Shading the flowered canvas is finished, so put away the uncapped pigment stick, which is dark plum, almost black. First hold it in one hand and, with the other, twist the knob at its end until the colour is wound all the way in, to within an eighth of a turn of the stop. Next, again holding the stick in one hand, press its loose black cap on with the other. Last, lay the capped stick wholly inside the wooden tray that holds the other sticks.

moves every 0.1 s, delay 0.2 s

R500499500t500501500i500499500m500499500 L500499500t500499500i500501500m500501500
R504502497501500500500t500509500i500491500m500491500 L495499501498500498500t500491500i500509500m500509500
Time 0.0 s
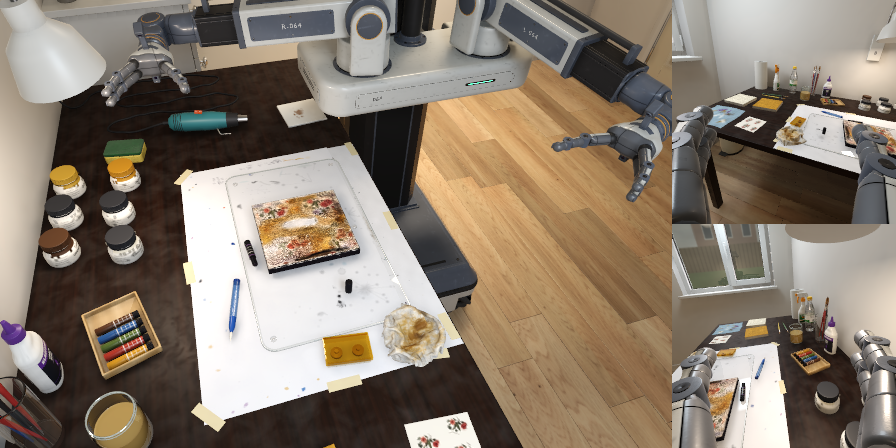C546 R404622465517507402401504483126t500425646i512574647m488574647e419616527 L613627413419506441441499581126t500575645i512426647m488426647e650621471

R509506492503500501500t500512500i500488500m500488500 L487500502494501494500t500488500i500512500m500512500
R516512486506500502500t500511500i500489500m500489500 L476501504488502489500t500489500i500511500m500511500
R521516481508500503500t500508499i500490499m500490499 L468503505482503484500t500492500i500511500m500511500
R527521476512500504500t500507500i500489500m500489500 L461504505476504479500t500493500i500511500m500511500
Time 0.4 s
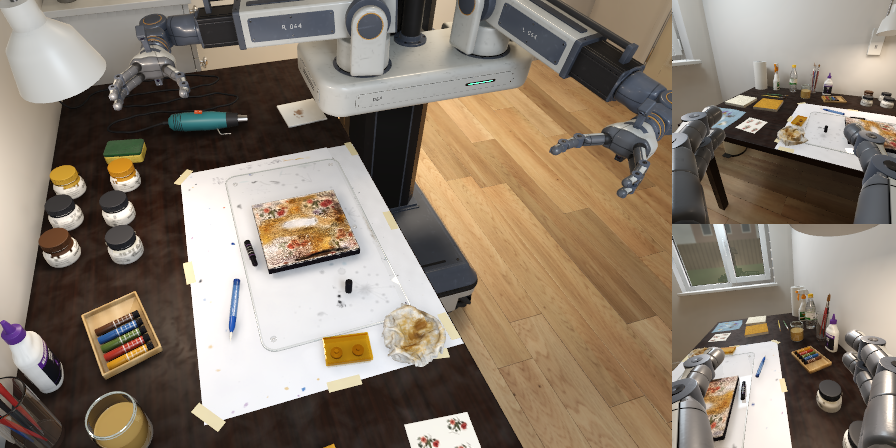C546 R407625462517511402401503483109t500436646i512562647m488562647e422616524 L608627414419508442442510581109t500564646i512437647m488437647e646620472

R532525471516499506500t500506500i500489500m500489500 L458505505472506474500t500494500i500511500m500511500
R535527469520499507500t500506500i500488500m500488500 L457505506468507471500t500494500i500511500m500511500
R534527469522499508500t500507500i500489500m500489500 L459506506466508469500t500494500i500511500m500511500
R531526469523498507500t500508500i500489500m500489500 L460506506465510469500t500493500i500511500m500511500
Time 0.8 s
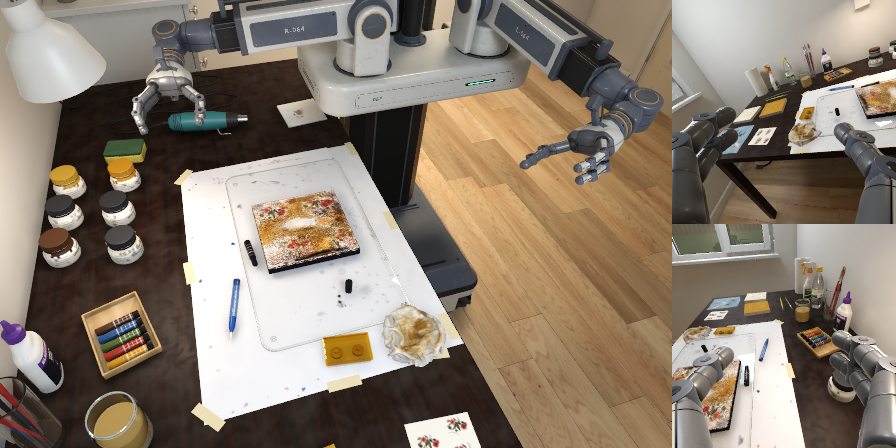C546 R417634452516528405401500483091t500443646i512551647m488551647e431616517 L594629415419513443456550574091t500557646i512449647m488449647e636620473

R526524469523498507500t500508500i500488500m500488500 L462506505466511469500t500492500i500512500m500512500
R524523471523498507500t500509500i500488500m500488500 L463506505466511470500t500491500i500512500m500512500
R525522474523497508500t500509500i500488500m500488500 L464507505465512470500t500491500i500512500m500512500
R527522477523497507500t500509500i500495500m500495500 L464508505465513471500t500491500i500512500m500512500
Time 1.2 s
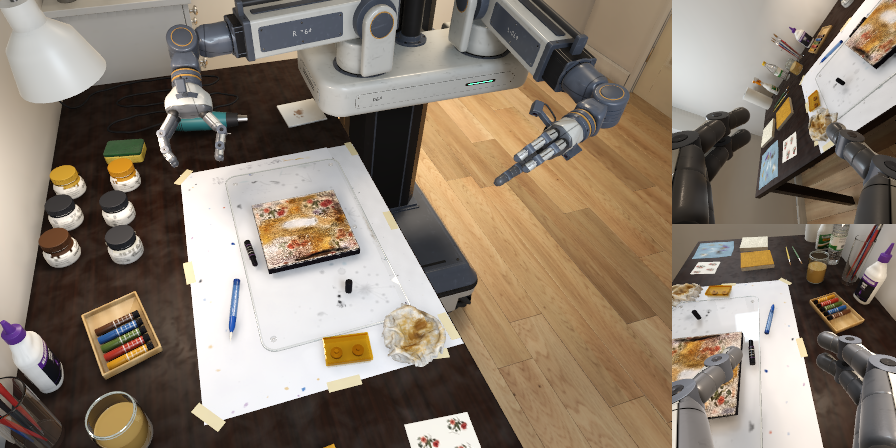C546 R429646440514557419402497480068t500452646i512538647m488538647e442611502 L578633417419521446495590543070t500549646i512462647m488462647e623618475

R528522479523497507500t500511500i500495500m500495500 L464508505465514471500t500491500i500513500m500513500
R526521481523497507500t500512500 L464509505466515471500t500489500i500506500m500506500
R523521481523497507500t500503499i500496499m500496499 L463509505466516471500t500488500i500506500m500506500
R521522480523497506500t500512497i500489497m500489497 L462510505466517472500t500487500
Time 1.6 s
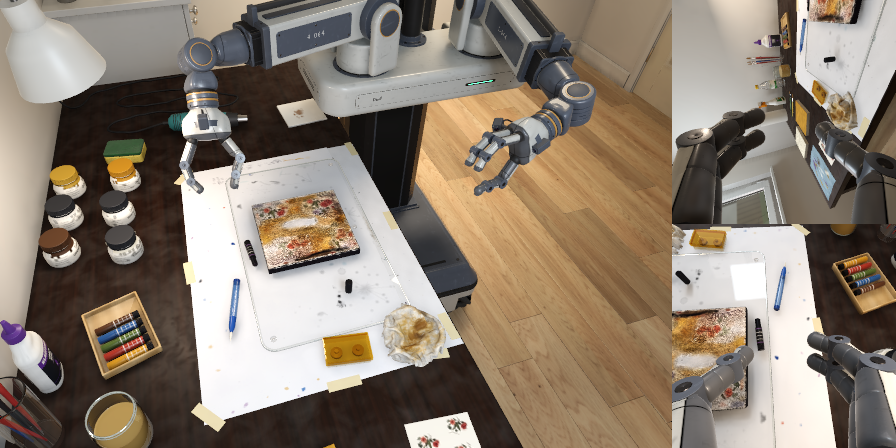C546 R441657430510583446404494474046t500466646i512529647m488529647e454607480 L561637420419529449541590487042t500536646i512477647m488477647e608617476

R520524480523497505500t500504499i500497499m500497499 L460512506466517473500t500498499i500503499m500503499
R518525482522496505500t500511498i500494499m500494499 L458513506467518474500t500492497i500508498m500508498
R516525484521496505500t500499501i500505501m500505501 L457514506468518475500t500495500i500501500m500501500
R513525487519497504500i500505501m500505501 L460514505472516478500t500492499i500504499m500504499
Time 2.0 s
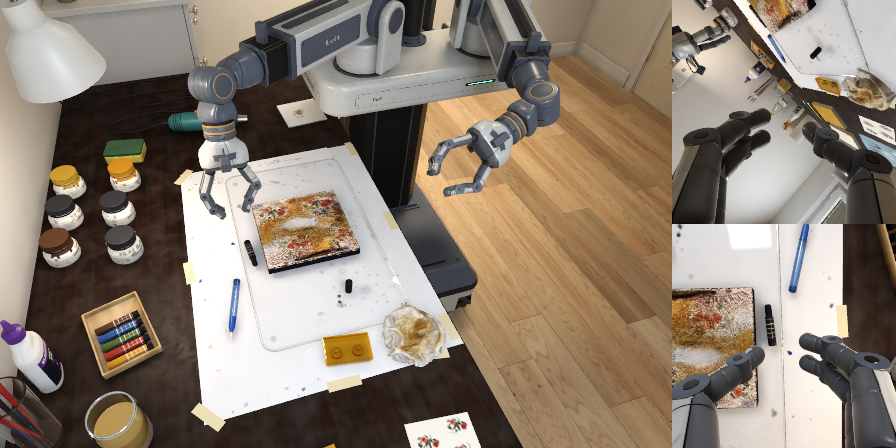C546 R449667423504597475405496468031t500474644i512522645m488522645e461608459 L545642422420536452560553440028t500527645i512481646m488481646e595618476

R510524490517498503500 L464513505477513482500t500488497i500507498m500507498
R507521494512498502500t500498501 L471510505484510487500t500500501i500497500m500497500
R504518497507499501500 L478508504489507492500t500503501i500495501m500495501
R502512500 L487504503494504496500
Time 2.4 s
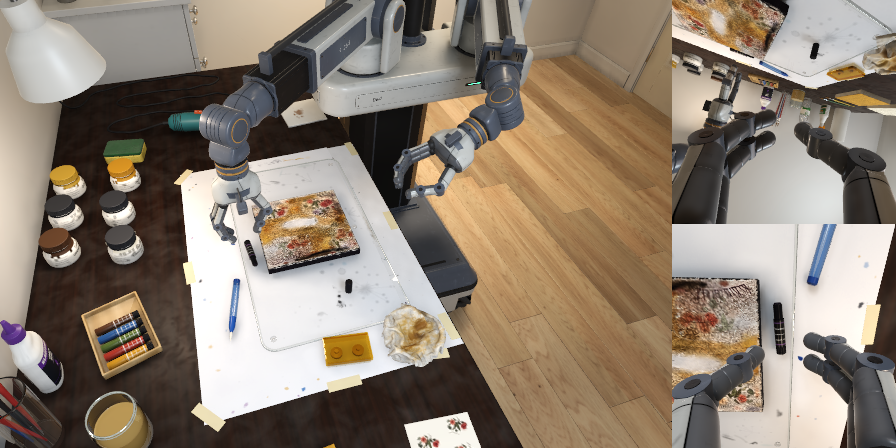C546 R452676419501600496407499464037t500473645i512527646m488527646e465613445 L531647423421541454556516419013t500516643i512486645m488486645e585619476

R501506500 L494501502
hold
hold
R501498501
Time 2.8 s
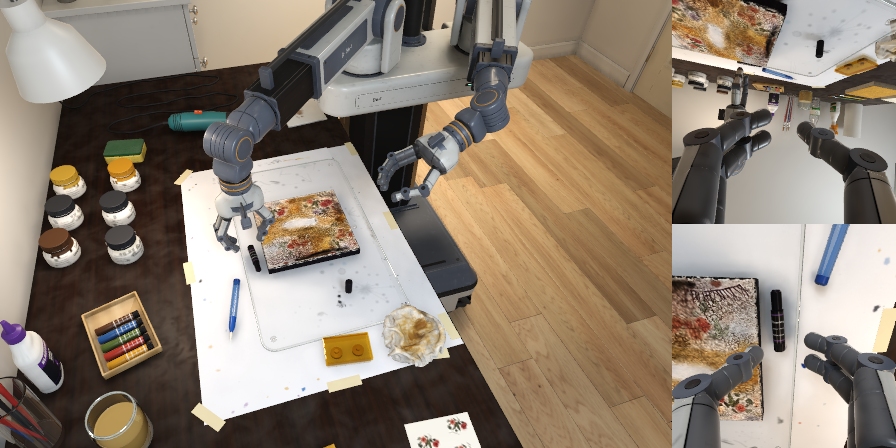C546 R453681418500600500407500464038t500472646i512527646m488527646e466618440 L526649424421542455552507415024t500521645i512480646m488480646e580621476

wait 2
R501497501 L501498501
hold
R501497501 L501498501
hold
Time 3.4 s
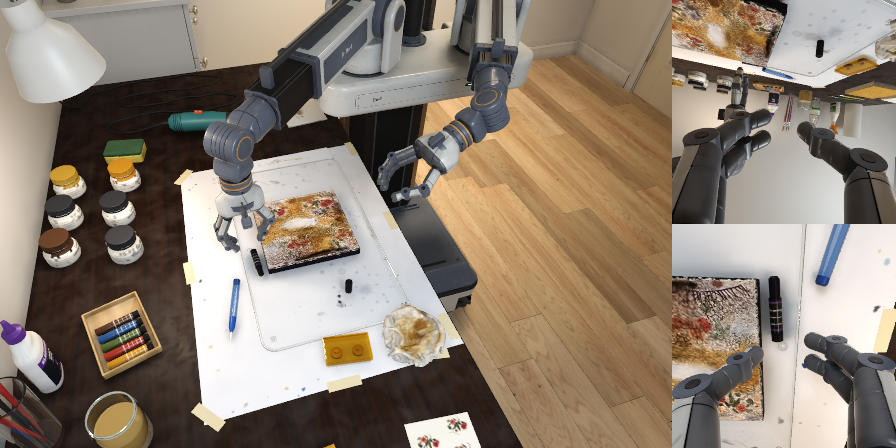C546 R453681418500600500407500464038t500472646i512527646m488527646e466618440 L526649424421542455552507415024t500521645i512480646m488480646e580621476

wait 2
R504499492t500501499
R508499483t500508498i500495499m500495499
R509501480500501501500t500503500i500497500m500497500
R508502484t500506499i500496499m500496499
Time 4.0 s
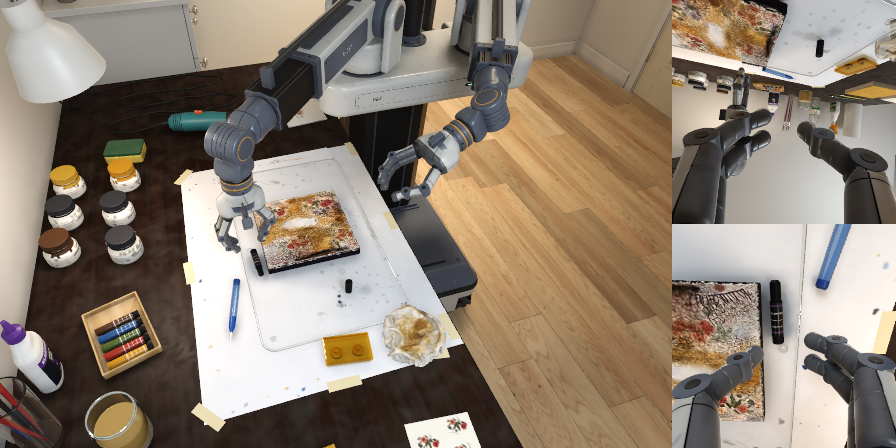C546 R454681416500600500407500464037t500473645i512527646m488527646e466618440 L526649424421542455552507415024t500521645i512480646m488480646e580620476

R505501491500501500500t500514495i500489497m500489497
Rt500502500i500499500m500499500
R500499500t500506499i500495500m500495500
R500499501t500491503i500505502m500505502
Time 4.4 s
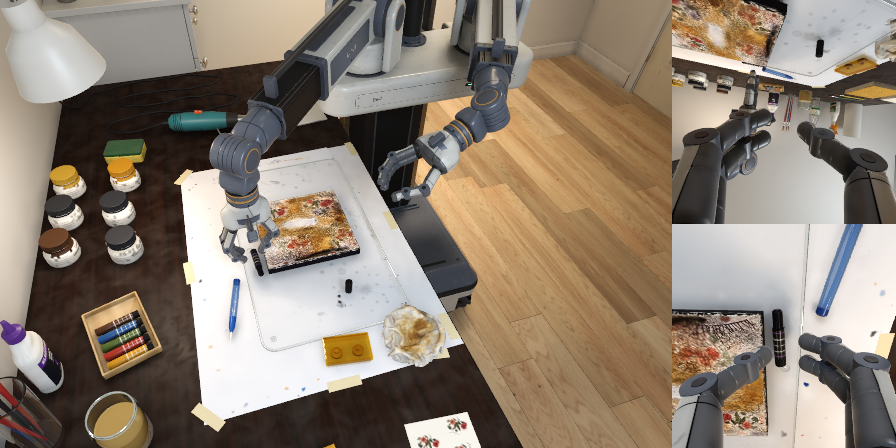C546 R457682410500600501406500465018t500484642i512519644m488519644e468618433 L526649424421542455552507415024t500521645i512480646m488480646e580620476

Rt500493502
hold
Rt500502501i500497501m500497501
R500501501t500506498i500495499m500495499
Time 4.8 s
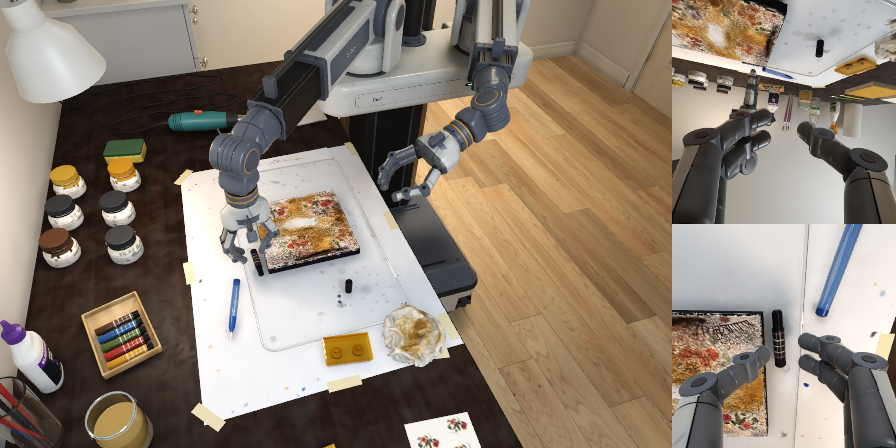C546 R457682410500600500406500465027t500478645i512522646m488522646e468619433 L526649424421542455552507415024t500521645i512480646m488480646e580620476

R500503502t500502500i500498500m500498500
R499504502t500505499i500496499m500496499
R499504501t500513496i500490497m500490497
R500504501t500502500i500498500m500498500
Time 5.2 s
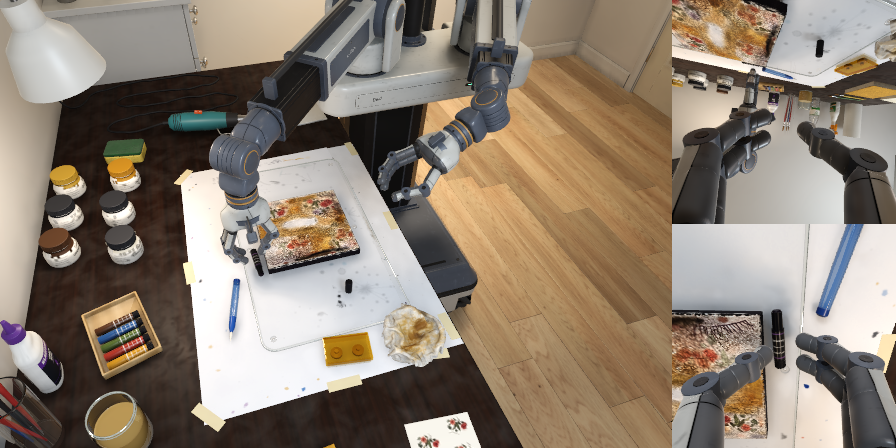C546 R457683411500600500406500465021t500481644i512519646m488519646e468619433 L526649424421542455552507415024t500521645i512480646m488480646e580620476

R500505501t500507498i500494499m500494499
R500505501t500492503i500505502m500505502
R499504500
R498503500
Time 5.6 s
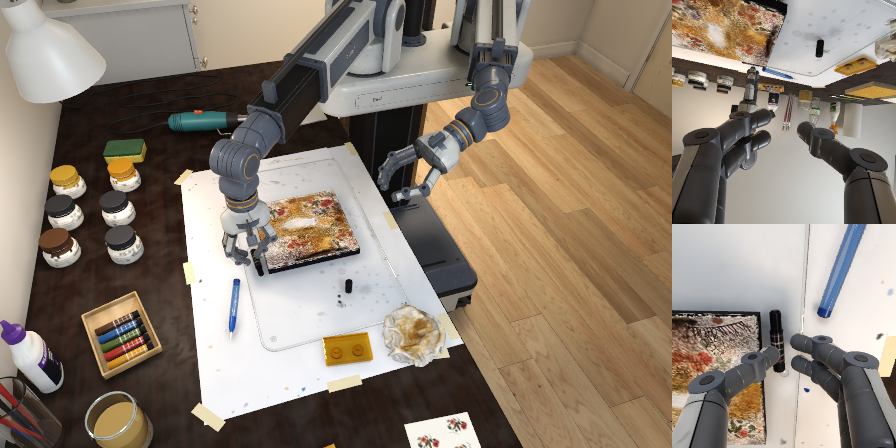C546 R456685411500600500406500465008t500488643i512513645m488513645e468621433 L526649424421542455552507415024t500521645i512480646m488480646e580620476

R497503500
R497502499
R497502499
R496503499
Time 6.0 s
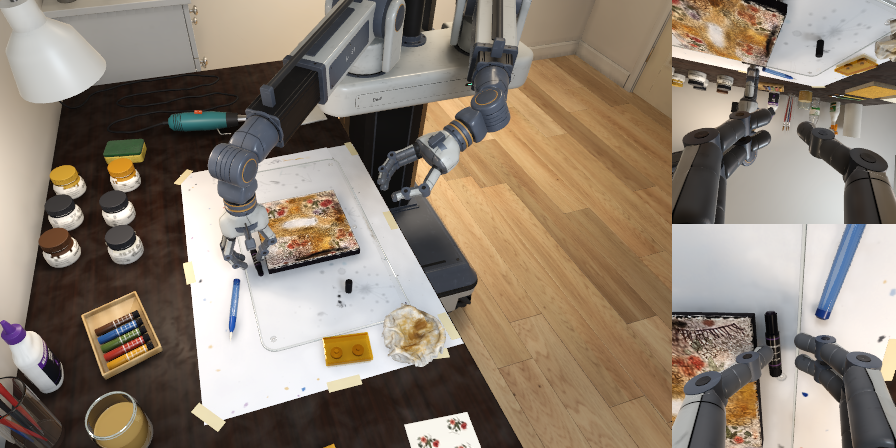C546 R455687411500600500406500465020t500481645i512518646m488518646e467623433 L526649424421542455552507415024t500521645i512480646m488480646e580620476

R495504499
R496504499
R498504499
R499504500
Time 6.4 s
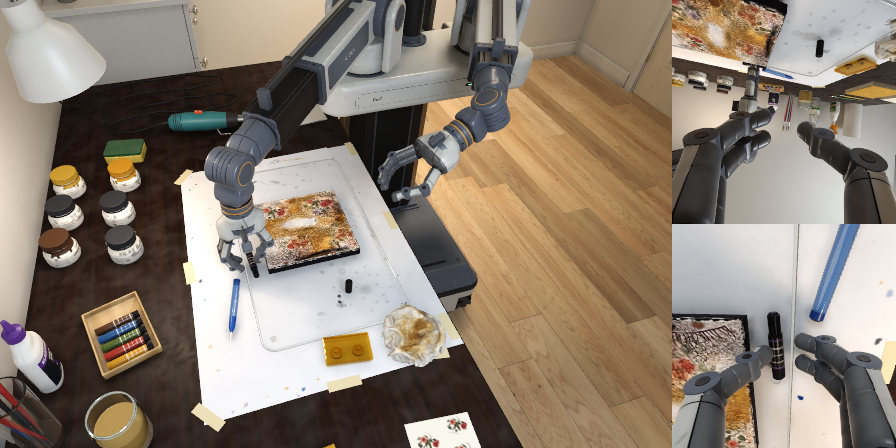C546 R454688410500600500406500465020t500481645i512518646m488518646e465624432 L526649424421542455552507415024t500521645i512480646m488480646e580620476

R500503501
R500498501
hold
hold
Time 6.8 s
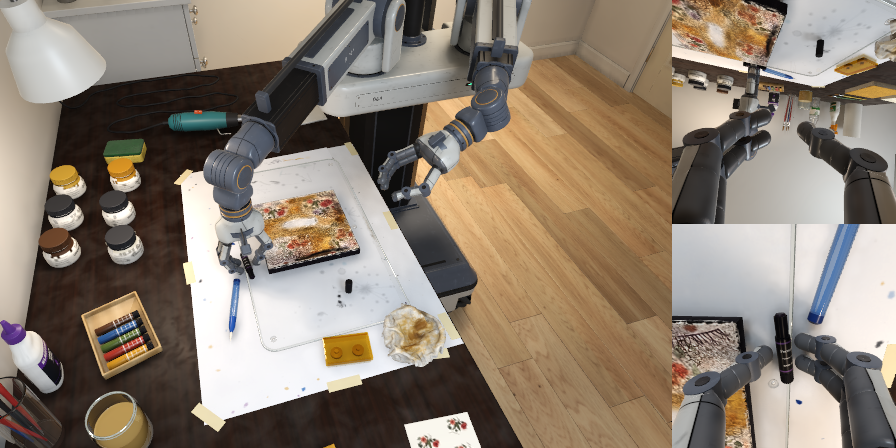C546 R453690410500600500406500465020t500481645i512518646m488518646e465625432 L526649424421542455552507415024t500521645i512480646m488480646e580620476

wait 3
R501499500t500504500i500496500m500496500
R501500499t500505500i500495500m500495500
Rt500505500
Rt500505500i500495500m500495500
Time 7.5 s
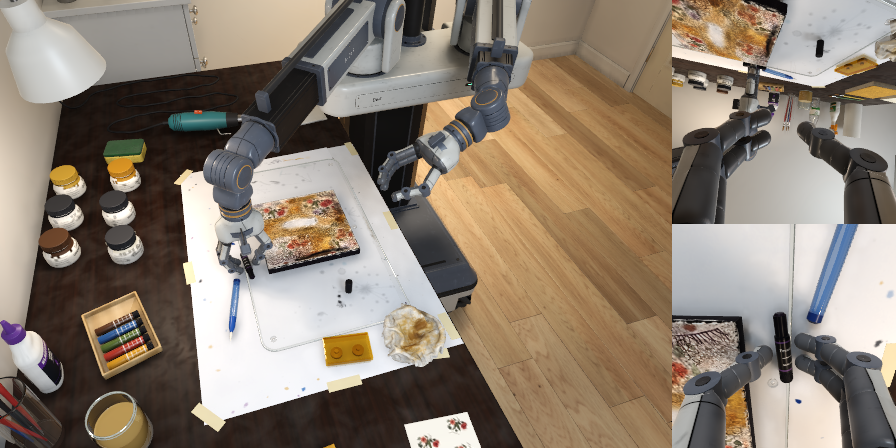C546 R453690410500600500406500465019t500481645i512518646m488518646e465625432 L526649424421542455552507415024t500521645i512480646m488480646e580620476

Rt500505500i500495500m500495500
Rt500502500i500499500m500499500
R500499500t500512494i500492496m500492496
R500495500t500523488i500484492m500484492
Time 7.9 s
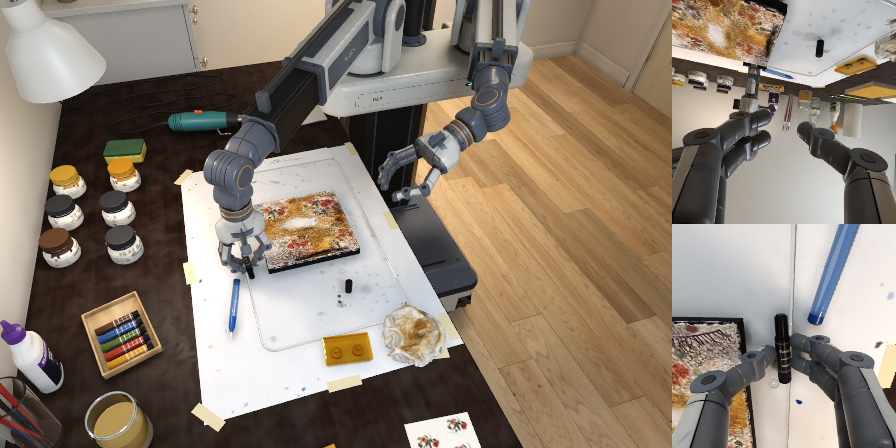C546 R453689409500600500406500465012t500484646i512513647m488513647e465625432 L526649424421542455552507415024t500521645i512480646m488480646e580620476

R502485500499501500500t500529483i500478489m500478489
R505473500499505498500t500527484 L500499501
R512465500497516494500t500527485m500478489 L497501499
R520462499496527488500i500478489 L493503496
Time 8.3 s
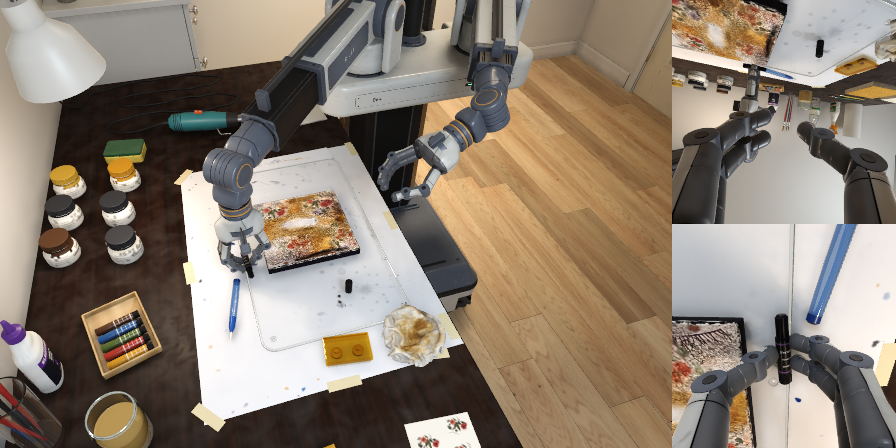C546 R453687409500600500406500465008t500487645i512512646m488512646e465623432 L526649424421542455552507415024t500521645i512480646m488480646e580620476

R530465499497538482500 L488505493
R537471498499544478500 L484507492
R541479497501547476500 L480510490
R542484497504546474500 L478511488
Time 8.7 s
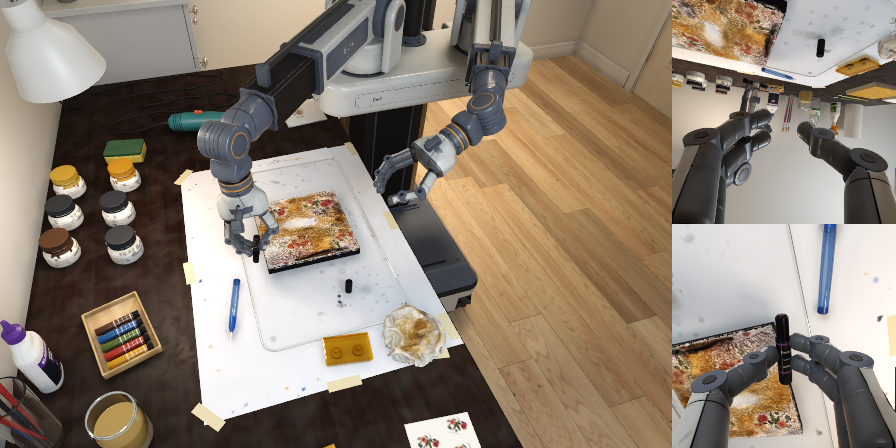C546 R461674408514599493401514498008t500487644i512512646m488512646e465613435 L524651422421542455552507415024t500521645i512480646m488480646e578622474

R541489497507543473500 L477512487
R539493498508539474500 L478511487
R534496498509532476500 L481509489
R529497499509526479500 L485507491
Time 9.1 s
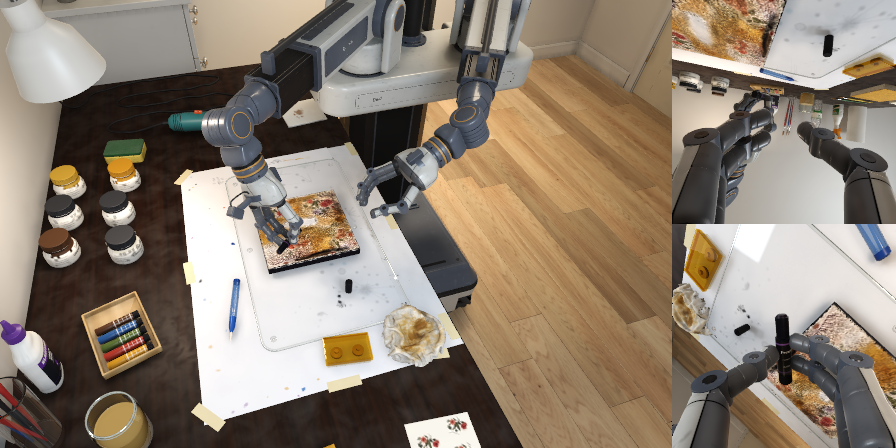C546 R478667407539590481429543556008t500487644i512512646m488512646e467611441 L515655417421542455552507415024t500521645i512480646m488480646e571626469

R522498498507519484500 L488506494
R516499499505514489500 L491504496
R509499500503507494500
hold
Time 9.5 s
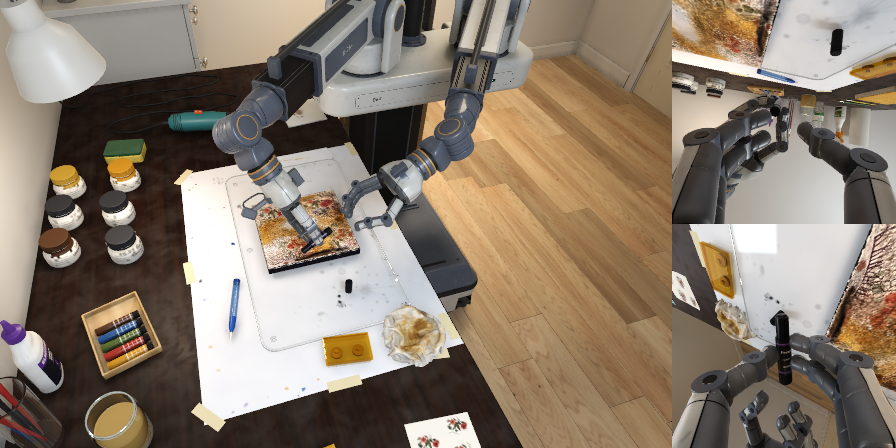C546 R490666405555579473469549581008t500487644i512512646m488512646e469616445 L508659413421542455552507415024t500521645i512480646m488480646e565629464

R501499501500500499500
R500499501
hold
L499500500t500499500i500501500m500501500
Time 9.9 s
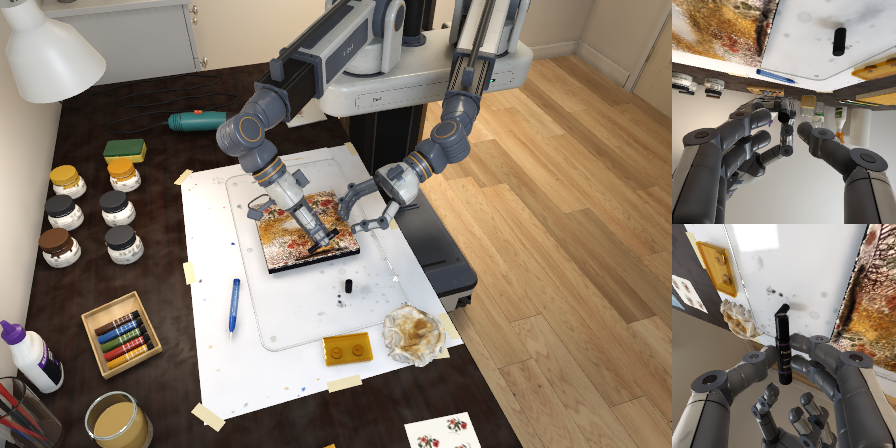C546 R492666405557577471477549584008t500487644i512512646m488512646e470617445 L507660413421542455552507415024t500521645i512480646m488480646e564629464

L496501498t500496499i500503499m500503499
L493503496t500499500i500501500m500501500
Rt500525486i500477489m500477489 L491504495t500496499i500503499m500503499
L491504496t500500501i500500501m500500501
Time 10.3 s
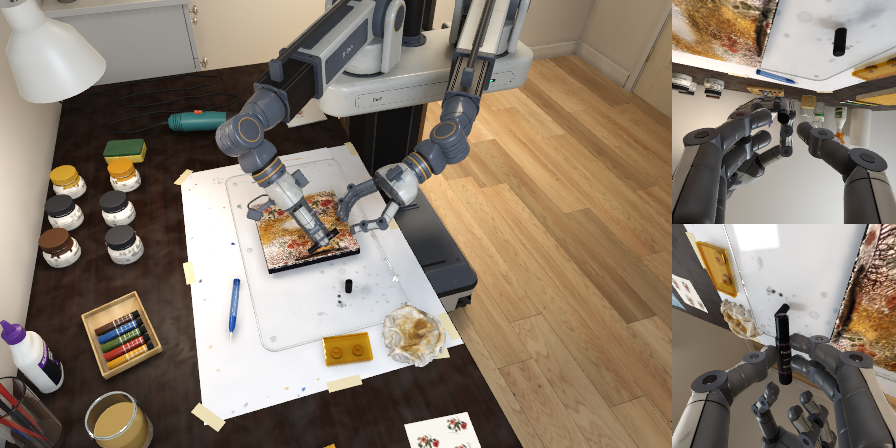C546 R492666405558577471477549584008t500487644i512512646m488512646e470617445 L506660412421542455552507415022t500520645i512481646m488481646e563630463

L492503497499499501500t500497499i500502499m500502499
L495502497t500501501i500500501m500500501
L496501498
L498500499t500501501
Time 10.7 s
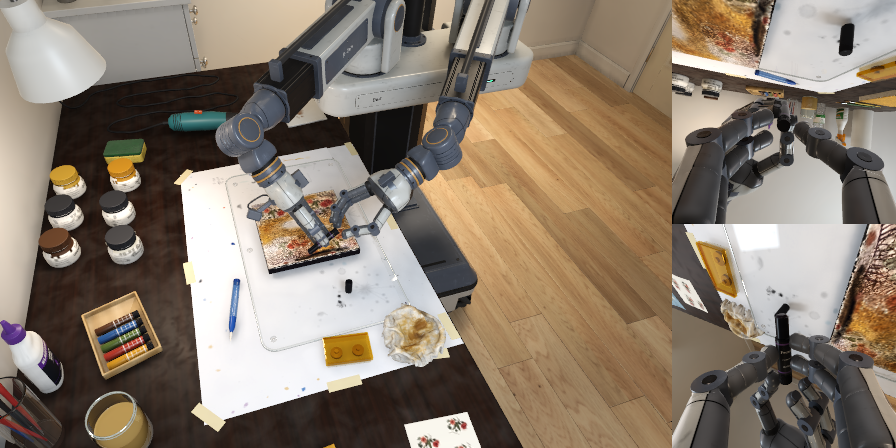C546 R492666405558577471477549584008t500487644i512512646m488512646e470617445 L502662410421542455553507415019t500518645i512482646m488482646e560632461

hold
hold
Lt500495500i500505500m500505500
hold
Lt500495500i500506500m500506500
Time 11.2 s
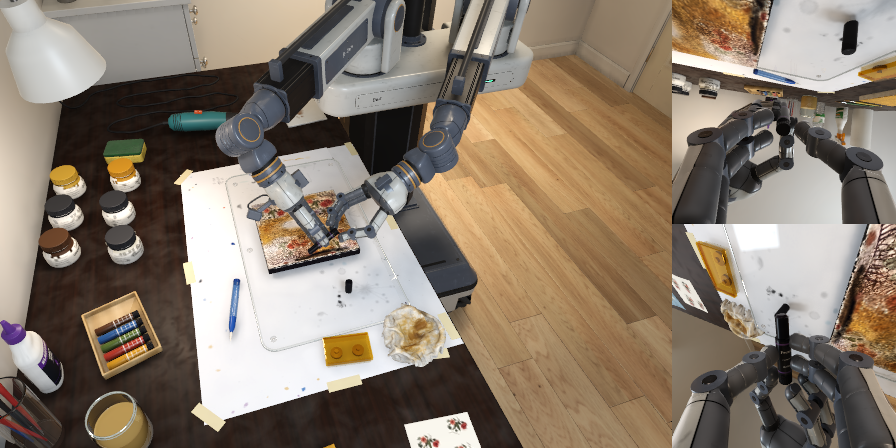C546 R492666405558577471477549584008t500487644i512512646m488512646e470617445 L501663409421541454553507416019t500519646i512482647m488482647e559632461

Lt500495500i500506500m500506500
Lt500495500i500506500m500506500
Lt500500499i500506500m500506500
Lt500501499i500503499m500506499
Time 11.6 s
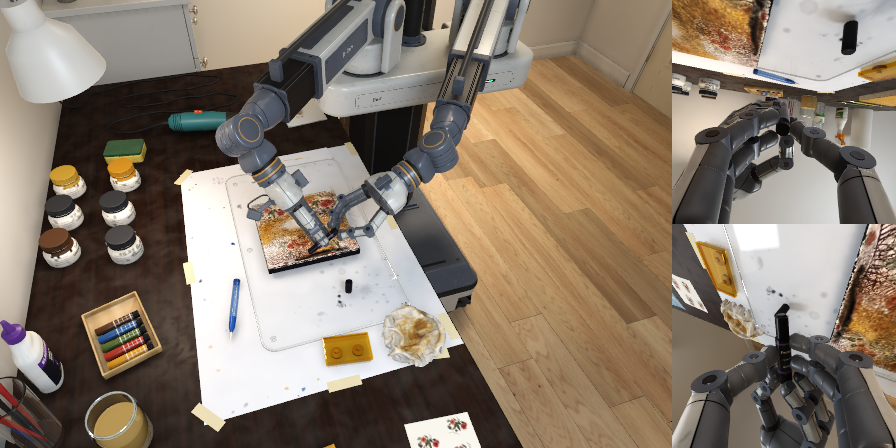C546 R492666405558577471477549584008t500487644i512512646m488512646e470617445 L501663409421541454553507416008t500513646i512488647m488488647e559632461

Lt500495498m500503498
Lt500491497i500503498
Lt500492498i500502499
Lt500494498i500502499m500501499
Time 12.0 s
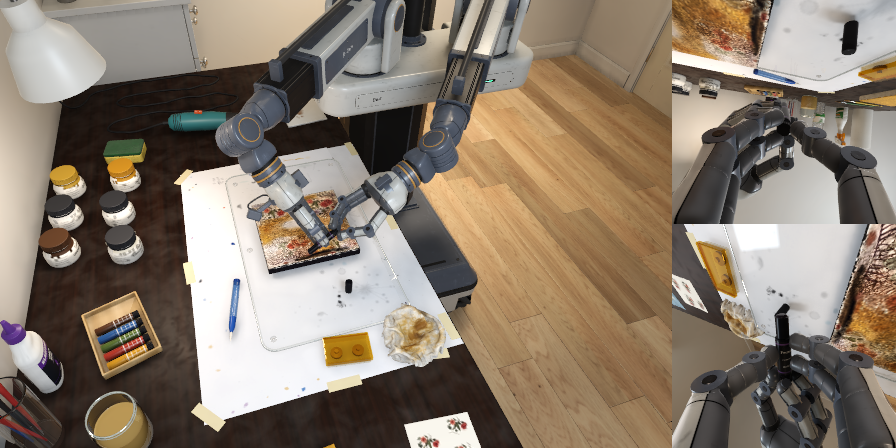C546 R492666405558577471477549584008t500487644i512512646m488512646e470617445 L501663409421541454553507416005t500514646i512492647m488493647e559632461

Lt500496499m500502499
L500499501509495505500m500503499
L500499501526486515500i500503499
L500498501539479523500t500495498
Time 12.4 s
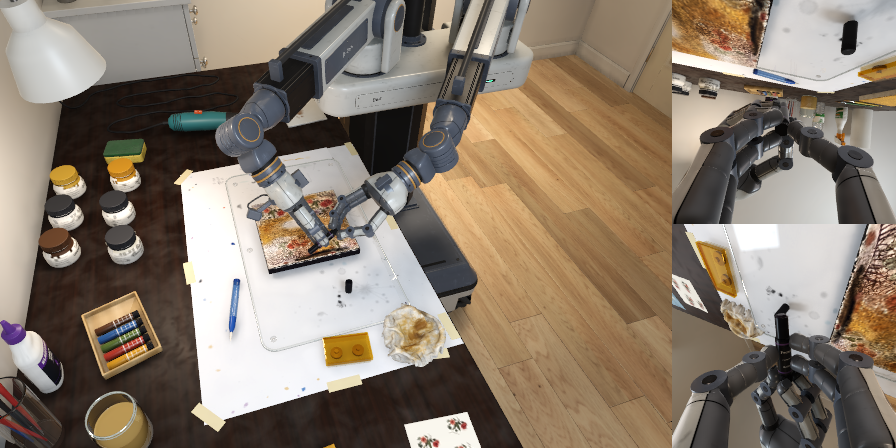C546 R492666405558577471477549584008t500487644i512512646m488512646e469617445 L501663409421541454553508416004t500512646i512491647m488491647e559632461

L500498501544476526500
L500498501544476527500t500494498i500503499m500504499
L501499501544476527500
L501499501545476527500
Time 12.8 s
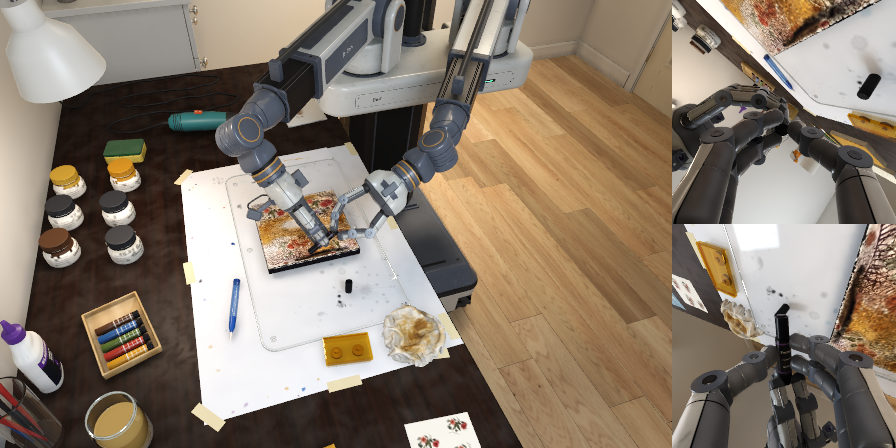C546 R492666405558577471477549584008t500487644i512512646m488512646e469617445 L501663409422542454562562452004t500512646i512491647m488491647e559632461

L501498500545476527500
L500498500544476527500i500504498
L500498500544476526500
L500498501545476526500
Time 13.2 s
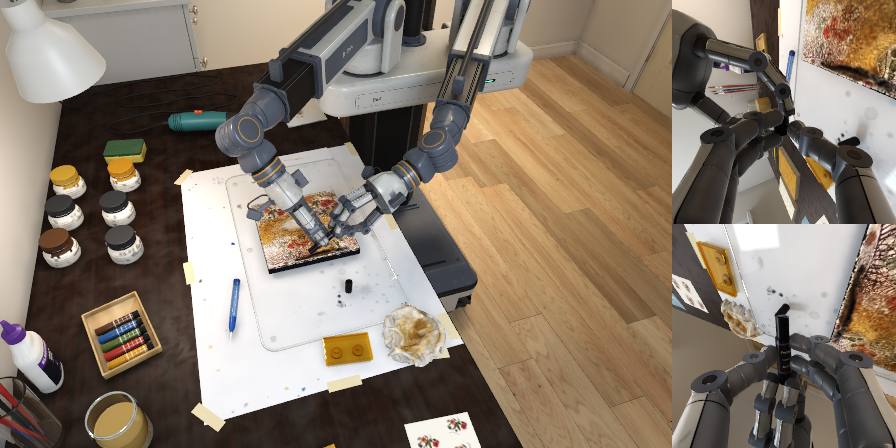C546 R492666405558577471477549584008t500487645i512512646m488512646e469617445 L501663409421541454537591519003t500512646i512491647m488491647e559632461

L501498501545475527500
L501499500544475527500
L501499500544475527500
L501498500545476527500
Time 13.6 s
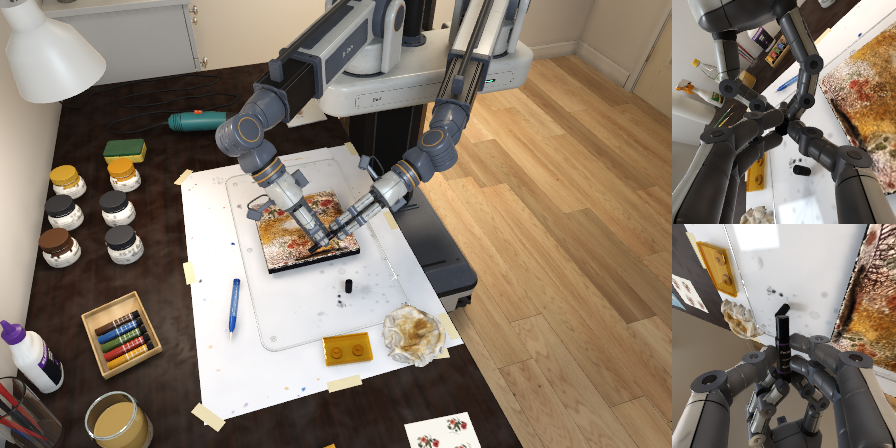C546 R492666405558577471477549584008t500487645i512512646m488512646e469617445 L501663410422542453490566575003t500512646i512492646m488492647e559632461

L501498501545476527500
L501498500544476526500
L501499500544476526500
L501499500544476527500
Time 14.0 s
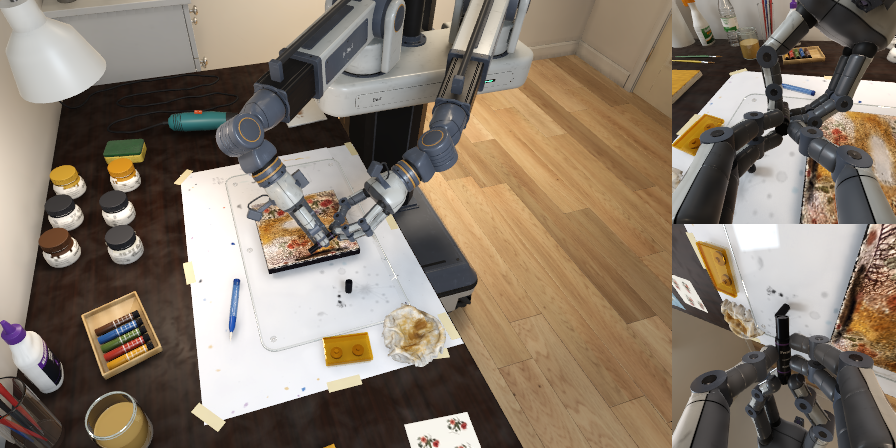C546 R492666405558577471477549584008t500487645i512512646m488512646e470617445 L501663410422542454449501586003t500512646i512492646m488492647e559632461

L501499500545475527500
L501499500541477524500
L501498501535481520500
Rt500525487i500477488m500477488 L501499501530484518500
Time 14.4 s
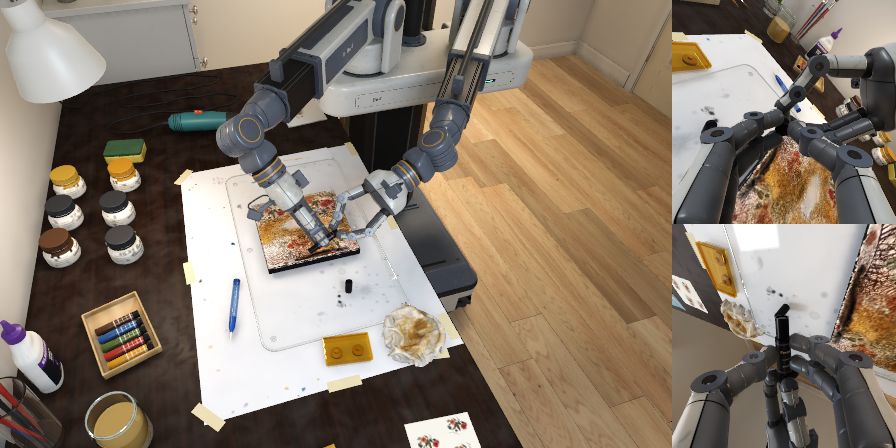C546 R492666405557577471477549584008t500487645i512512646m488512646e470617445 L501663409422542454438436546003t500512646i512492646m488492647e559632461

L501499501528485517500
L501499500521488513500
L500499501511493507500
L500499501i500502499m500504498
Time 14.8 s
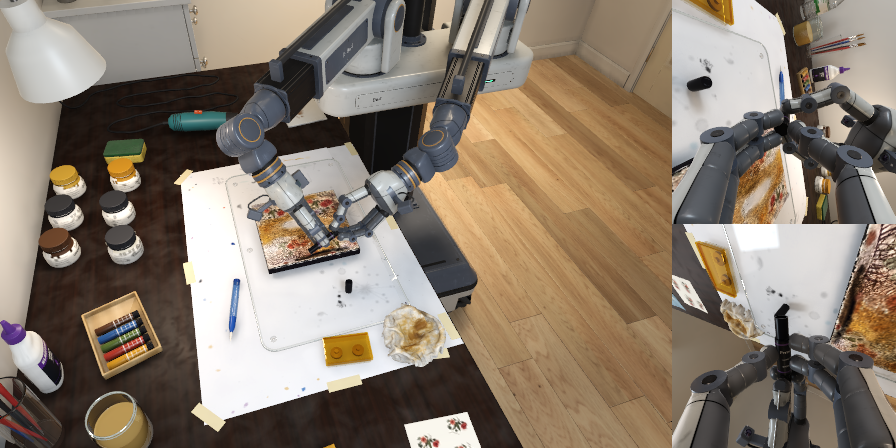C546 R492666405557577471477549584008t500487645i512512646m488512646e470617445 L501663409422542454452412501003t500512646i512492646m488491647e559632460

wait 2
Lt500497499i500501500m500502500
Lt500501500i500501500m500500501
Lt500502500i500499500m500498500
Lt500503500i500497500m500497500
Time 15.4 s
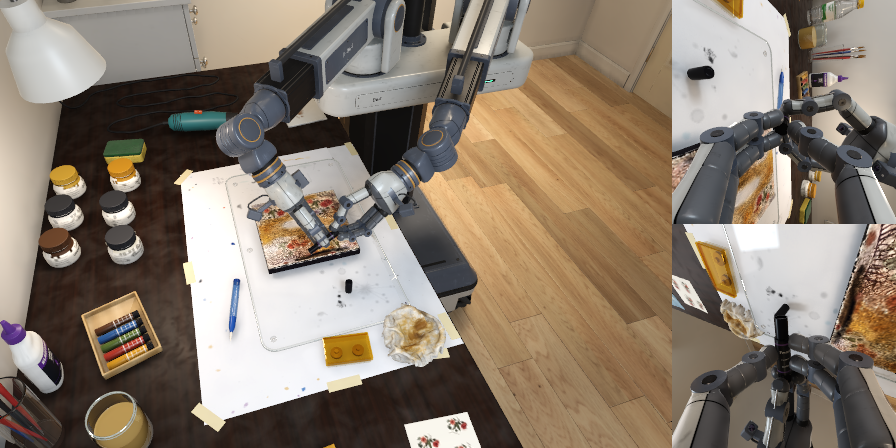C546 R492666405557577471477549584008t500486645i512511646m488512646e470617445 L501663409422542454455411495003t500512646i512491646m488491647e558632461

Lt500503500i500495500m500495500
Lt500507500i500491500m500491500
Lt500508499i500491500m500491499
Lt500505499
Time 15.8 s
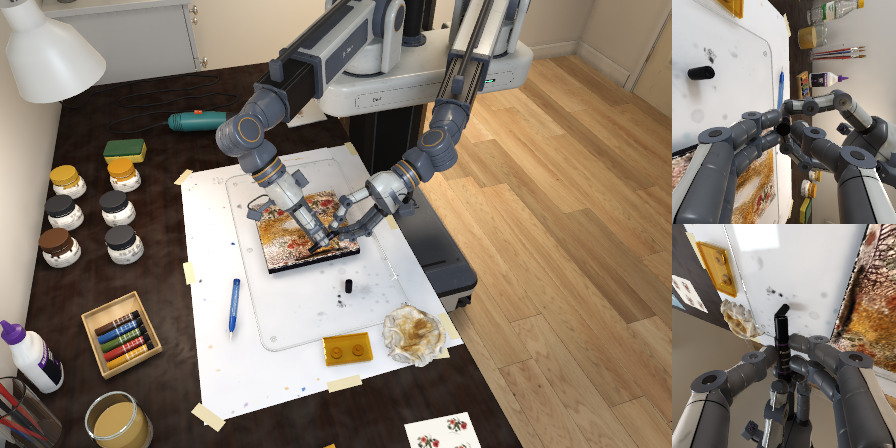C546 R492666405557577471477549584008t500486645i512511646m488512646e470617445 L501663409422542454455411495009t500515646i512489647m488489647e558632461

hold
hold
L504497502
L510494505
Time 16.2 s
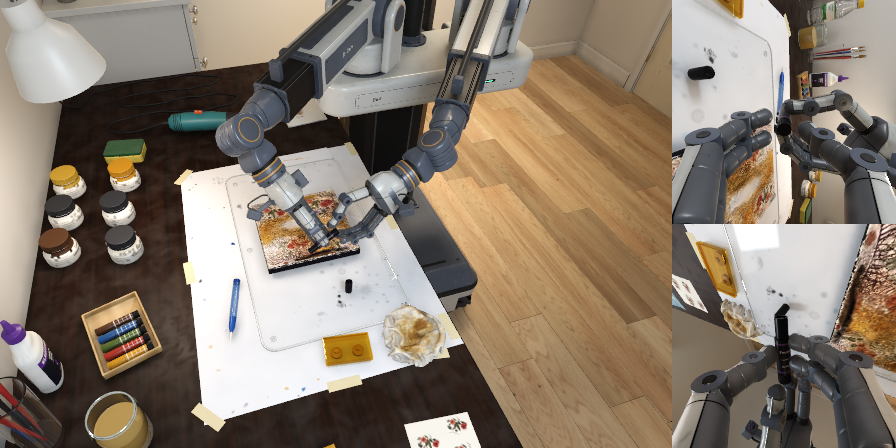C546 R492666405558577471477549584008t500486645i512511646m488512646e470617445 L501663409422542454455411495024t500522645i512481647m488480646e558632461

L516490508499501497500
L521488508496502492500
R500498500497497501500 L520488504492503485500
R497497498493492503500 L515492499488505478500
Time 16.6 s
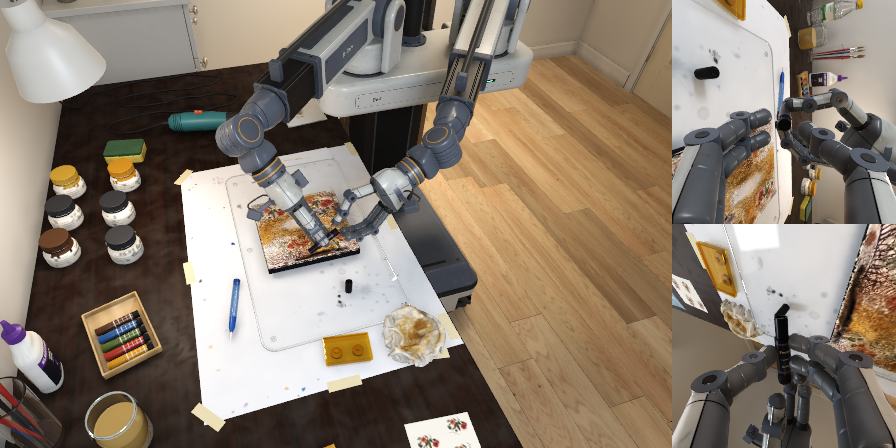C546 R492666405558577471477549584008t500486645i512511646m488512646e470617445 L504661411422543454454411495024t500522645i512480647m488480646e561630463

R495497496487486505500 L508498492486507472500
R493497495482481507500 L502504487485509468500
R493497494476475509500 L498508483486511466500
R492497494472470511500 L494512482488513465500
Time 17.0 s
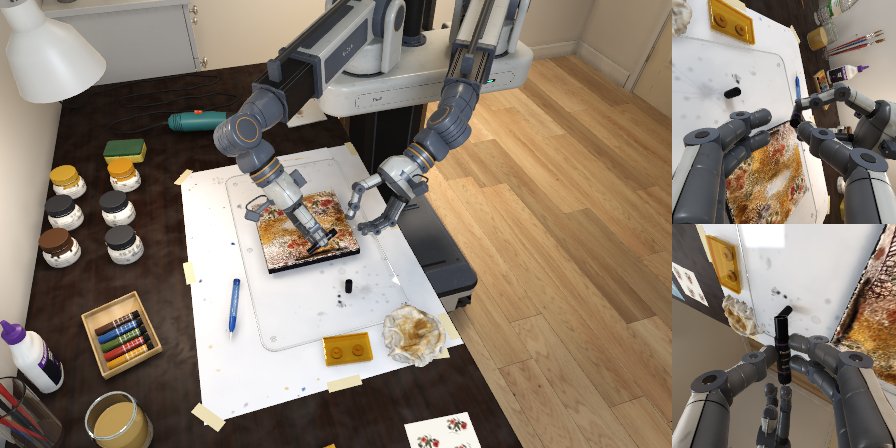C546 R491665404558576470467555577008t500486645i512511646m488512646e468617445 L511659411433556451432428511024t500522645i512480647m488480646e561622464

R492497493468467513500 L492518481490513466500
R492498493465465515500 L491522481492513469500
R493498494463464516500 L492524484494512474500
R493499494463464517500 L494525487496510479500
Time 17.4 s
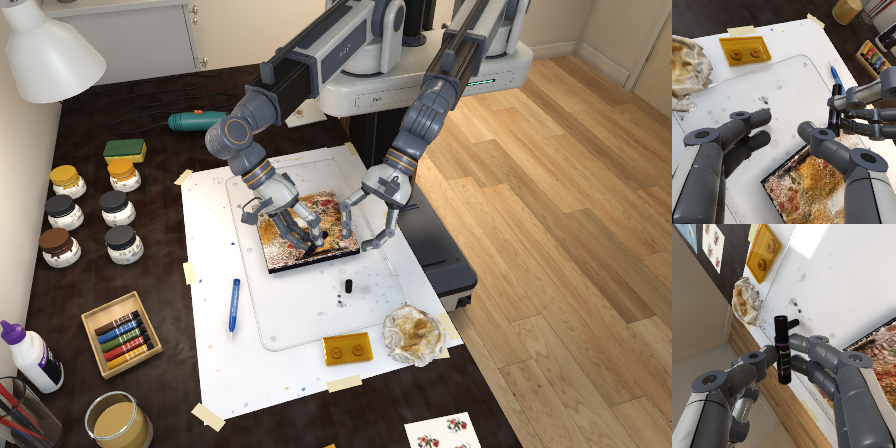C546 R488665401559573466435568534008t500486645i512511646m488512646e465618444 L509665403455574450411470534024t500522645i512480647m488480646e548618457

R493499494463465518500 L495523492498507486500
R492500494462466519500 L497519495
R492500494463468519500 L499511498
R492500494466470518500 L500505500
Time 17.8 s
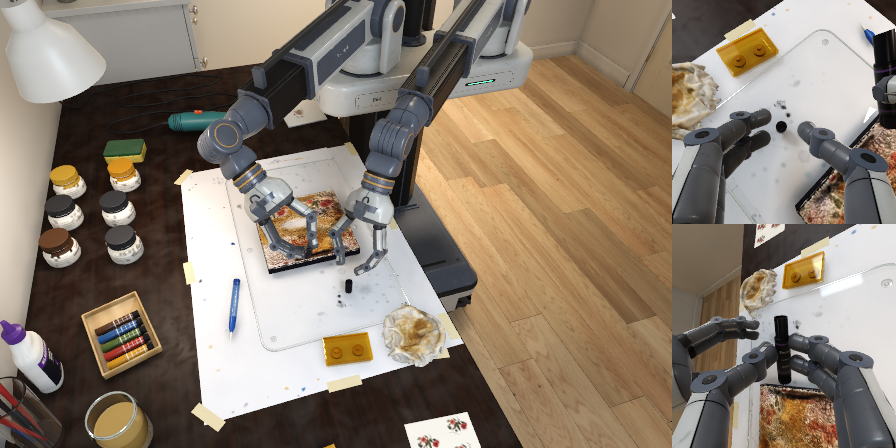C546 R485665398561568460421551465008t500486645i512511646m488512646e461620444 L506675397472582450412499548024t500522645i512480647m488480646e537623450

R493500494470474517500
R494501494474478514500
R495501495479483512500
R495500496484488509500
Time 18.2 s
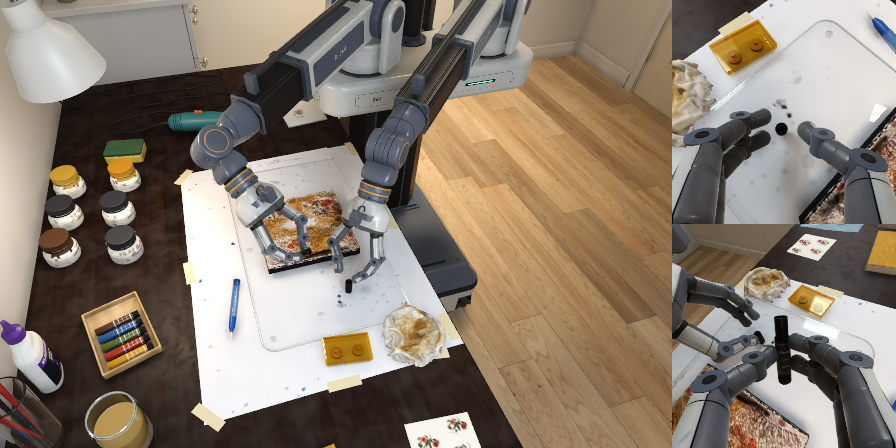C546 R481665395563563454441499419008t500486645i512511646m488512646e457624444 L506679397472582450413500549024t500522645i512480647m488480646e536626449

R497499498490492506500
hold
R500499500499499501500
hold
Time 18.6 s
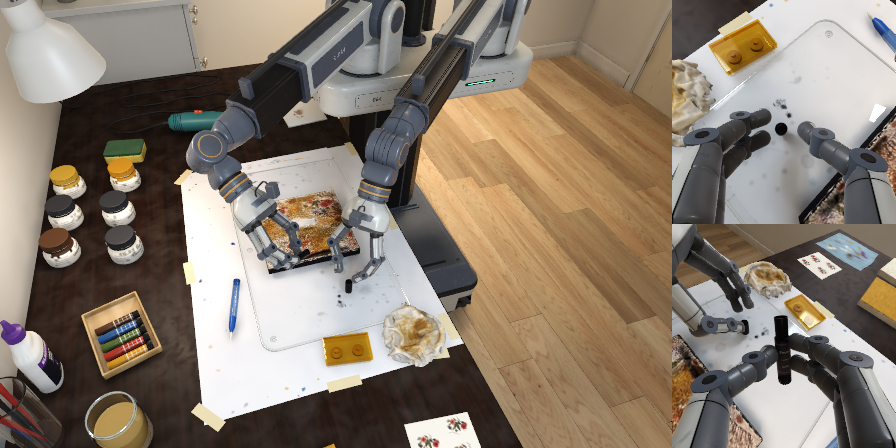C546 R479666393564560452456477413008t500486645i512511646m488512646e455625443 L506679397472582450413500549024t500522645i512480647m488480646e536626449

hold
L501503501t500498500i500502500m500502500
L501508501t500497499i500503499
L501512501t500498500i500502500
L500513500t500497499i500503499
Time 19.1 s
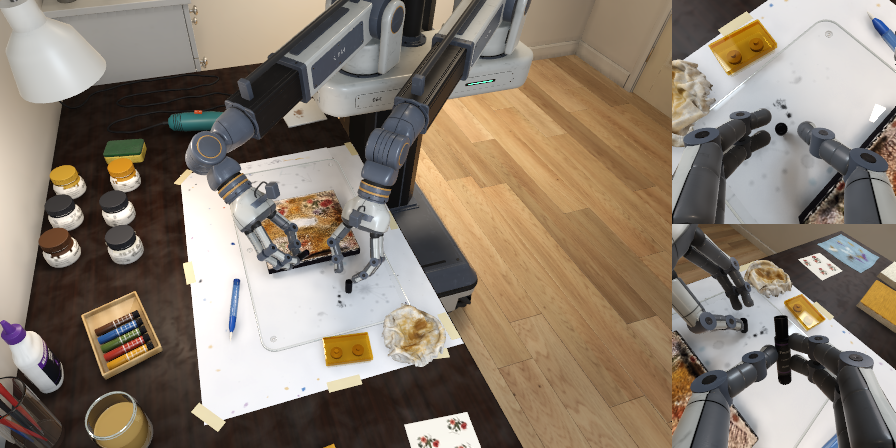C546 R479666393563561452456477413008t500486645i512511646m488512646e455625443 L506679397472582450413500549024t500521645i512480647m488480646e536626449

L500512500t500500501i500500501
L500511500t500498500i500502500m500502500
L500507500t500502501i500499501m500499501
Ri500479490 L500505499t500497500i500504500m500503500
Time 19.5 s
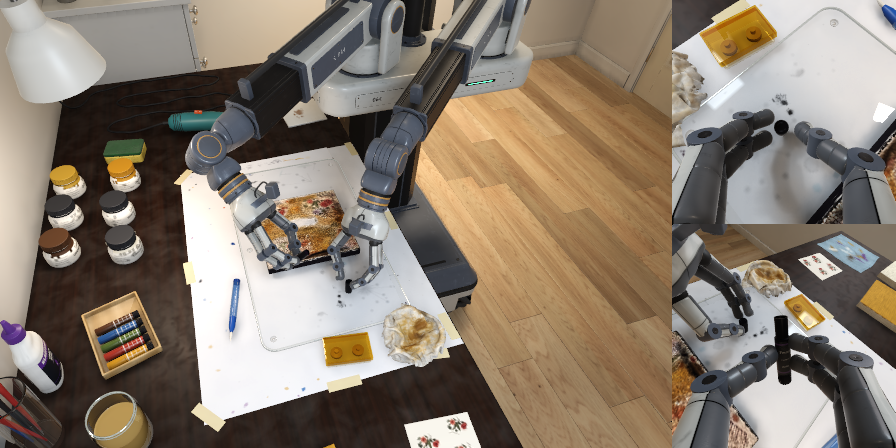C546 R479666393563561452456477413008t500486645i512511646m488512646e455625443 L506685397472582450413500549019t500518645i512483646m488482646e535631449

Lt500496500i500505500m500504500
Lm500505500
Lt500496500i500505500m500505500
Lt500496500i500505500m500505500
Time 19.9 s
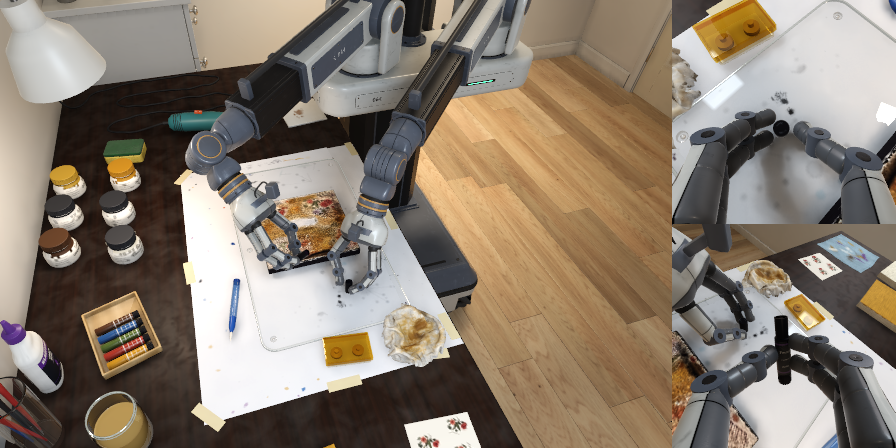C546 R479666393563561452456477413008t500486645i512512646m488512646e455625443 L505688396472582450413500549015t500517645i512485647m488484646e535633448

Lt500501500i500505500m500505500
Lt500499499i500502499m500501499
Lt500494498i500504498m500504498
Lt500489496i500505497m500505497
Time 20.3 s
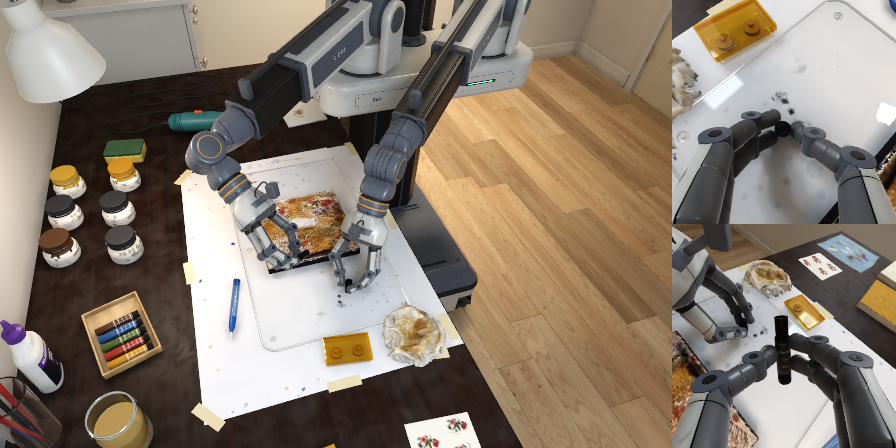C546 R479666393563561452456477413008t500486645i512512646m488512646e455625443 L506687396472582450413500549009t500514646i512489647m488487647e535633448

Lm500506498
Lt500493497
R501498501 Lt500494498
hold
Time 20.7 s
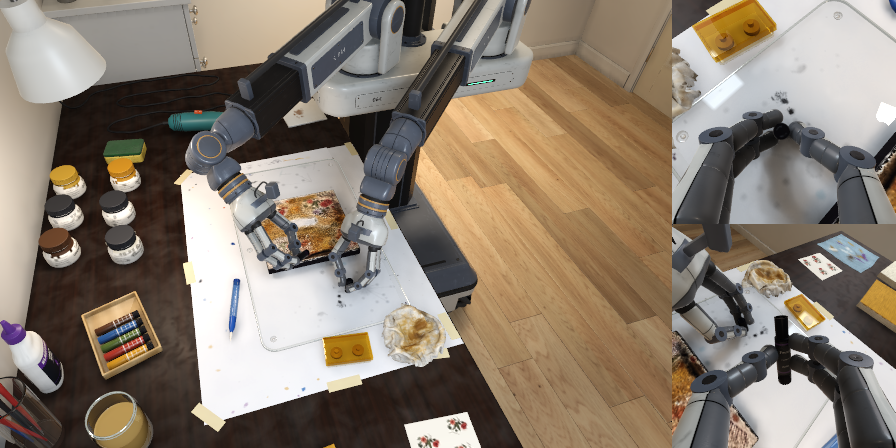C546 R479666393563561452456477413008t500486645i512512646m488512646e455625443 L506688396472582450413500549005t500512645i512491646m488488646e535633448

hold
L501497501
L501490501
L501481500
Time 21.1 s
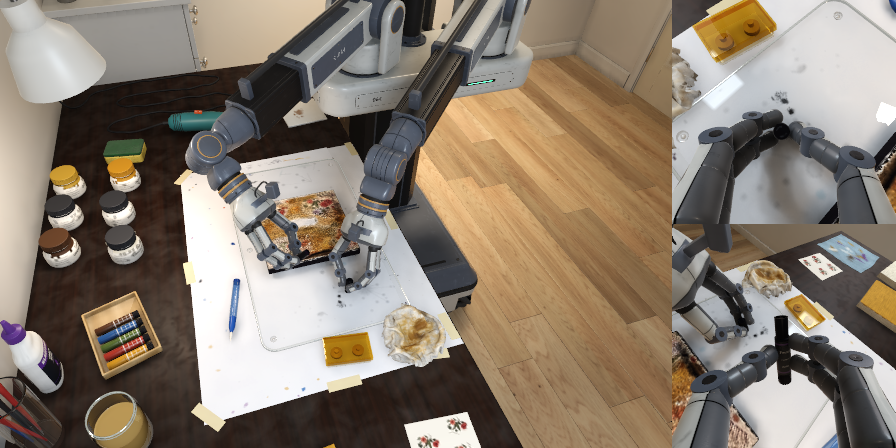C546 R479666393563561452456477413008t500486645i512512646m488512646e455625443 L506688396472582450413500549006t500512645i512491646m488488646e535633448

L501470499501500503500
L502463498502501507500
L503458497504502514500
L503457496506503519500
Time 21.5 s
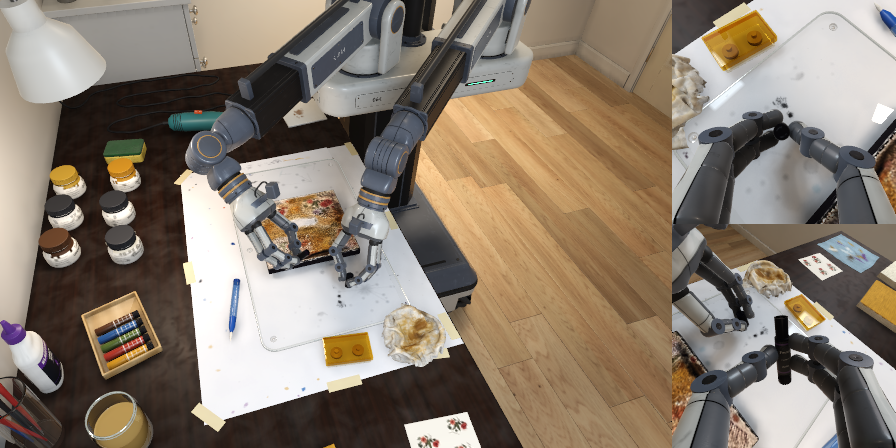C546 R479666393563561452456477413008t500486645i512512646m488512646e455625443 L506681396471582450413499549005t500512645i512491646m488488646e536628448

L502459495508503523500
L501465495509503524500
L500471495510504525500t500492496m500507497
L499475495510505524500t500491496i500506498m500508497
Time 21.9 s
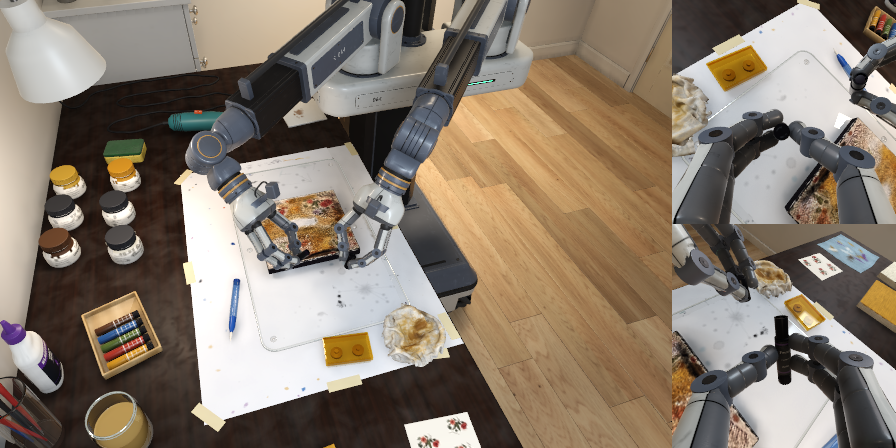C546 R479666393563561452456477413008t500486645i512512646m488512646e455625443 L506665394451577458417475550005t500512645i512491646m488488646e546617443

L496481495511505523500
L493487496511505521500
L490495498509505517500
L488502500507504513500
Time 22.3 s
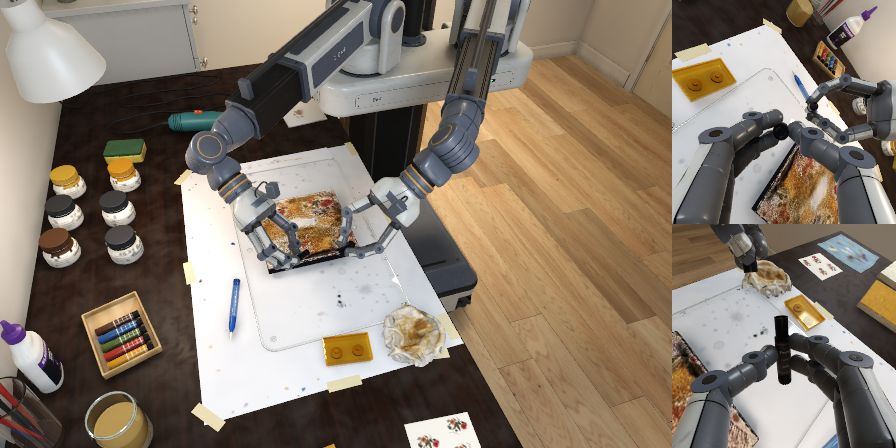C546 R479666393563561452456477413008t500486645i512512646m488512646e455625443 L504655393427562471433443549005t500512645i512491646m488488646e558616434

L487507502504502508500t500495498i500504499m500506498
L488510503
L493507503
hold
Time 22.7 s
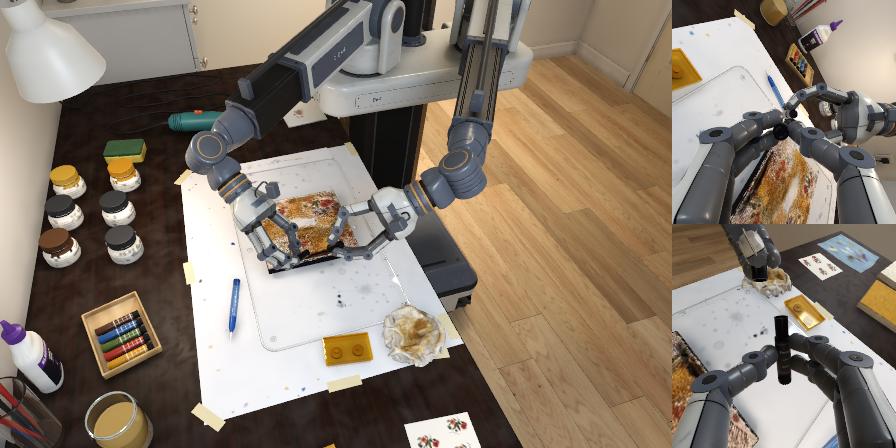C546 R479666393563561452456477413008t500486645i512512646m488512646e455625443 L499655392415549481448427545005t500512645i512491646m488488646e559623428

hold
hold
L499498500
L497497499
L495497499
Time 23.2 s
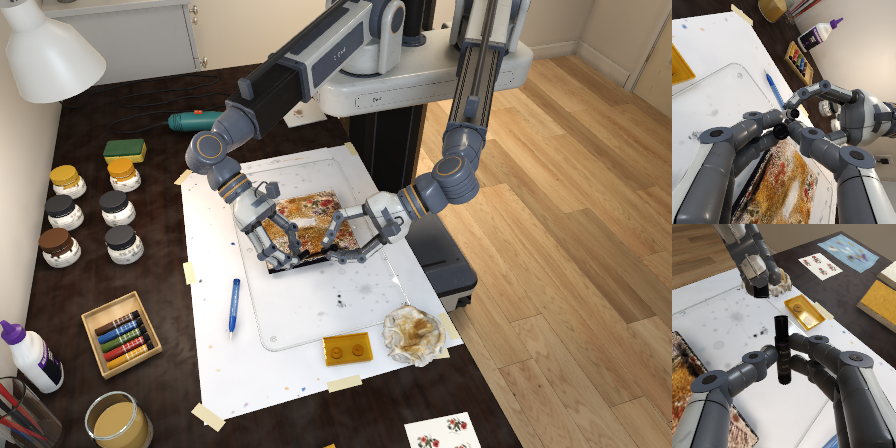C546 R479666393563561452456477413008t500486645i512512646m488512646e455625443 L498657392415549481449427545005t500512645i512491646m488488646e558625428

L495497499501501499500
L495497500
L495497499
L494497500
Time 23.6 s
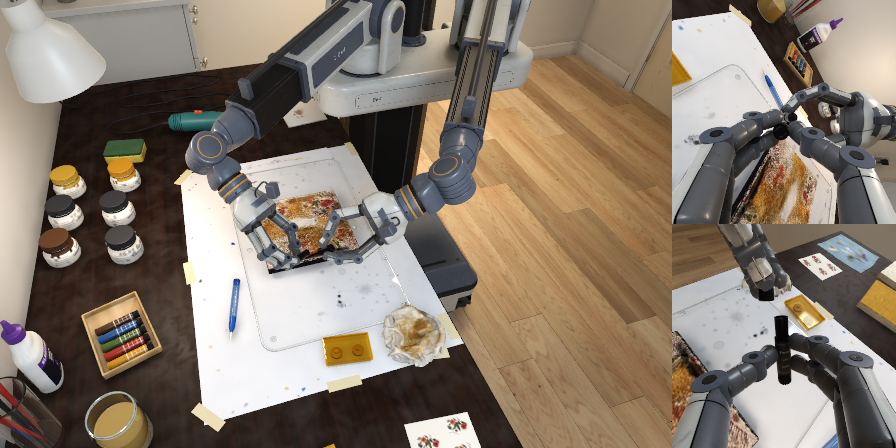C546 R479666393563561452456477413008t500486645i512512646m488512646e455625443 L496656392415549482448427545005t500512645i512491646m488488646e556624427

L494497499500500499500
L495497500
L495497499
L495497500500501500500
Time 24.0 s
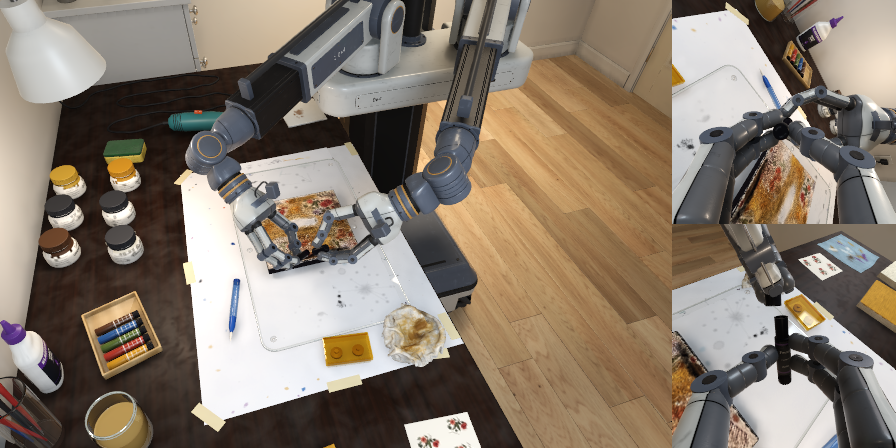C546 R479666393563561452456477413008t500486645i512512646m488512646e455625443 L493656391415550483448427545005t500512645i512491646m488488646e554623426

L496499500
L497501501
hold
L499500502
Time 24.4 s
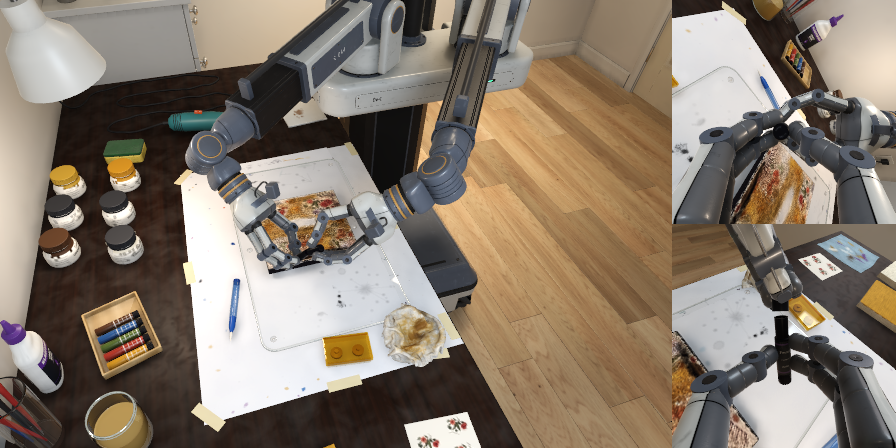C546 R479666393563561452456477413008t500486645i512512646m488512646e455625443 L491655391415551484448427545005t500512645i512491646m488488646e552622425

hold
L499498502
L499497502
L498497502
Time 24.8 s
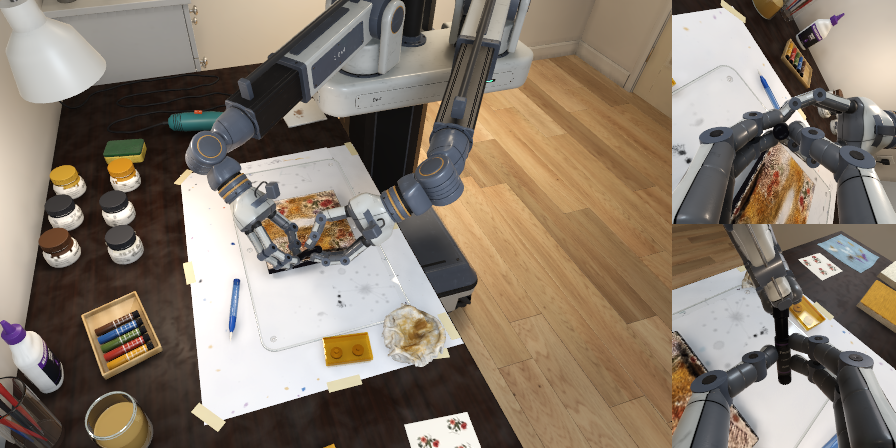C546 R479666393563561452456477413008t500486645i512512646m488512646e455625443 L490656391415551484448427545005t500512645i512491646m488488646e551623425

L499497502500500499500
L498498503499499497500
L498498503497498495500
L497499503496498493500
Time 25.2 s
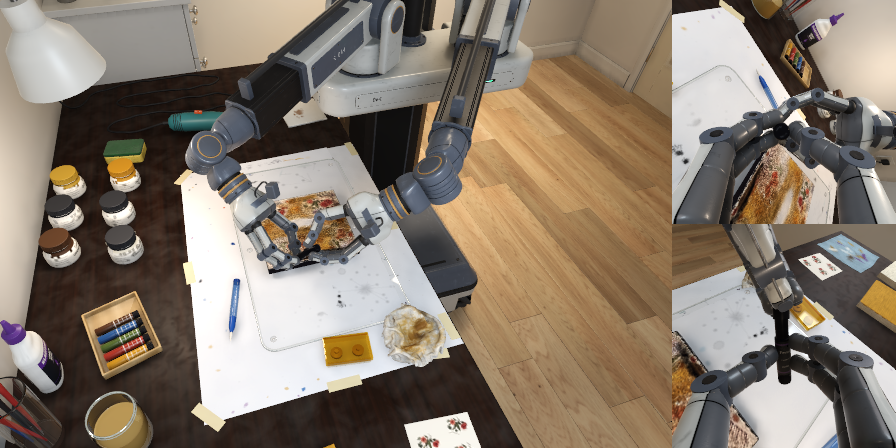C546 R479666393563561452456477413008t500486645i512512646m488512646e455625443 L490656391416551484448428545005t500512645i512491646m488488646e550623425

L497499502495498491500
L497499502495498490500
L497500502495497491500
L497501502496498493500
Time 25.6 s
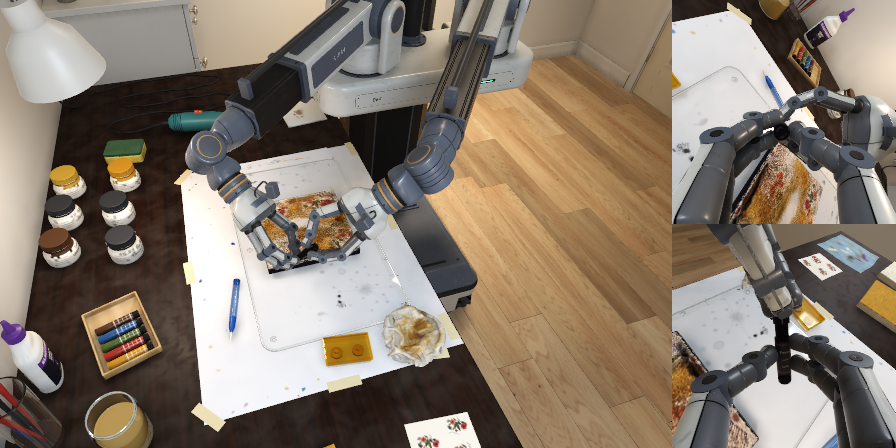C546 R479666393563560452456477413008t500486645i512512646m488512646e455625444 L489656392421558479440435547005t500512645i512491646m488488646e547620428

L497502502498499496500m500507497
L498502501
hold
hold
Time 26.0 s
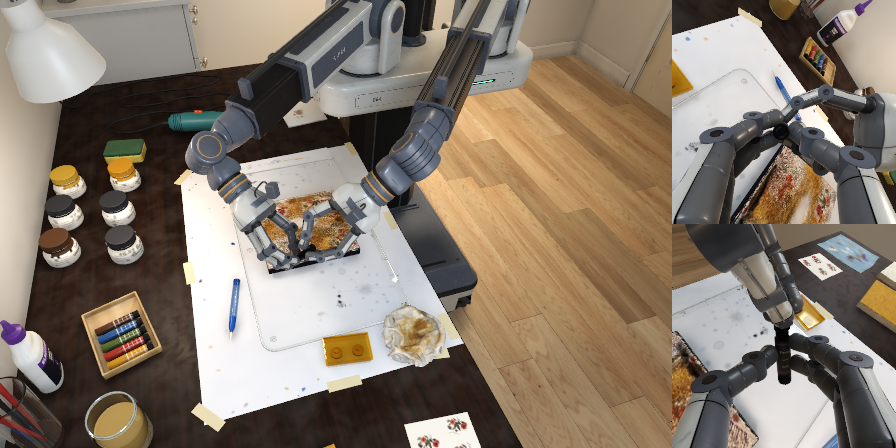C546 R479666393563561452456477413008t500486645i512512646m488512646e455625443 L487657392428564474433444548005t500512645i512491646m488488646e542617431

hold
L500499501t500493497i500505498m500507497
L499500501t500488495i500509496m500511495
L498501502t500486494i500510496m500512495
L498502502i500510496m500513495
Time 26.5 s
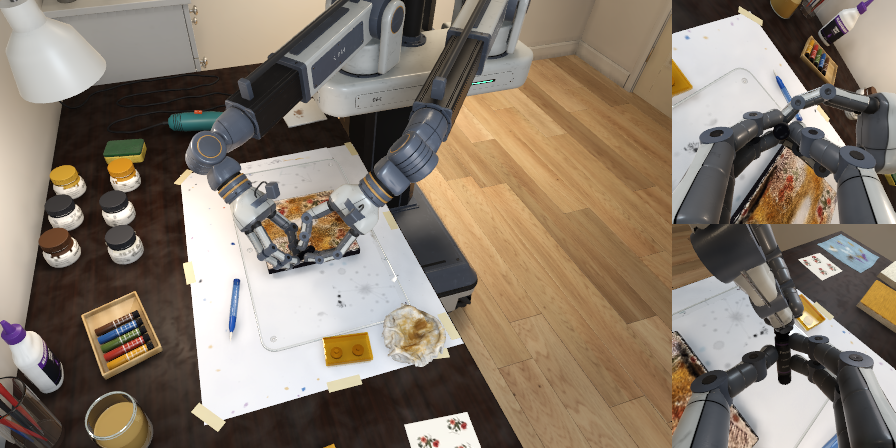C546 R479666393563561452456477413008t500486645i512512646m488512646e455625443 L487658392428564474433444548005t500512645i512491646m488489646e542618431

L497503502
L496504502t500486493i500511495m500514494
L496504502t500483492i500513494m500515493
L495505502t500482491i500515493m500517492
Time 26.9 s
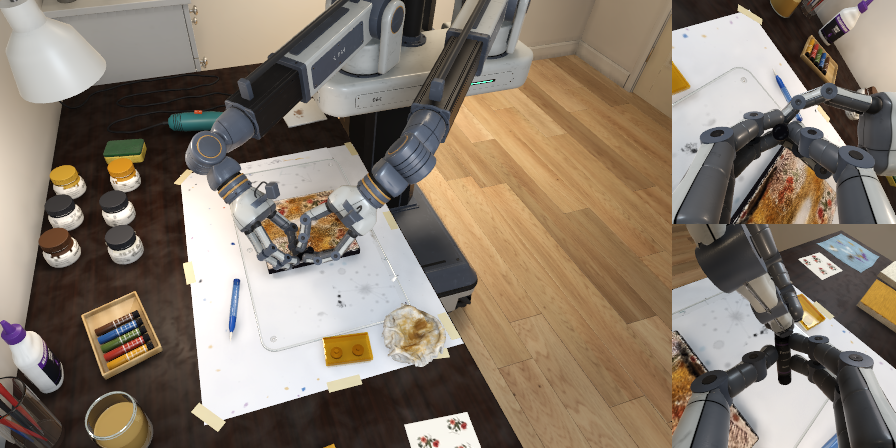C546 R479666393563561452456477413008t500486645i512512646m488512646e455625443 L486659392428564474433444548003t500511644i512492646m488489646e541619432

L494506502t500481490m500518492
L494507503
L494506503
L494506503
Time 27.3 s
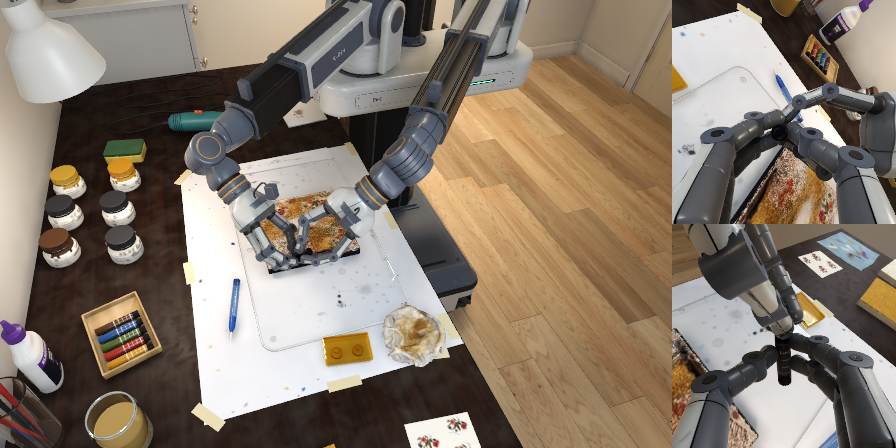C546 R478667393563561452456477413008t500486645i512512646m488512646e455625444 L485660392428564473432444548002t500510644i512492646m488489646e540620432

L494506503
Rt500527484m500479490 Li500516493m500517493
hold
hold
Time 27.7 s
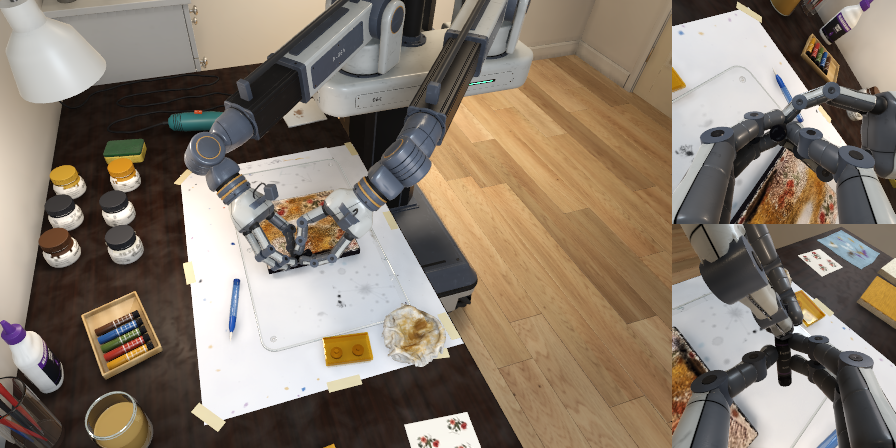C546 R478667393563561452456477413008t500486645i512512646m488512646e455626444 L485661392428564473432444548002t500509643i512492646m488489646e540620432

L497503502
L499500502
L500498501
L501497501t500486494i500512495m500513495
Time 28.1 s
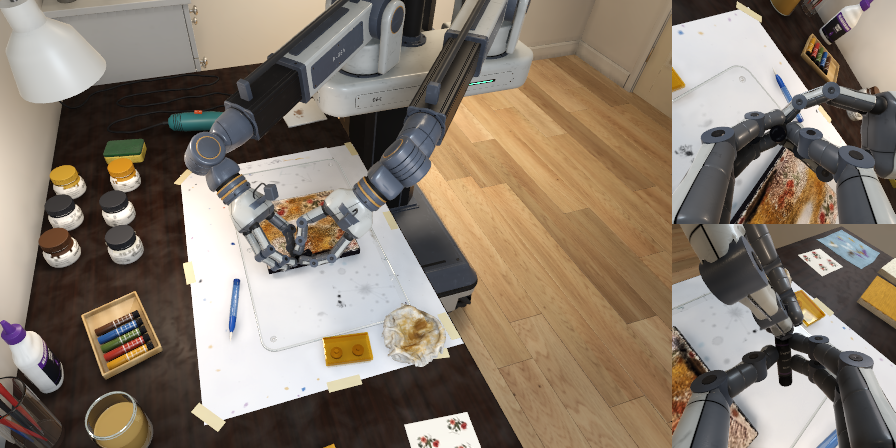C546 R478667393562561452456477413008t500487645i512512646m488512646e455626444 L485661393428564473432444548001t500509643i512493646m488489646e540620432

Lt500495498i500504498m500505498
Lt500501500i500499500m500499500
Lt500502500i500498500m500498500
Lt500503500i500497500m500497500
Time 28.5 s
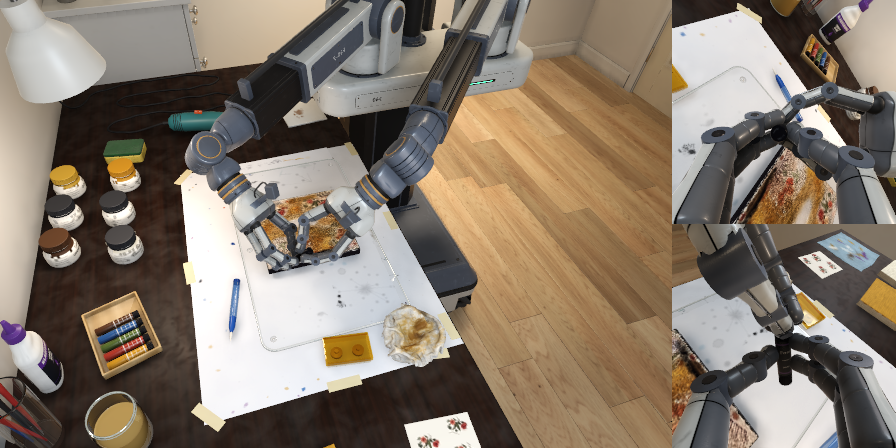C546 R479666393563561452456477413008t500487645i512512646m488512646e455625444 L485660392428564474432444548002t500510644i512492646m488489646e540619432

Lt500503500i500496500m500496500
Lt500509500i500489499m500492500
Lt500508501i500487500
Li500492500m500496500
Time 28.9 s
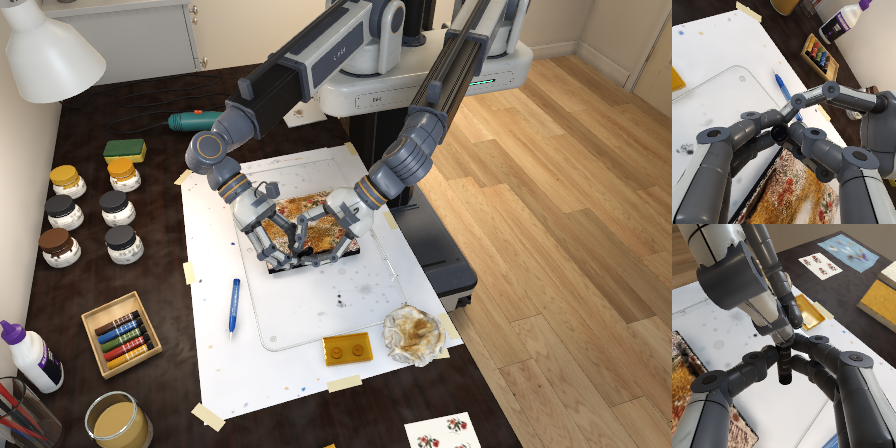C546 R479666393563561452456477413008t500487645i512512646m488512646e455625444 L485660393428564474433444548009t500513644i512489646m488485646e540620432

Lm500498501
L502497501t500505501i500497501m500496501
L507492501
L512487502t500505500i500496500m500496500
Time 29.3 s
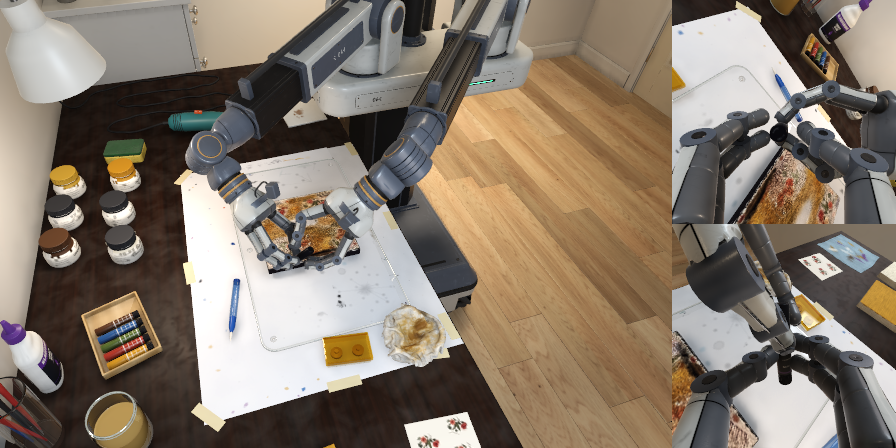C546 R479666393563561452456477413008t500487645i512512646m488512646e455625443 L485660393428564474433444548025t500521645i512478646m488479646e540620432

L517480503t500506500i500494500m500494500
R499498501 L520475504500499498500t500503500i500497500m500497500
R492499500501502500500 L525468505499497496500t500507500i500493500m500493500
R483500499503504500500 L527463506498495493500t500504500i500496500m500496500
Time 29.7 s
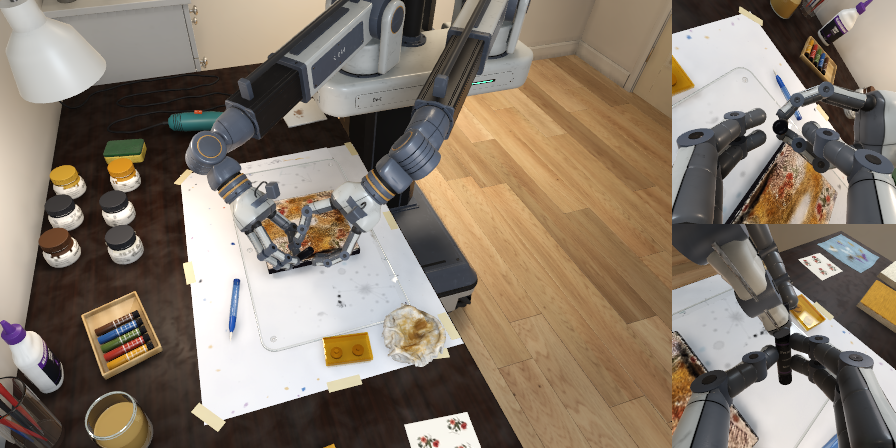C546 R479666393563561452456477413008t500487645i512512646m488512646e455625443 L489656393428564474433444548035t500527645i512474647m488474647e543616432

R473501498506507499500 L529458507497494491500t500509500i500491500m500491500
R466501497509509499500 L528455508498493490500t500503500i500497500m500497500
R457501495512514498500 L527456508498494491500t500509500i500491500m500491500
R451501494515519498500 L523460507498495492500t500503500i500496500m500496500
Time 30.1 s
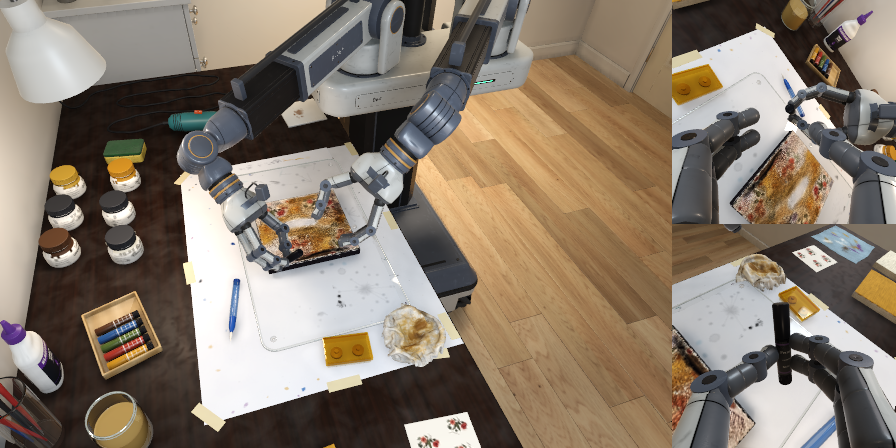C546 R473667393561562451452481415008t500487645i512512646m488512646e451625443 L499643395435569468425451545048t500533645i512468647m488468647e549602438

R446501493518524498500 L520466506498496494500t500508500i500492500m500492500
R445501493520528497500 L516471506499497496500
R444501493521533497500 L512477505499498497500
R445501493521537497500 L509483503
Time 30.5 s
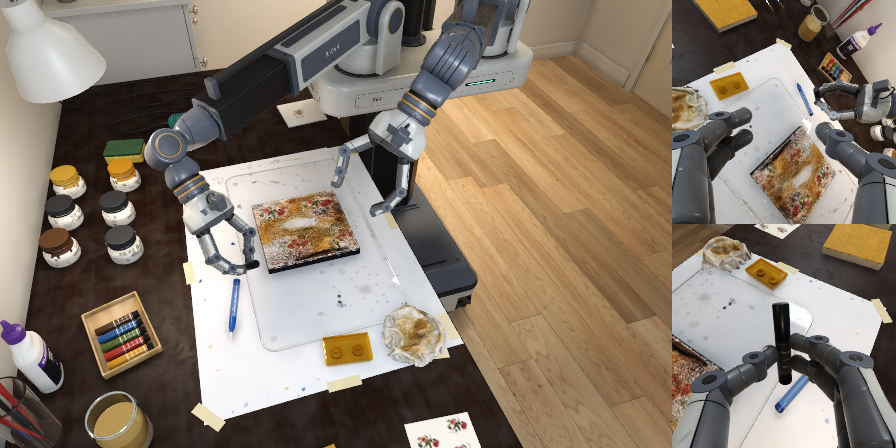C546 R454668390552570451432499427008t500487644i512512646m488512646e439622439 L509627397446575462417461540061t500540645i512461647m488461647e552586444

R447500492520540497500 L505490502500499499500
R450499492518542497500 L503496501
R454500493515543497500
R458500494513544498500
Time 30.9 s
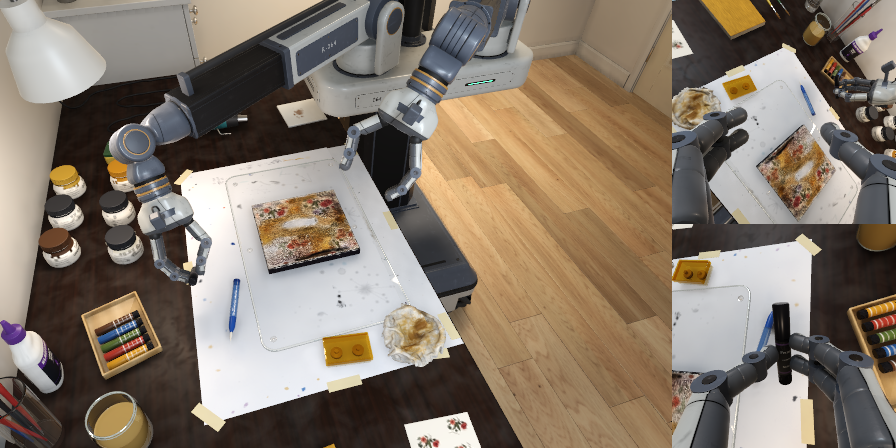C546 R431669387532582453407519470008t500487644i512512646m488512646e428617435 L513620398449576460415464539069t500544645i512458647m488458647e553580446

R461501494511545498500
R464502493508546499500
R468503494505544499500
R472504495503541500500
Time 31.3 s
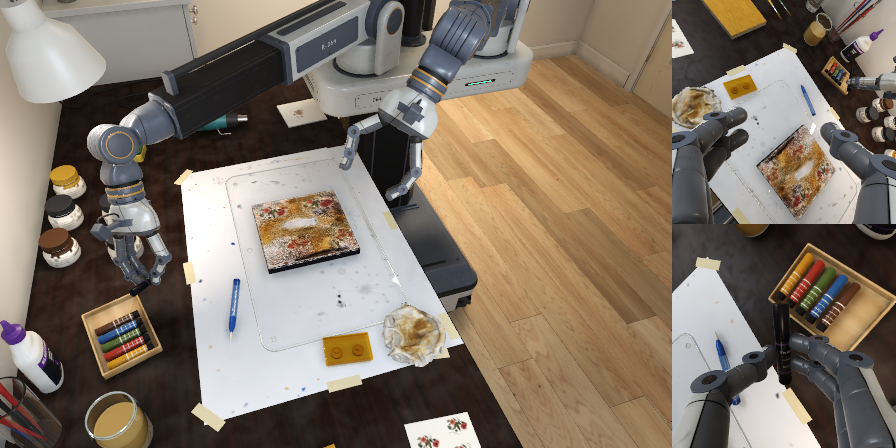C546 R412670384508590457408524532008t500487644i512512646m488512646e424614429 L513620398449576460415464539069t500544645i512458647m488458647e553580446

R478505496501536501500
R484507497500530501500
R489508498499520501500
R492508499500511501500
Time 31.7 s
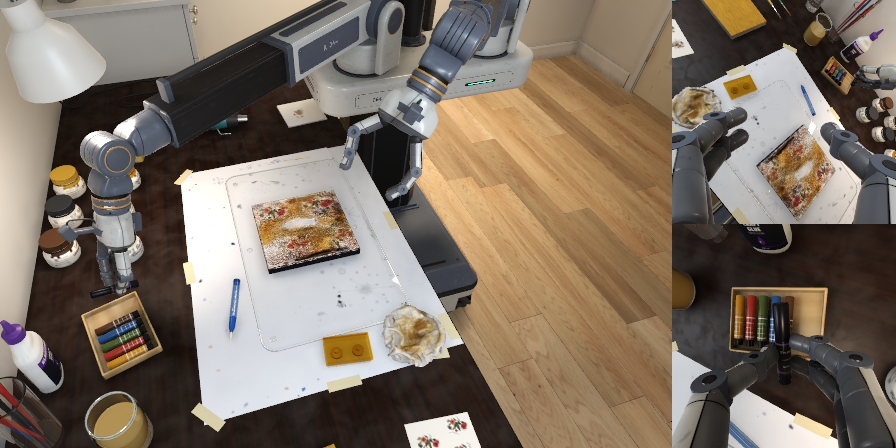C546 R399673382487592464441522577008t500487644i512512646m488512646e424615423 L513620398449576460415464539069t500544645i512458647m488458647e553580446

R497505500500505501500
hold
R501499501
hold
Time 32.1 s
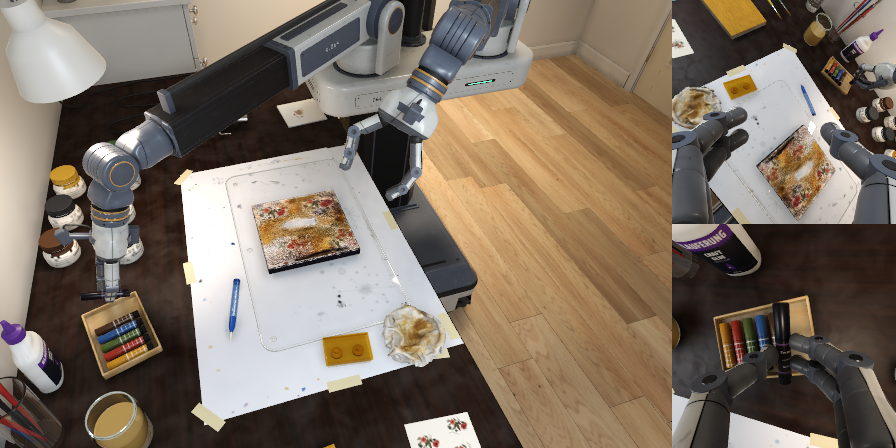C546 R395676381479592467457522588008t500487644i512512646m488512646e425618421 L513620398449576460415464539069t500544645i512458647m488458647e553580446

hold
R500504500
R499510498
R498515497
R498516498
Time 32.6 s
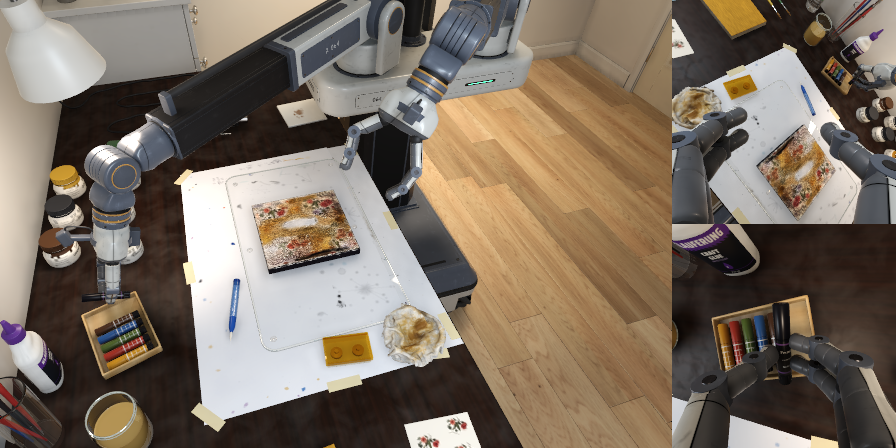C546 R395678381479592467457522588008t500487644i512512646m488512646e425619421 L513620398449576460415464539069t500544645i512458647m488458647e553580446

R499515500
R500512501
R501505501
hold
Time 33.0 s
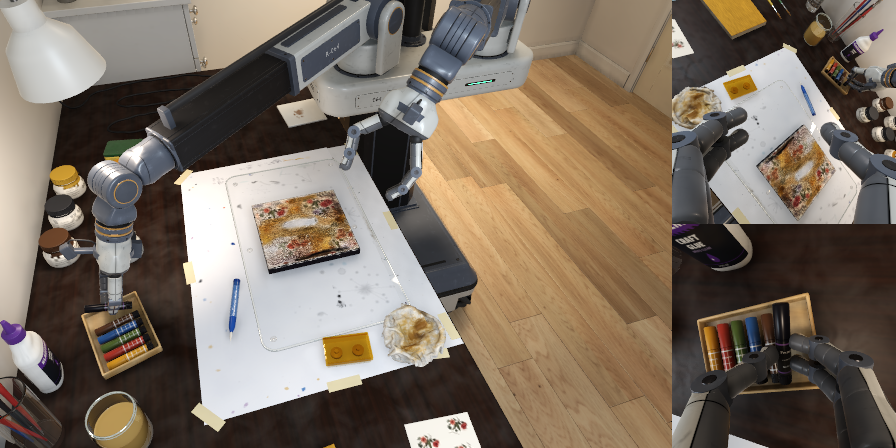C546 R394685380479592467457522588008t500487644i512512646m488512646e424625420 L513620398449576460415464539069t500544645i512458647m488458647e553580446

R501498500
hold
hold
R501499501
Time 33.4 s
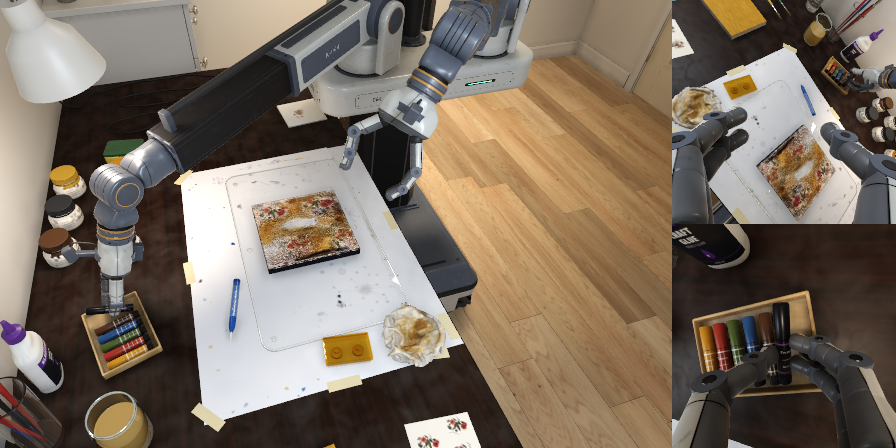C546 R395686380479592467457522588008t500487644i512512646m488512646e424627420 L513620398449576460415464539069t500544645i512458647m488458647e553580446

R500501501
R500503501
R500503501
R501503501
R501503501
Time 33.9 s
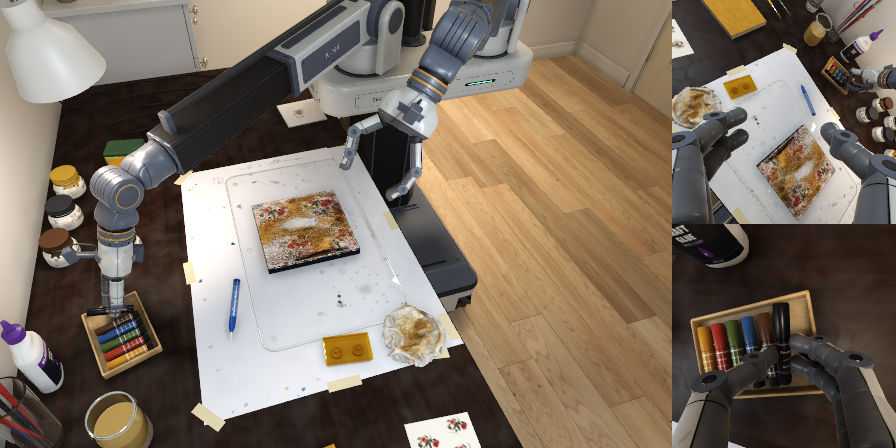C546 R394687380479592467457522588008t500487644i512512646m488512646e424627420 L513620398449576460415464539069t500544645i512458647m488458647e553580446

R501503501
R501498501
hold
hold
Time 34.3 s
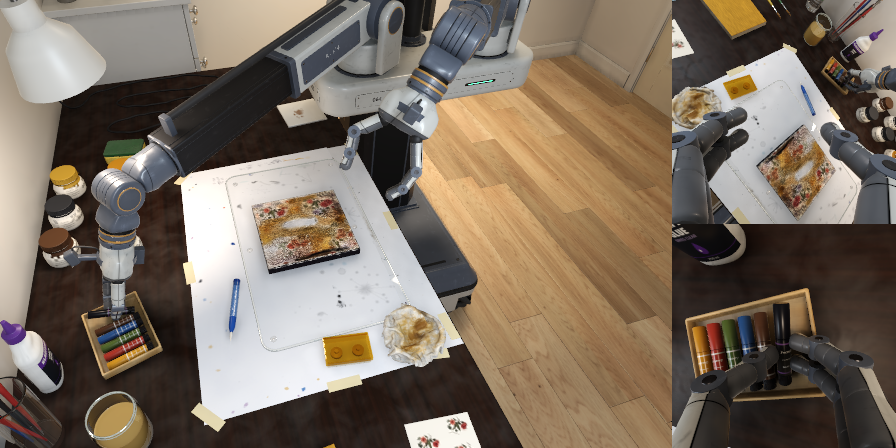C546 R394688380479592467457522588008t500487644i512512646m488512646e424629420 L513620398449576460415464539069t500544645i512458647m488458647e553580446

hold
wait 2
R501497500t500519491i500484493m500484493
Rt500506498i500495499m500495499
Rt500499500i500501500m500501500
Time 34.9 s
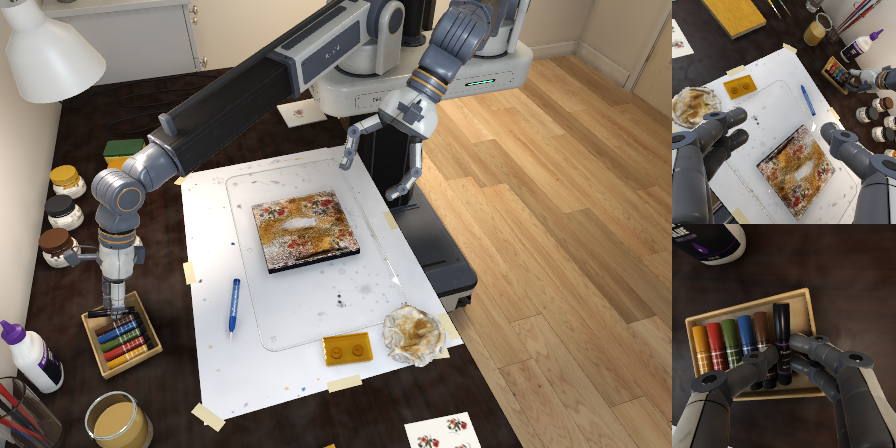C546 R395688380479592467457522588008t500487644i512512646m488512646e424629420 L513620398449576460415464539069t500544645i512458647m488458647e553580446

R501497500t500498500i500502500m500502500
R501495500t500498499i500502499m500502499
R501491501t500501499i500499499m500499499
R502481503t500496500i500505500m500505500
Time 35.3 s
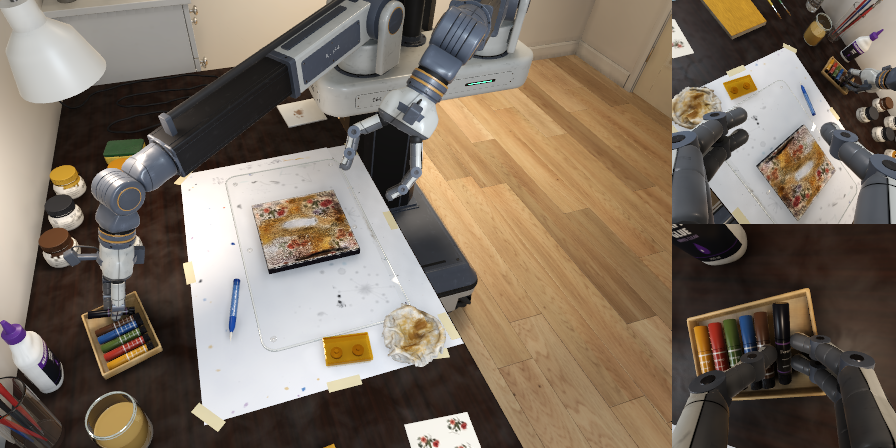C546 R395688380479592467457522588012t500485645i512514647m488514647e424628419 L513620398449576460415464539069t500544645i512458647m488458647e553580446

R503471505t500486500i500514500m500514500
R505462507498501502500t500477501i500522501m500522501
R507458509497501504500i500519500m500519500
R510458512495501506500
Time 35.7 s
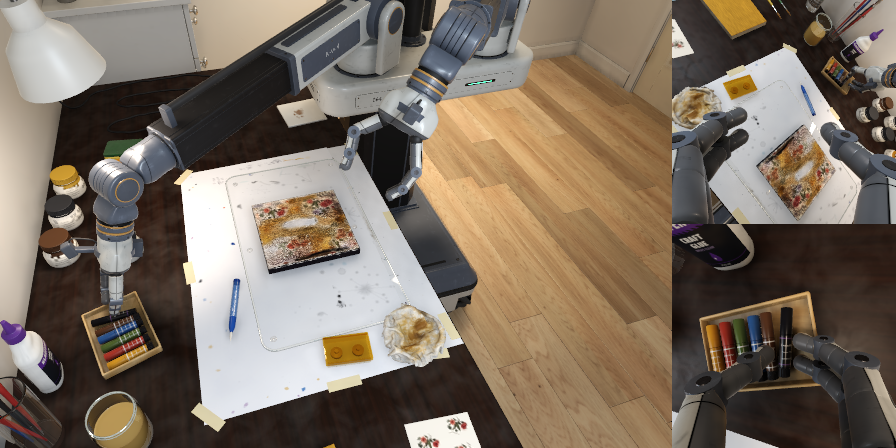C546 R395682380479592467457522588022t500480645i512519646m488519646e425623420 L513620398449576460415464539069t500544645i512458647m488458647e553580446

R511461514494501507500
R511467514494501506500
R510473512495501505500
R508479510497501504500
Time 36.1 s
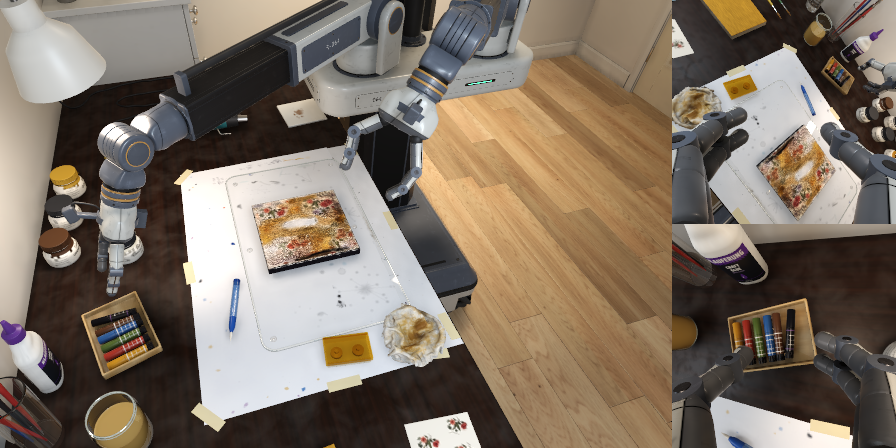C546 R398666384472588462457524587058t500462645i512537647m488537646e432612428 L513620398449576460415464539069t500544645i512458647m488458647e553580446

R507485508498501503500
R504491505
hold
hold
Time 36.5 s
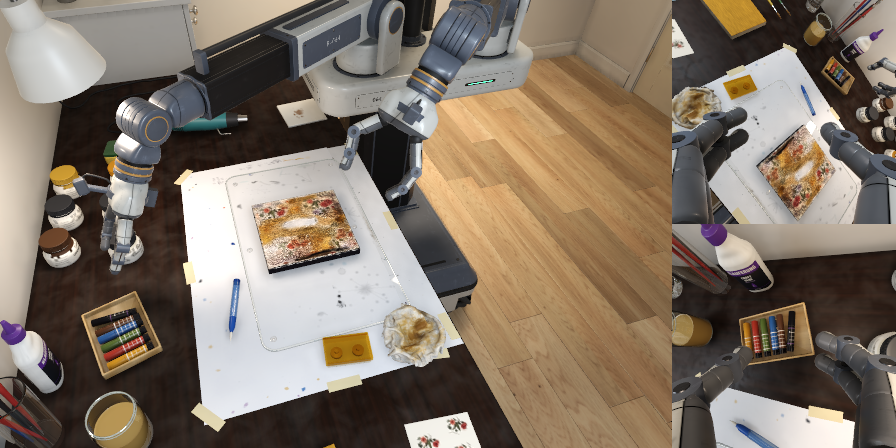C546 R402657388466584458457526586059t500461645i512538646m488538646e439606434 L513620398449576460415464539069t500544645i512458647m488458647e553580446

hold
R501498501
hold
hold
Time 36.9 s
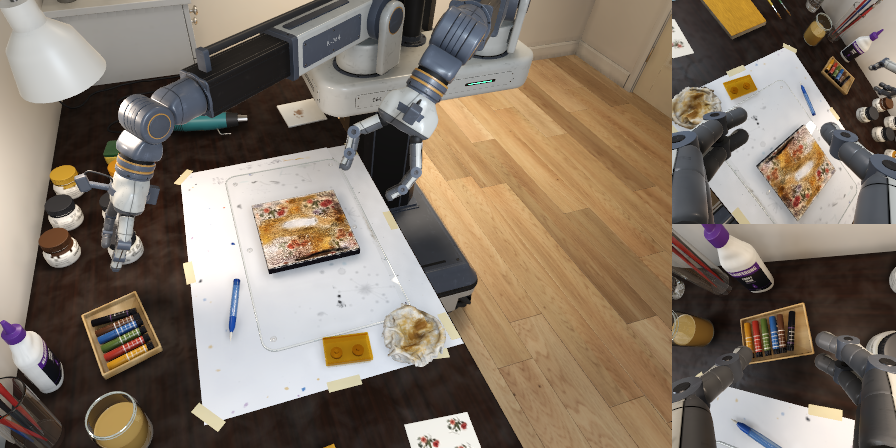C546 R402657389466584457457526586059t500461645i512538646m488538646e439606434 L513620398449576460415464539069t500544645i512458647m488458647e553580446

hold
hold
hold
hold
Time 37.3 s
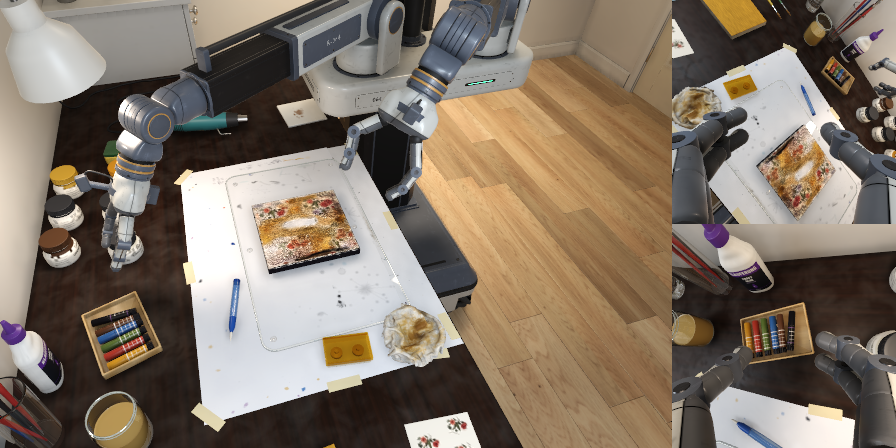C546 R402657389466584458457526586059t500461645i512538646m488538646e439606434 L513620398449576460415464539069t500544645i512458647m488458647e553580446

done
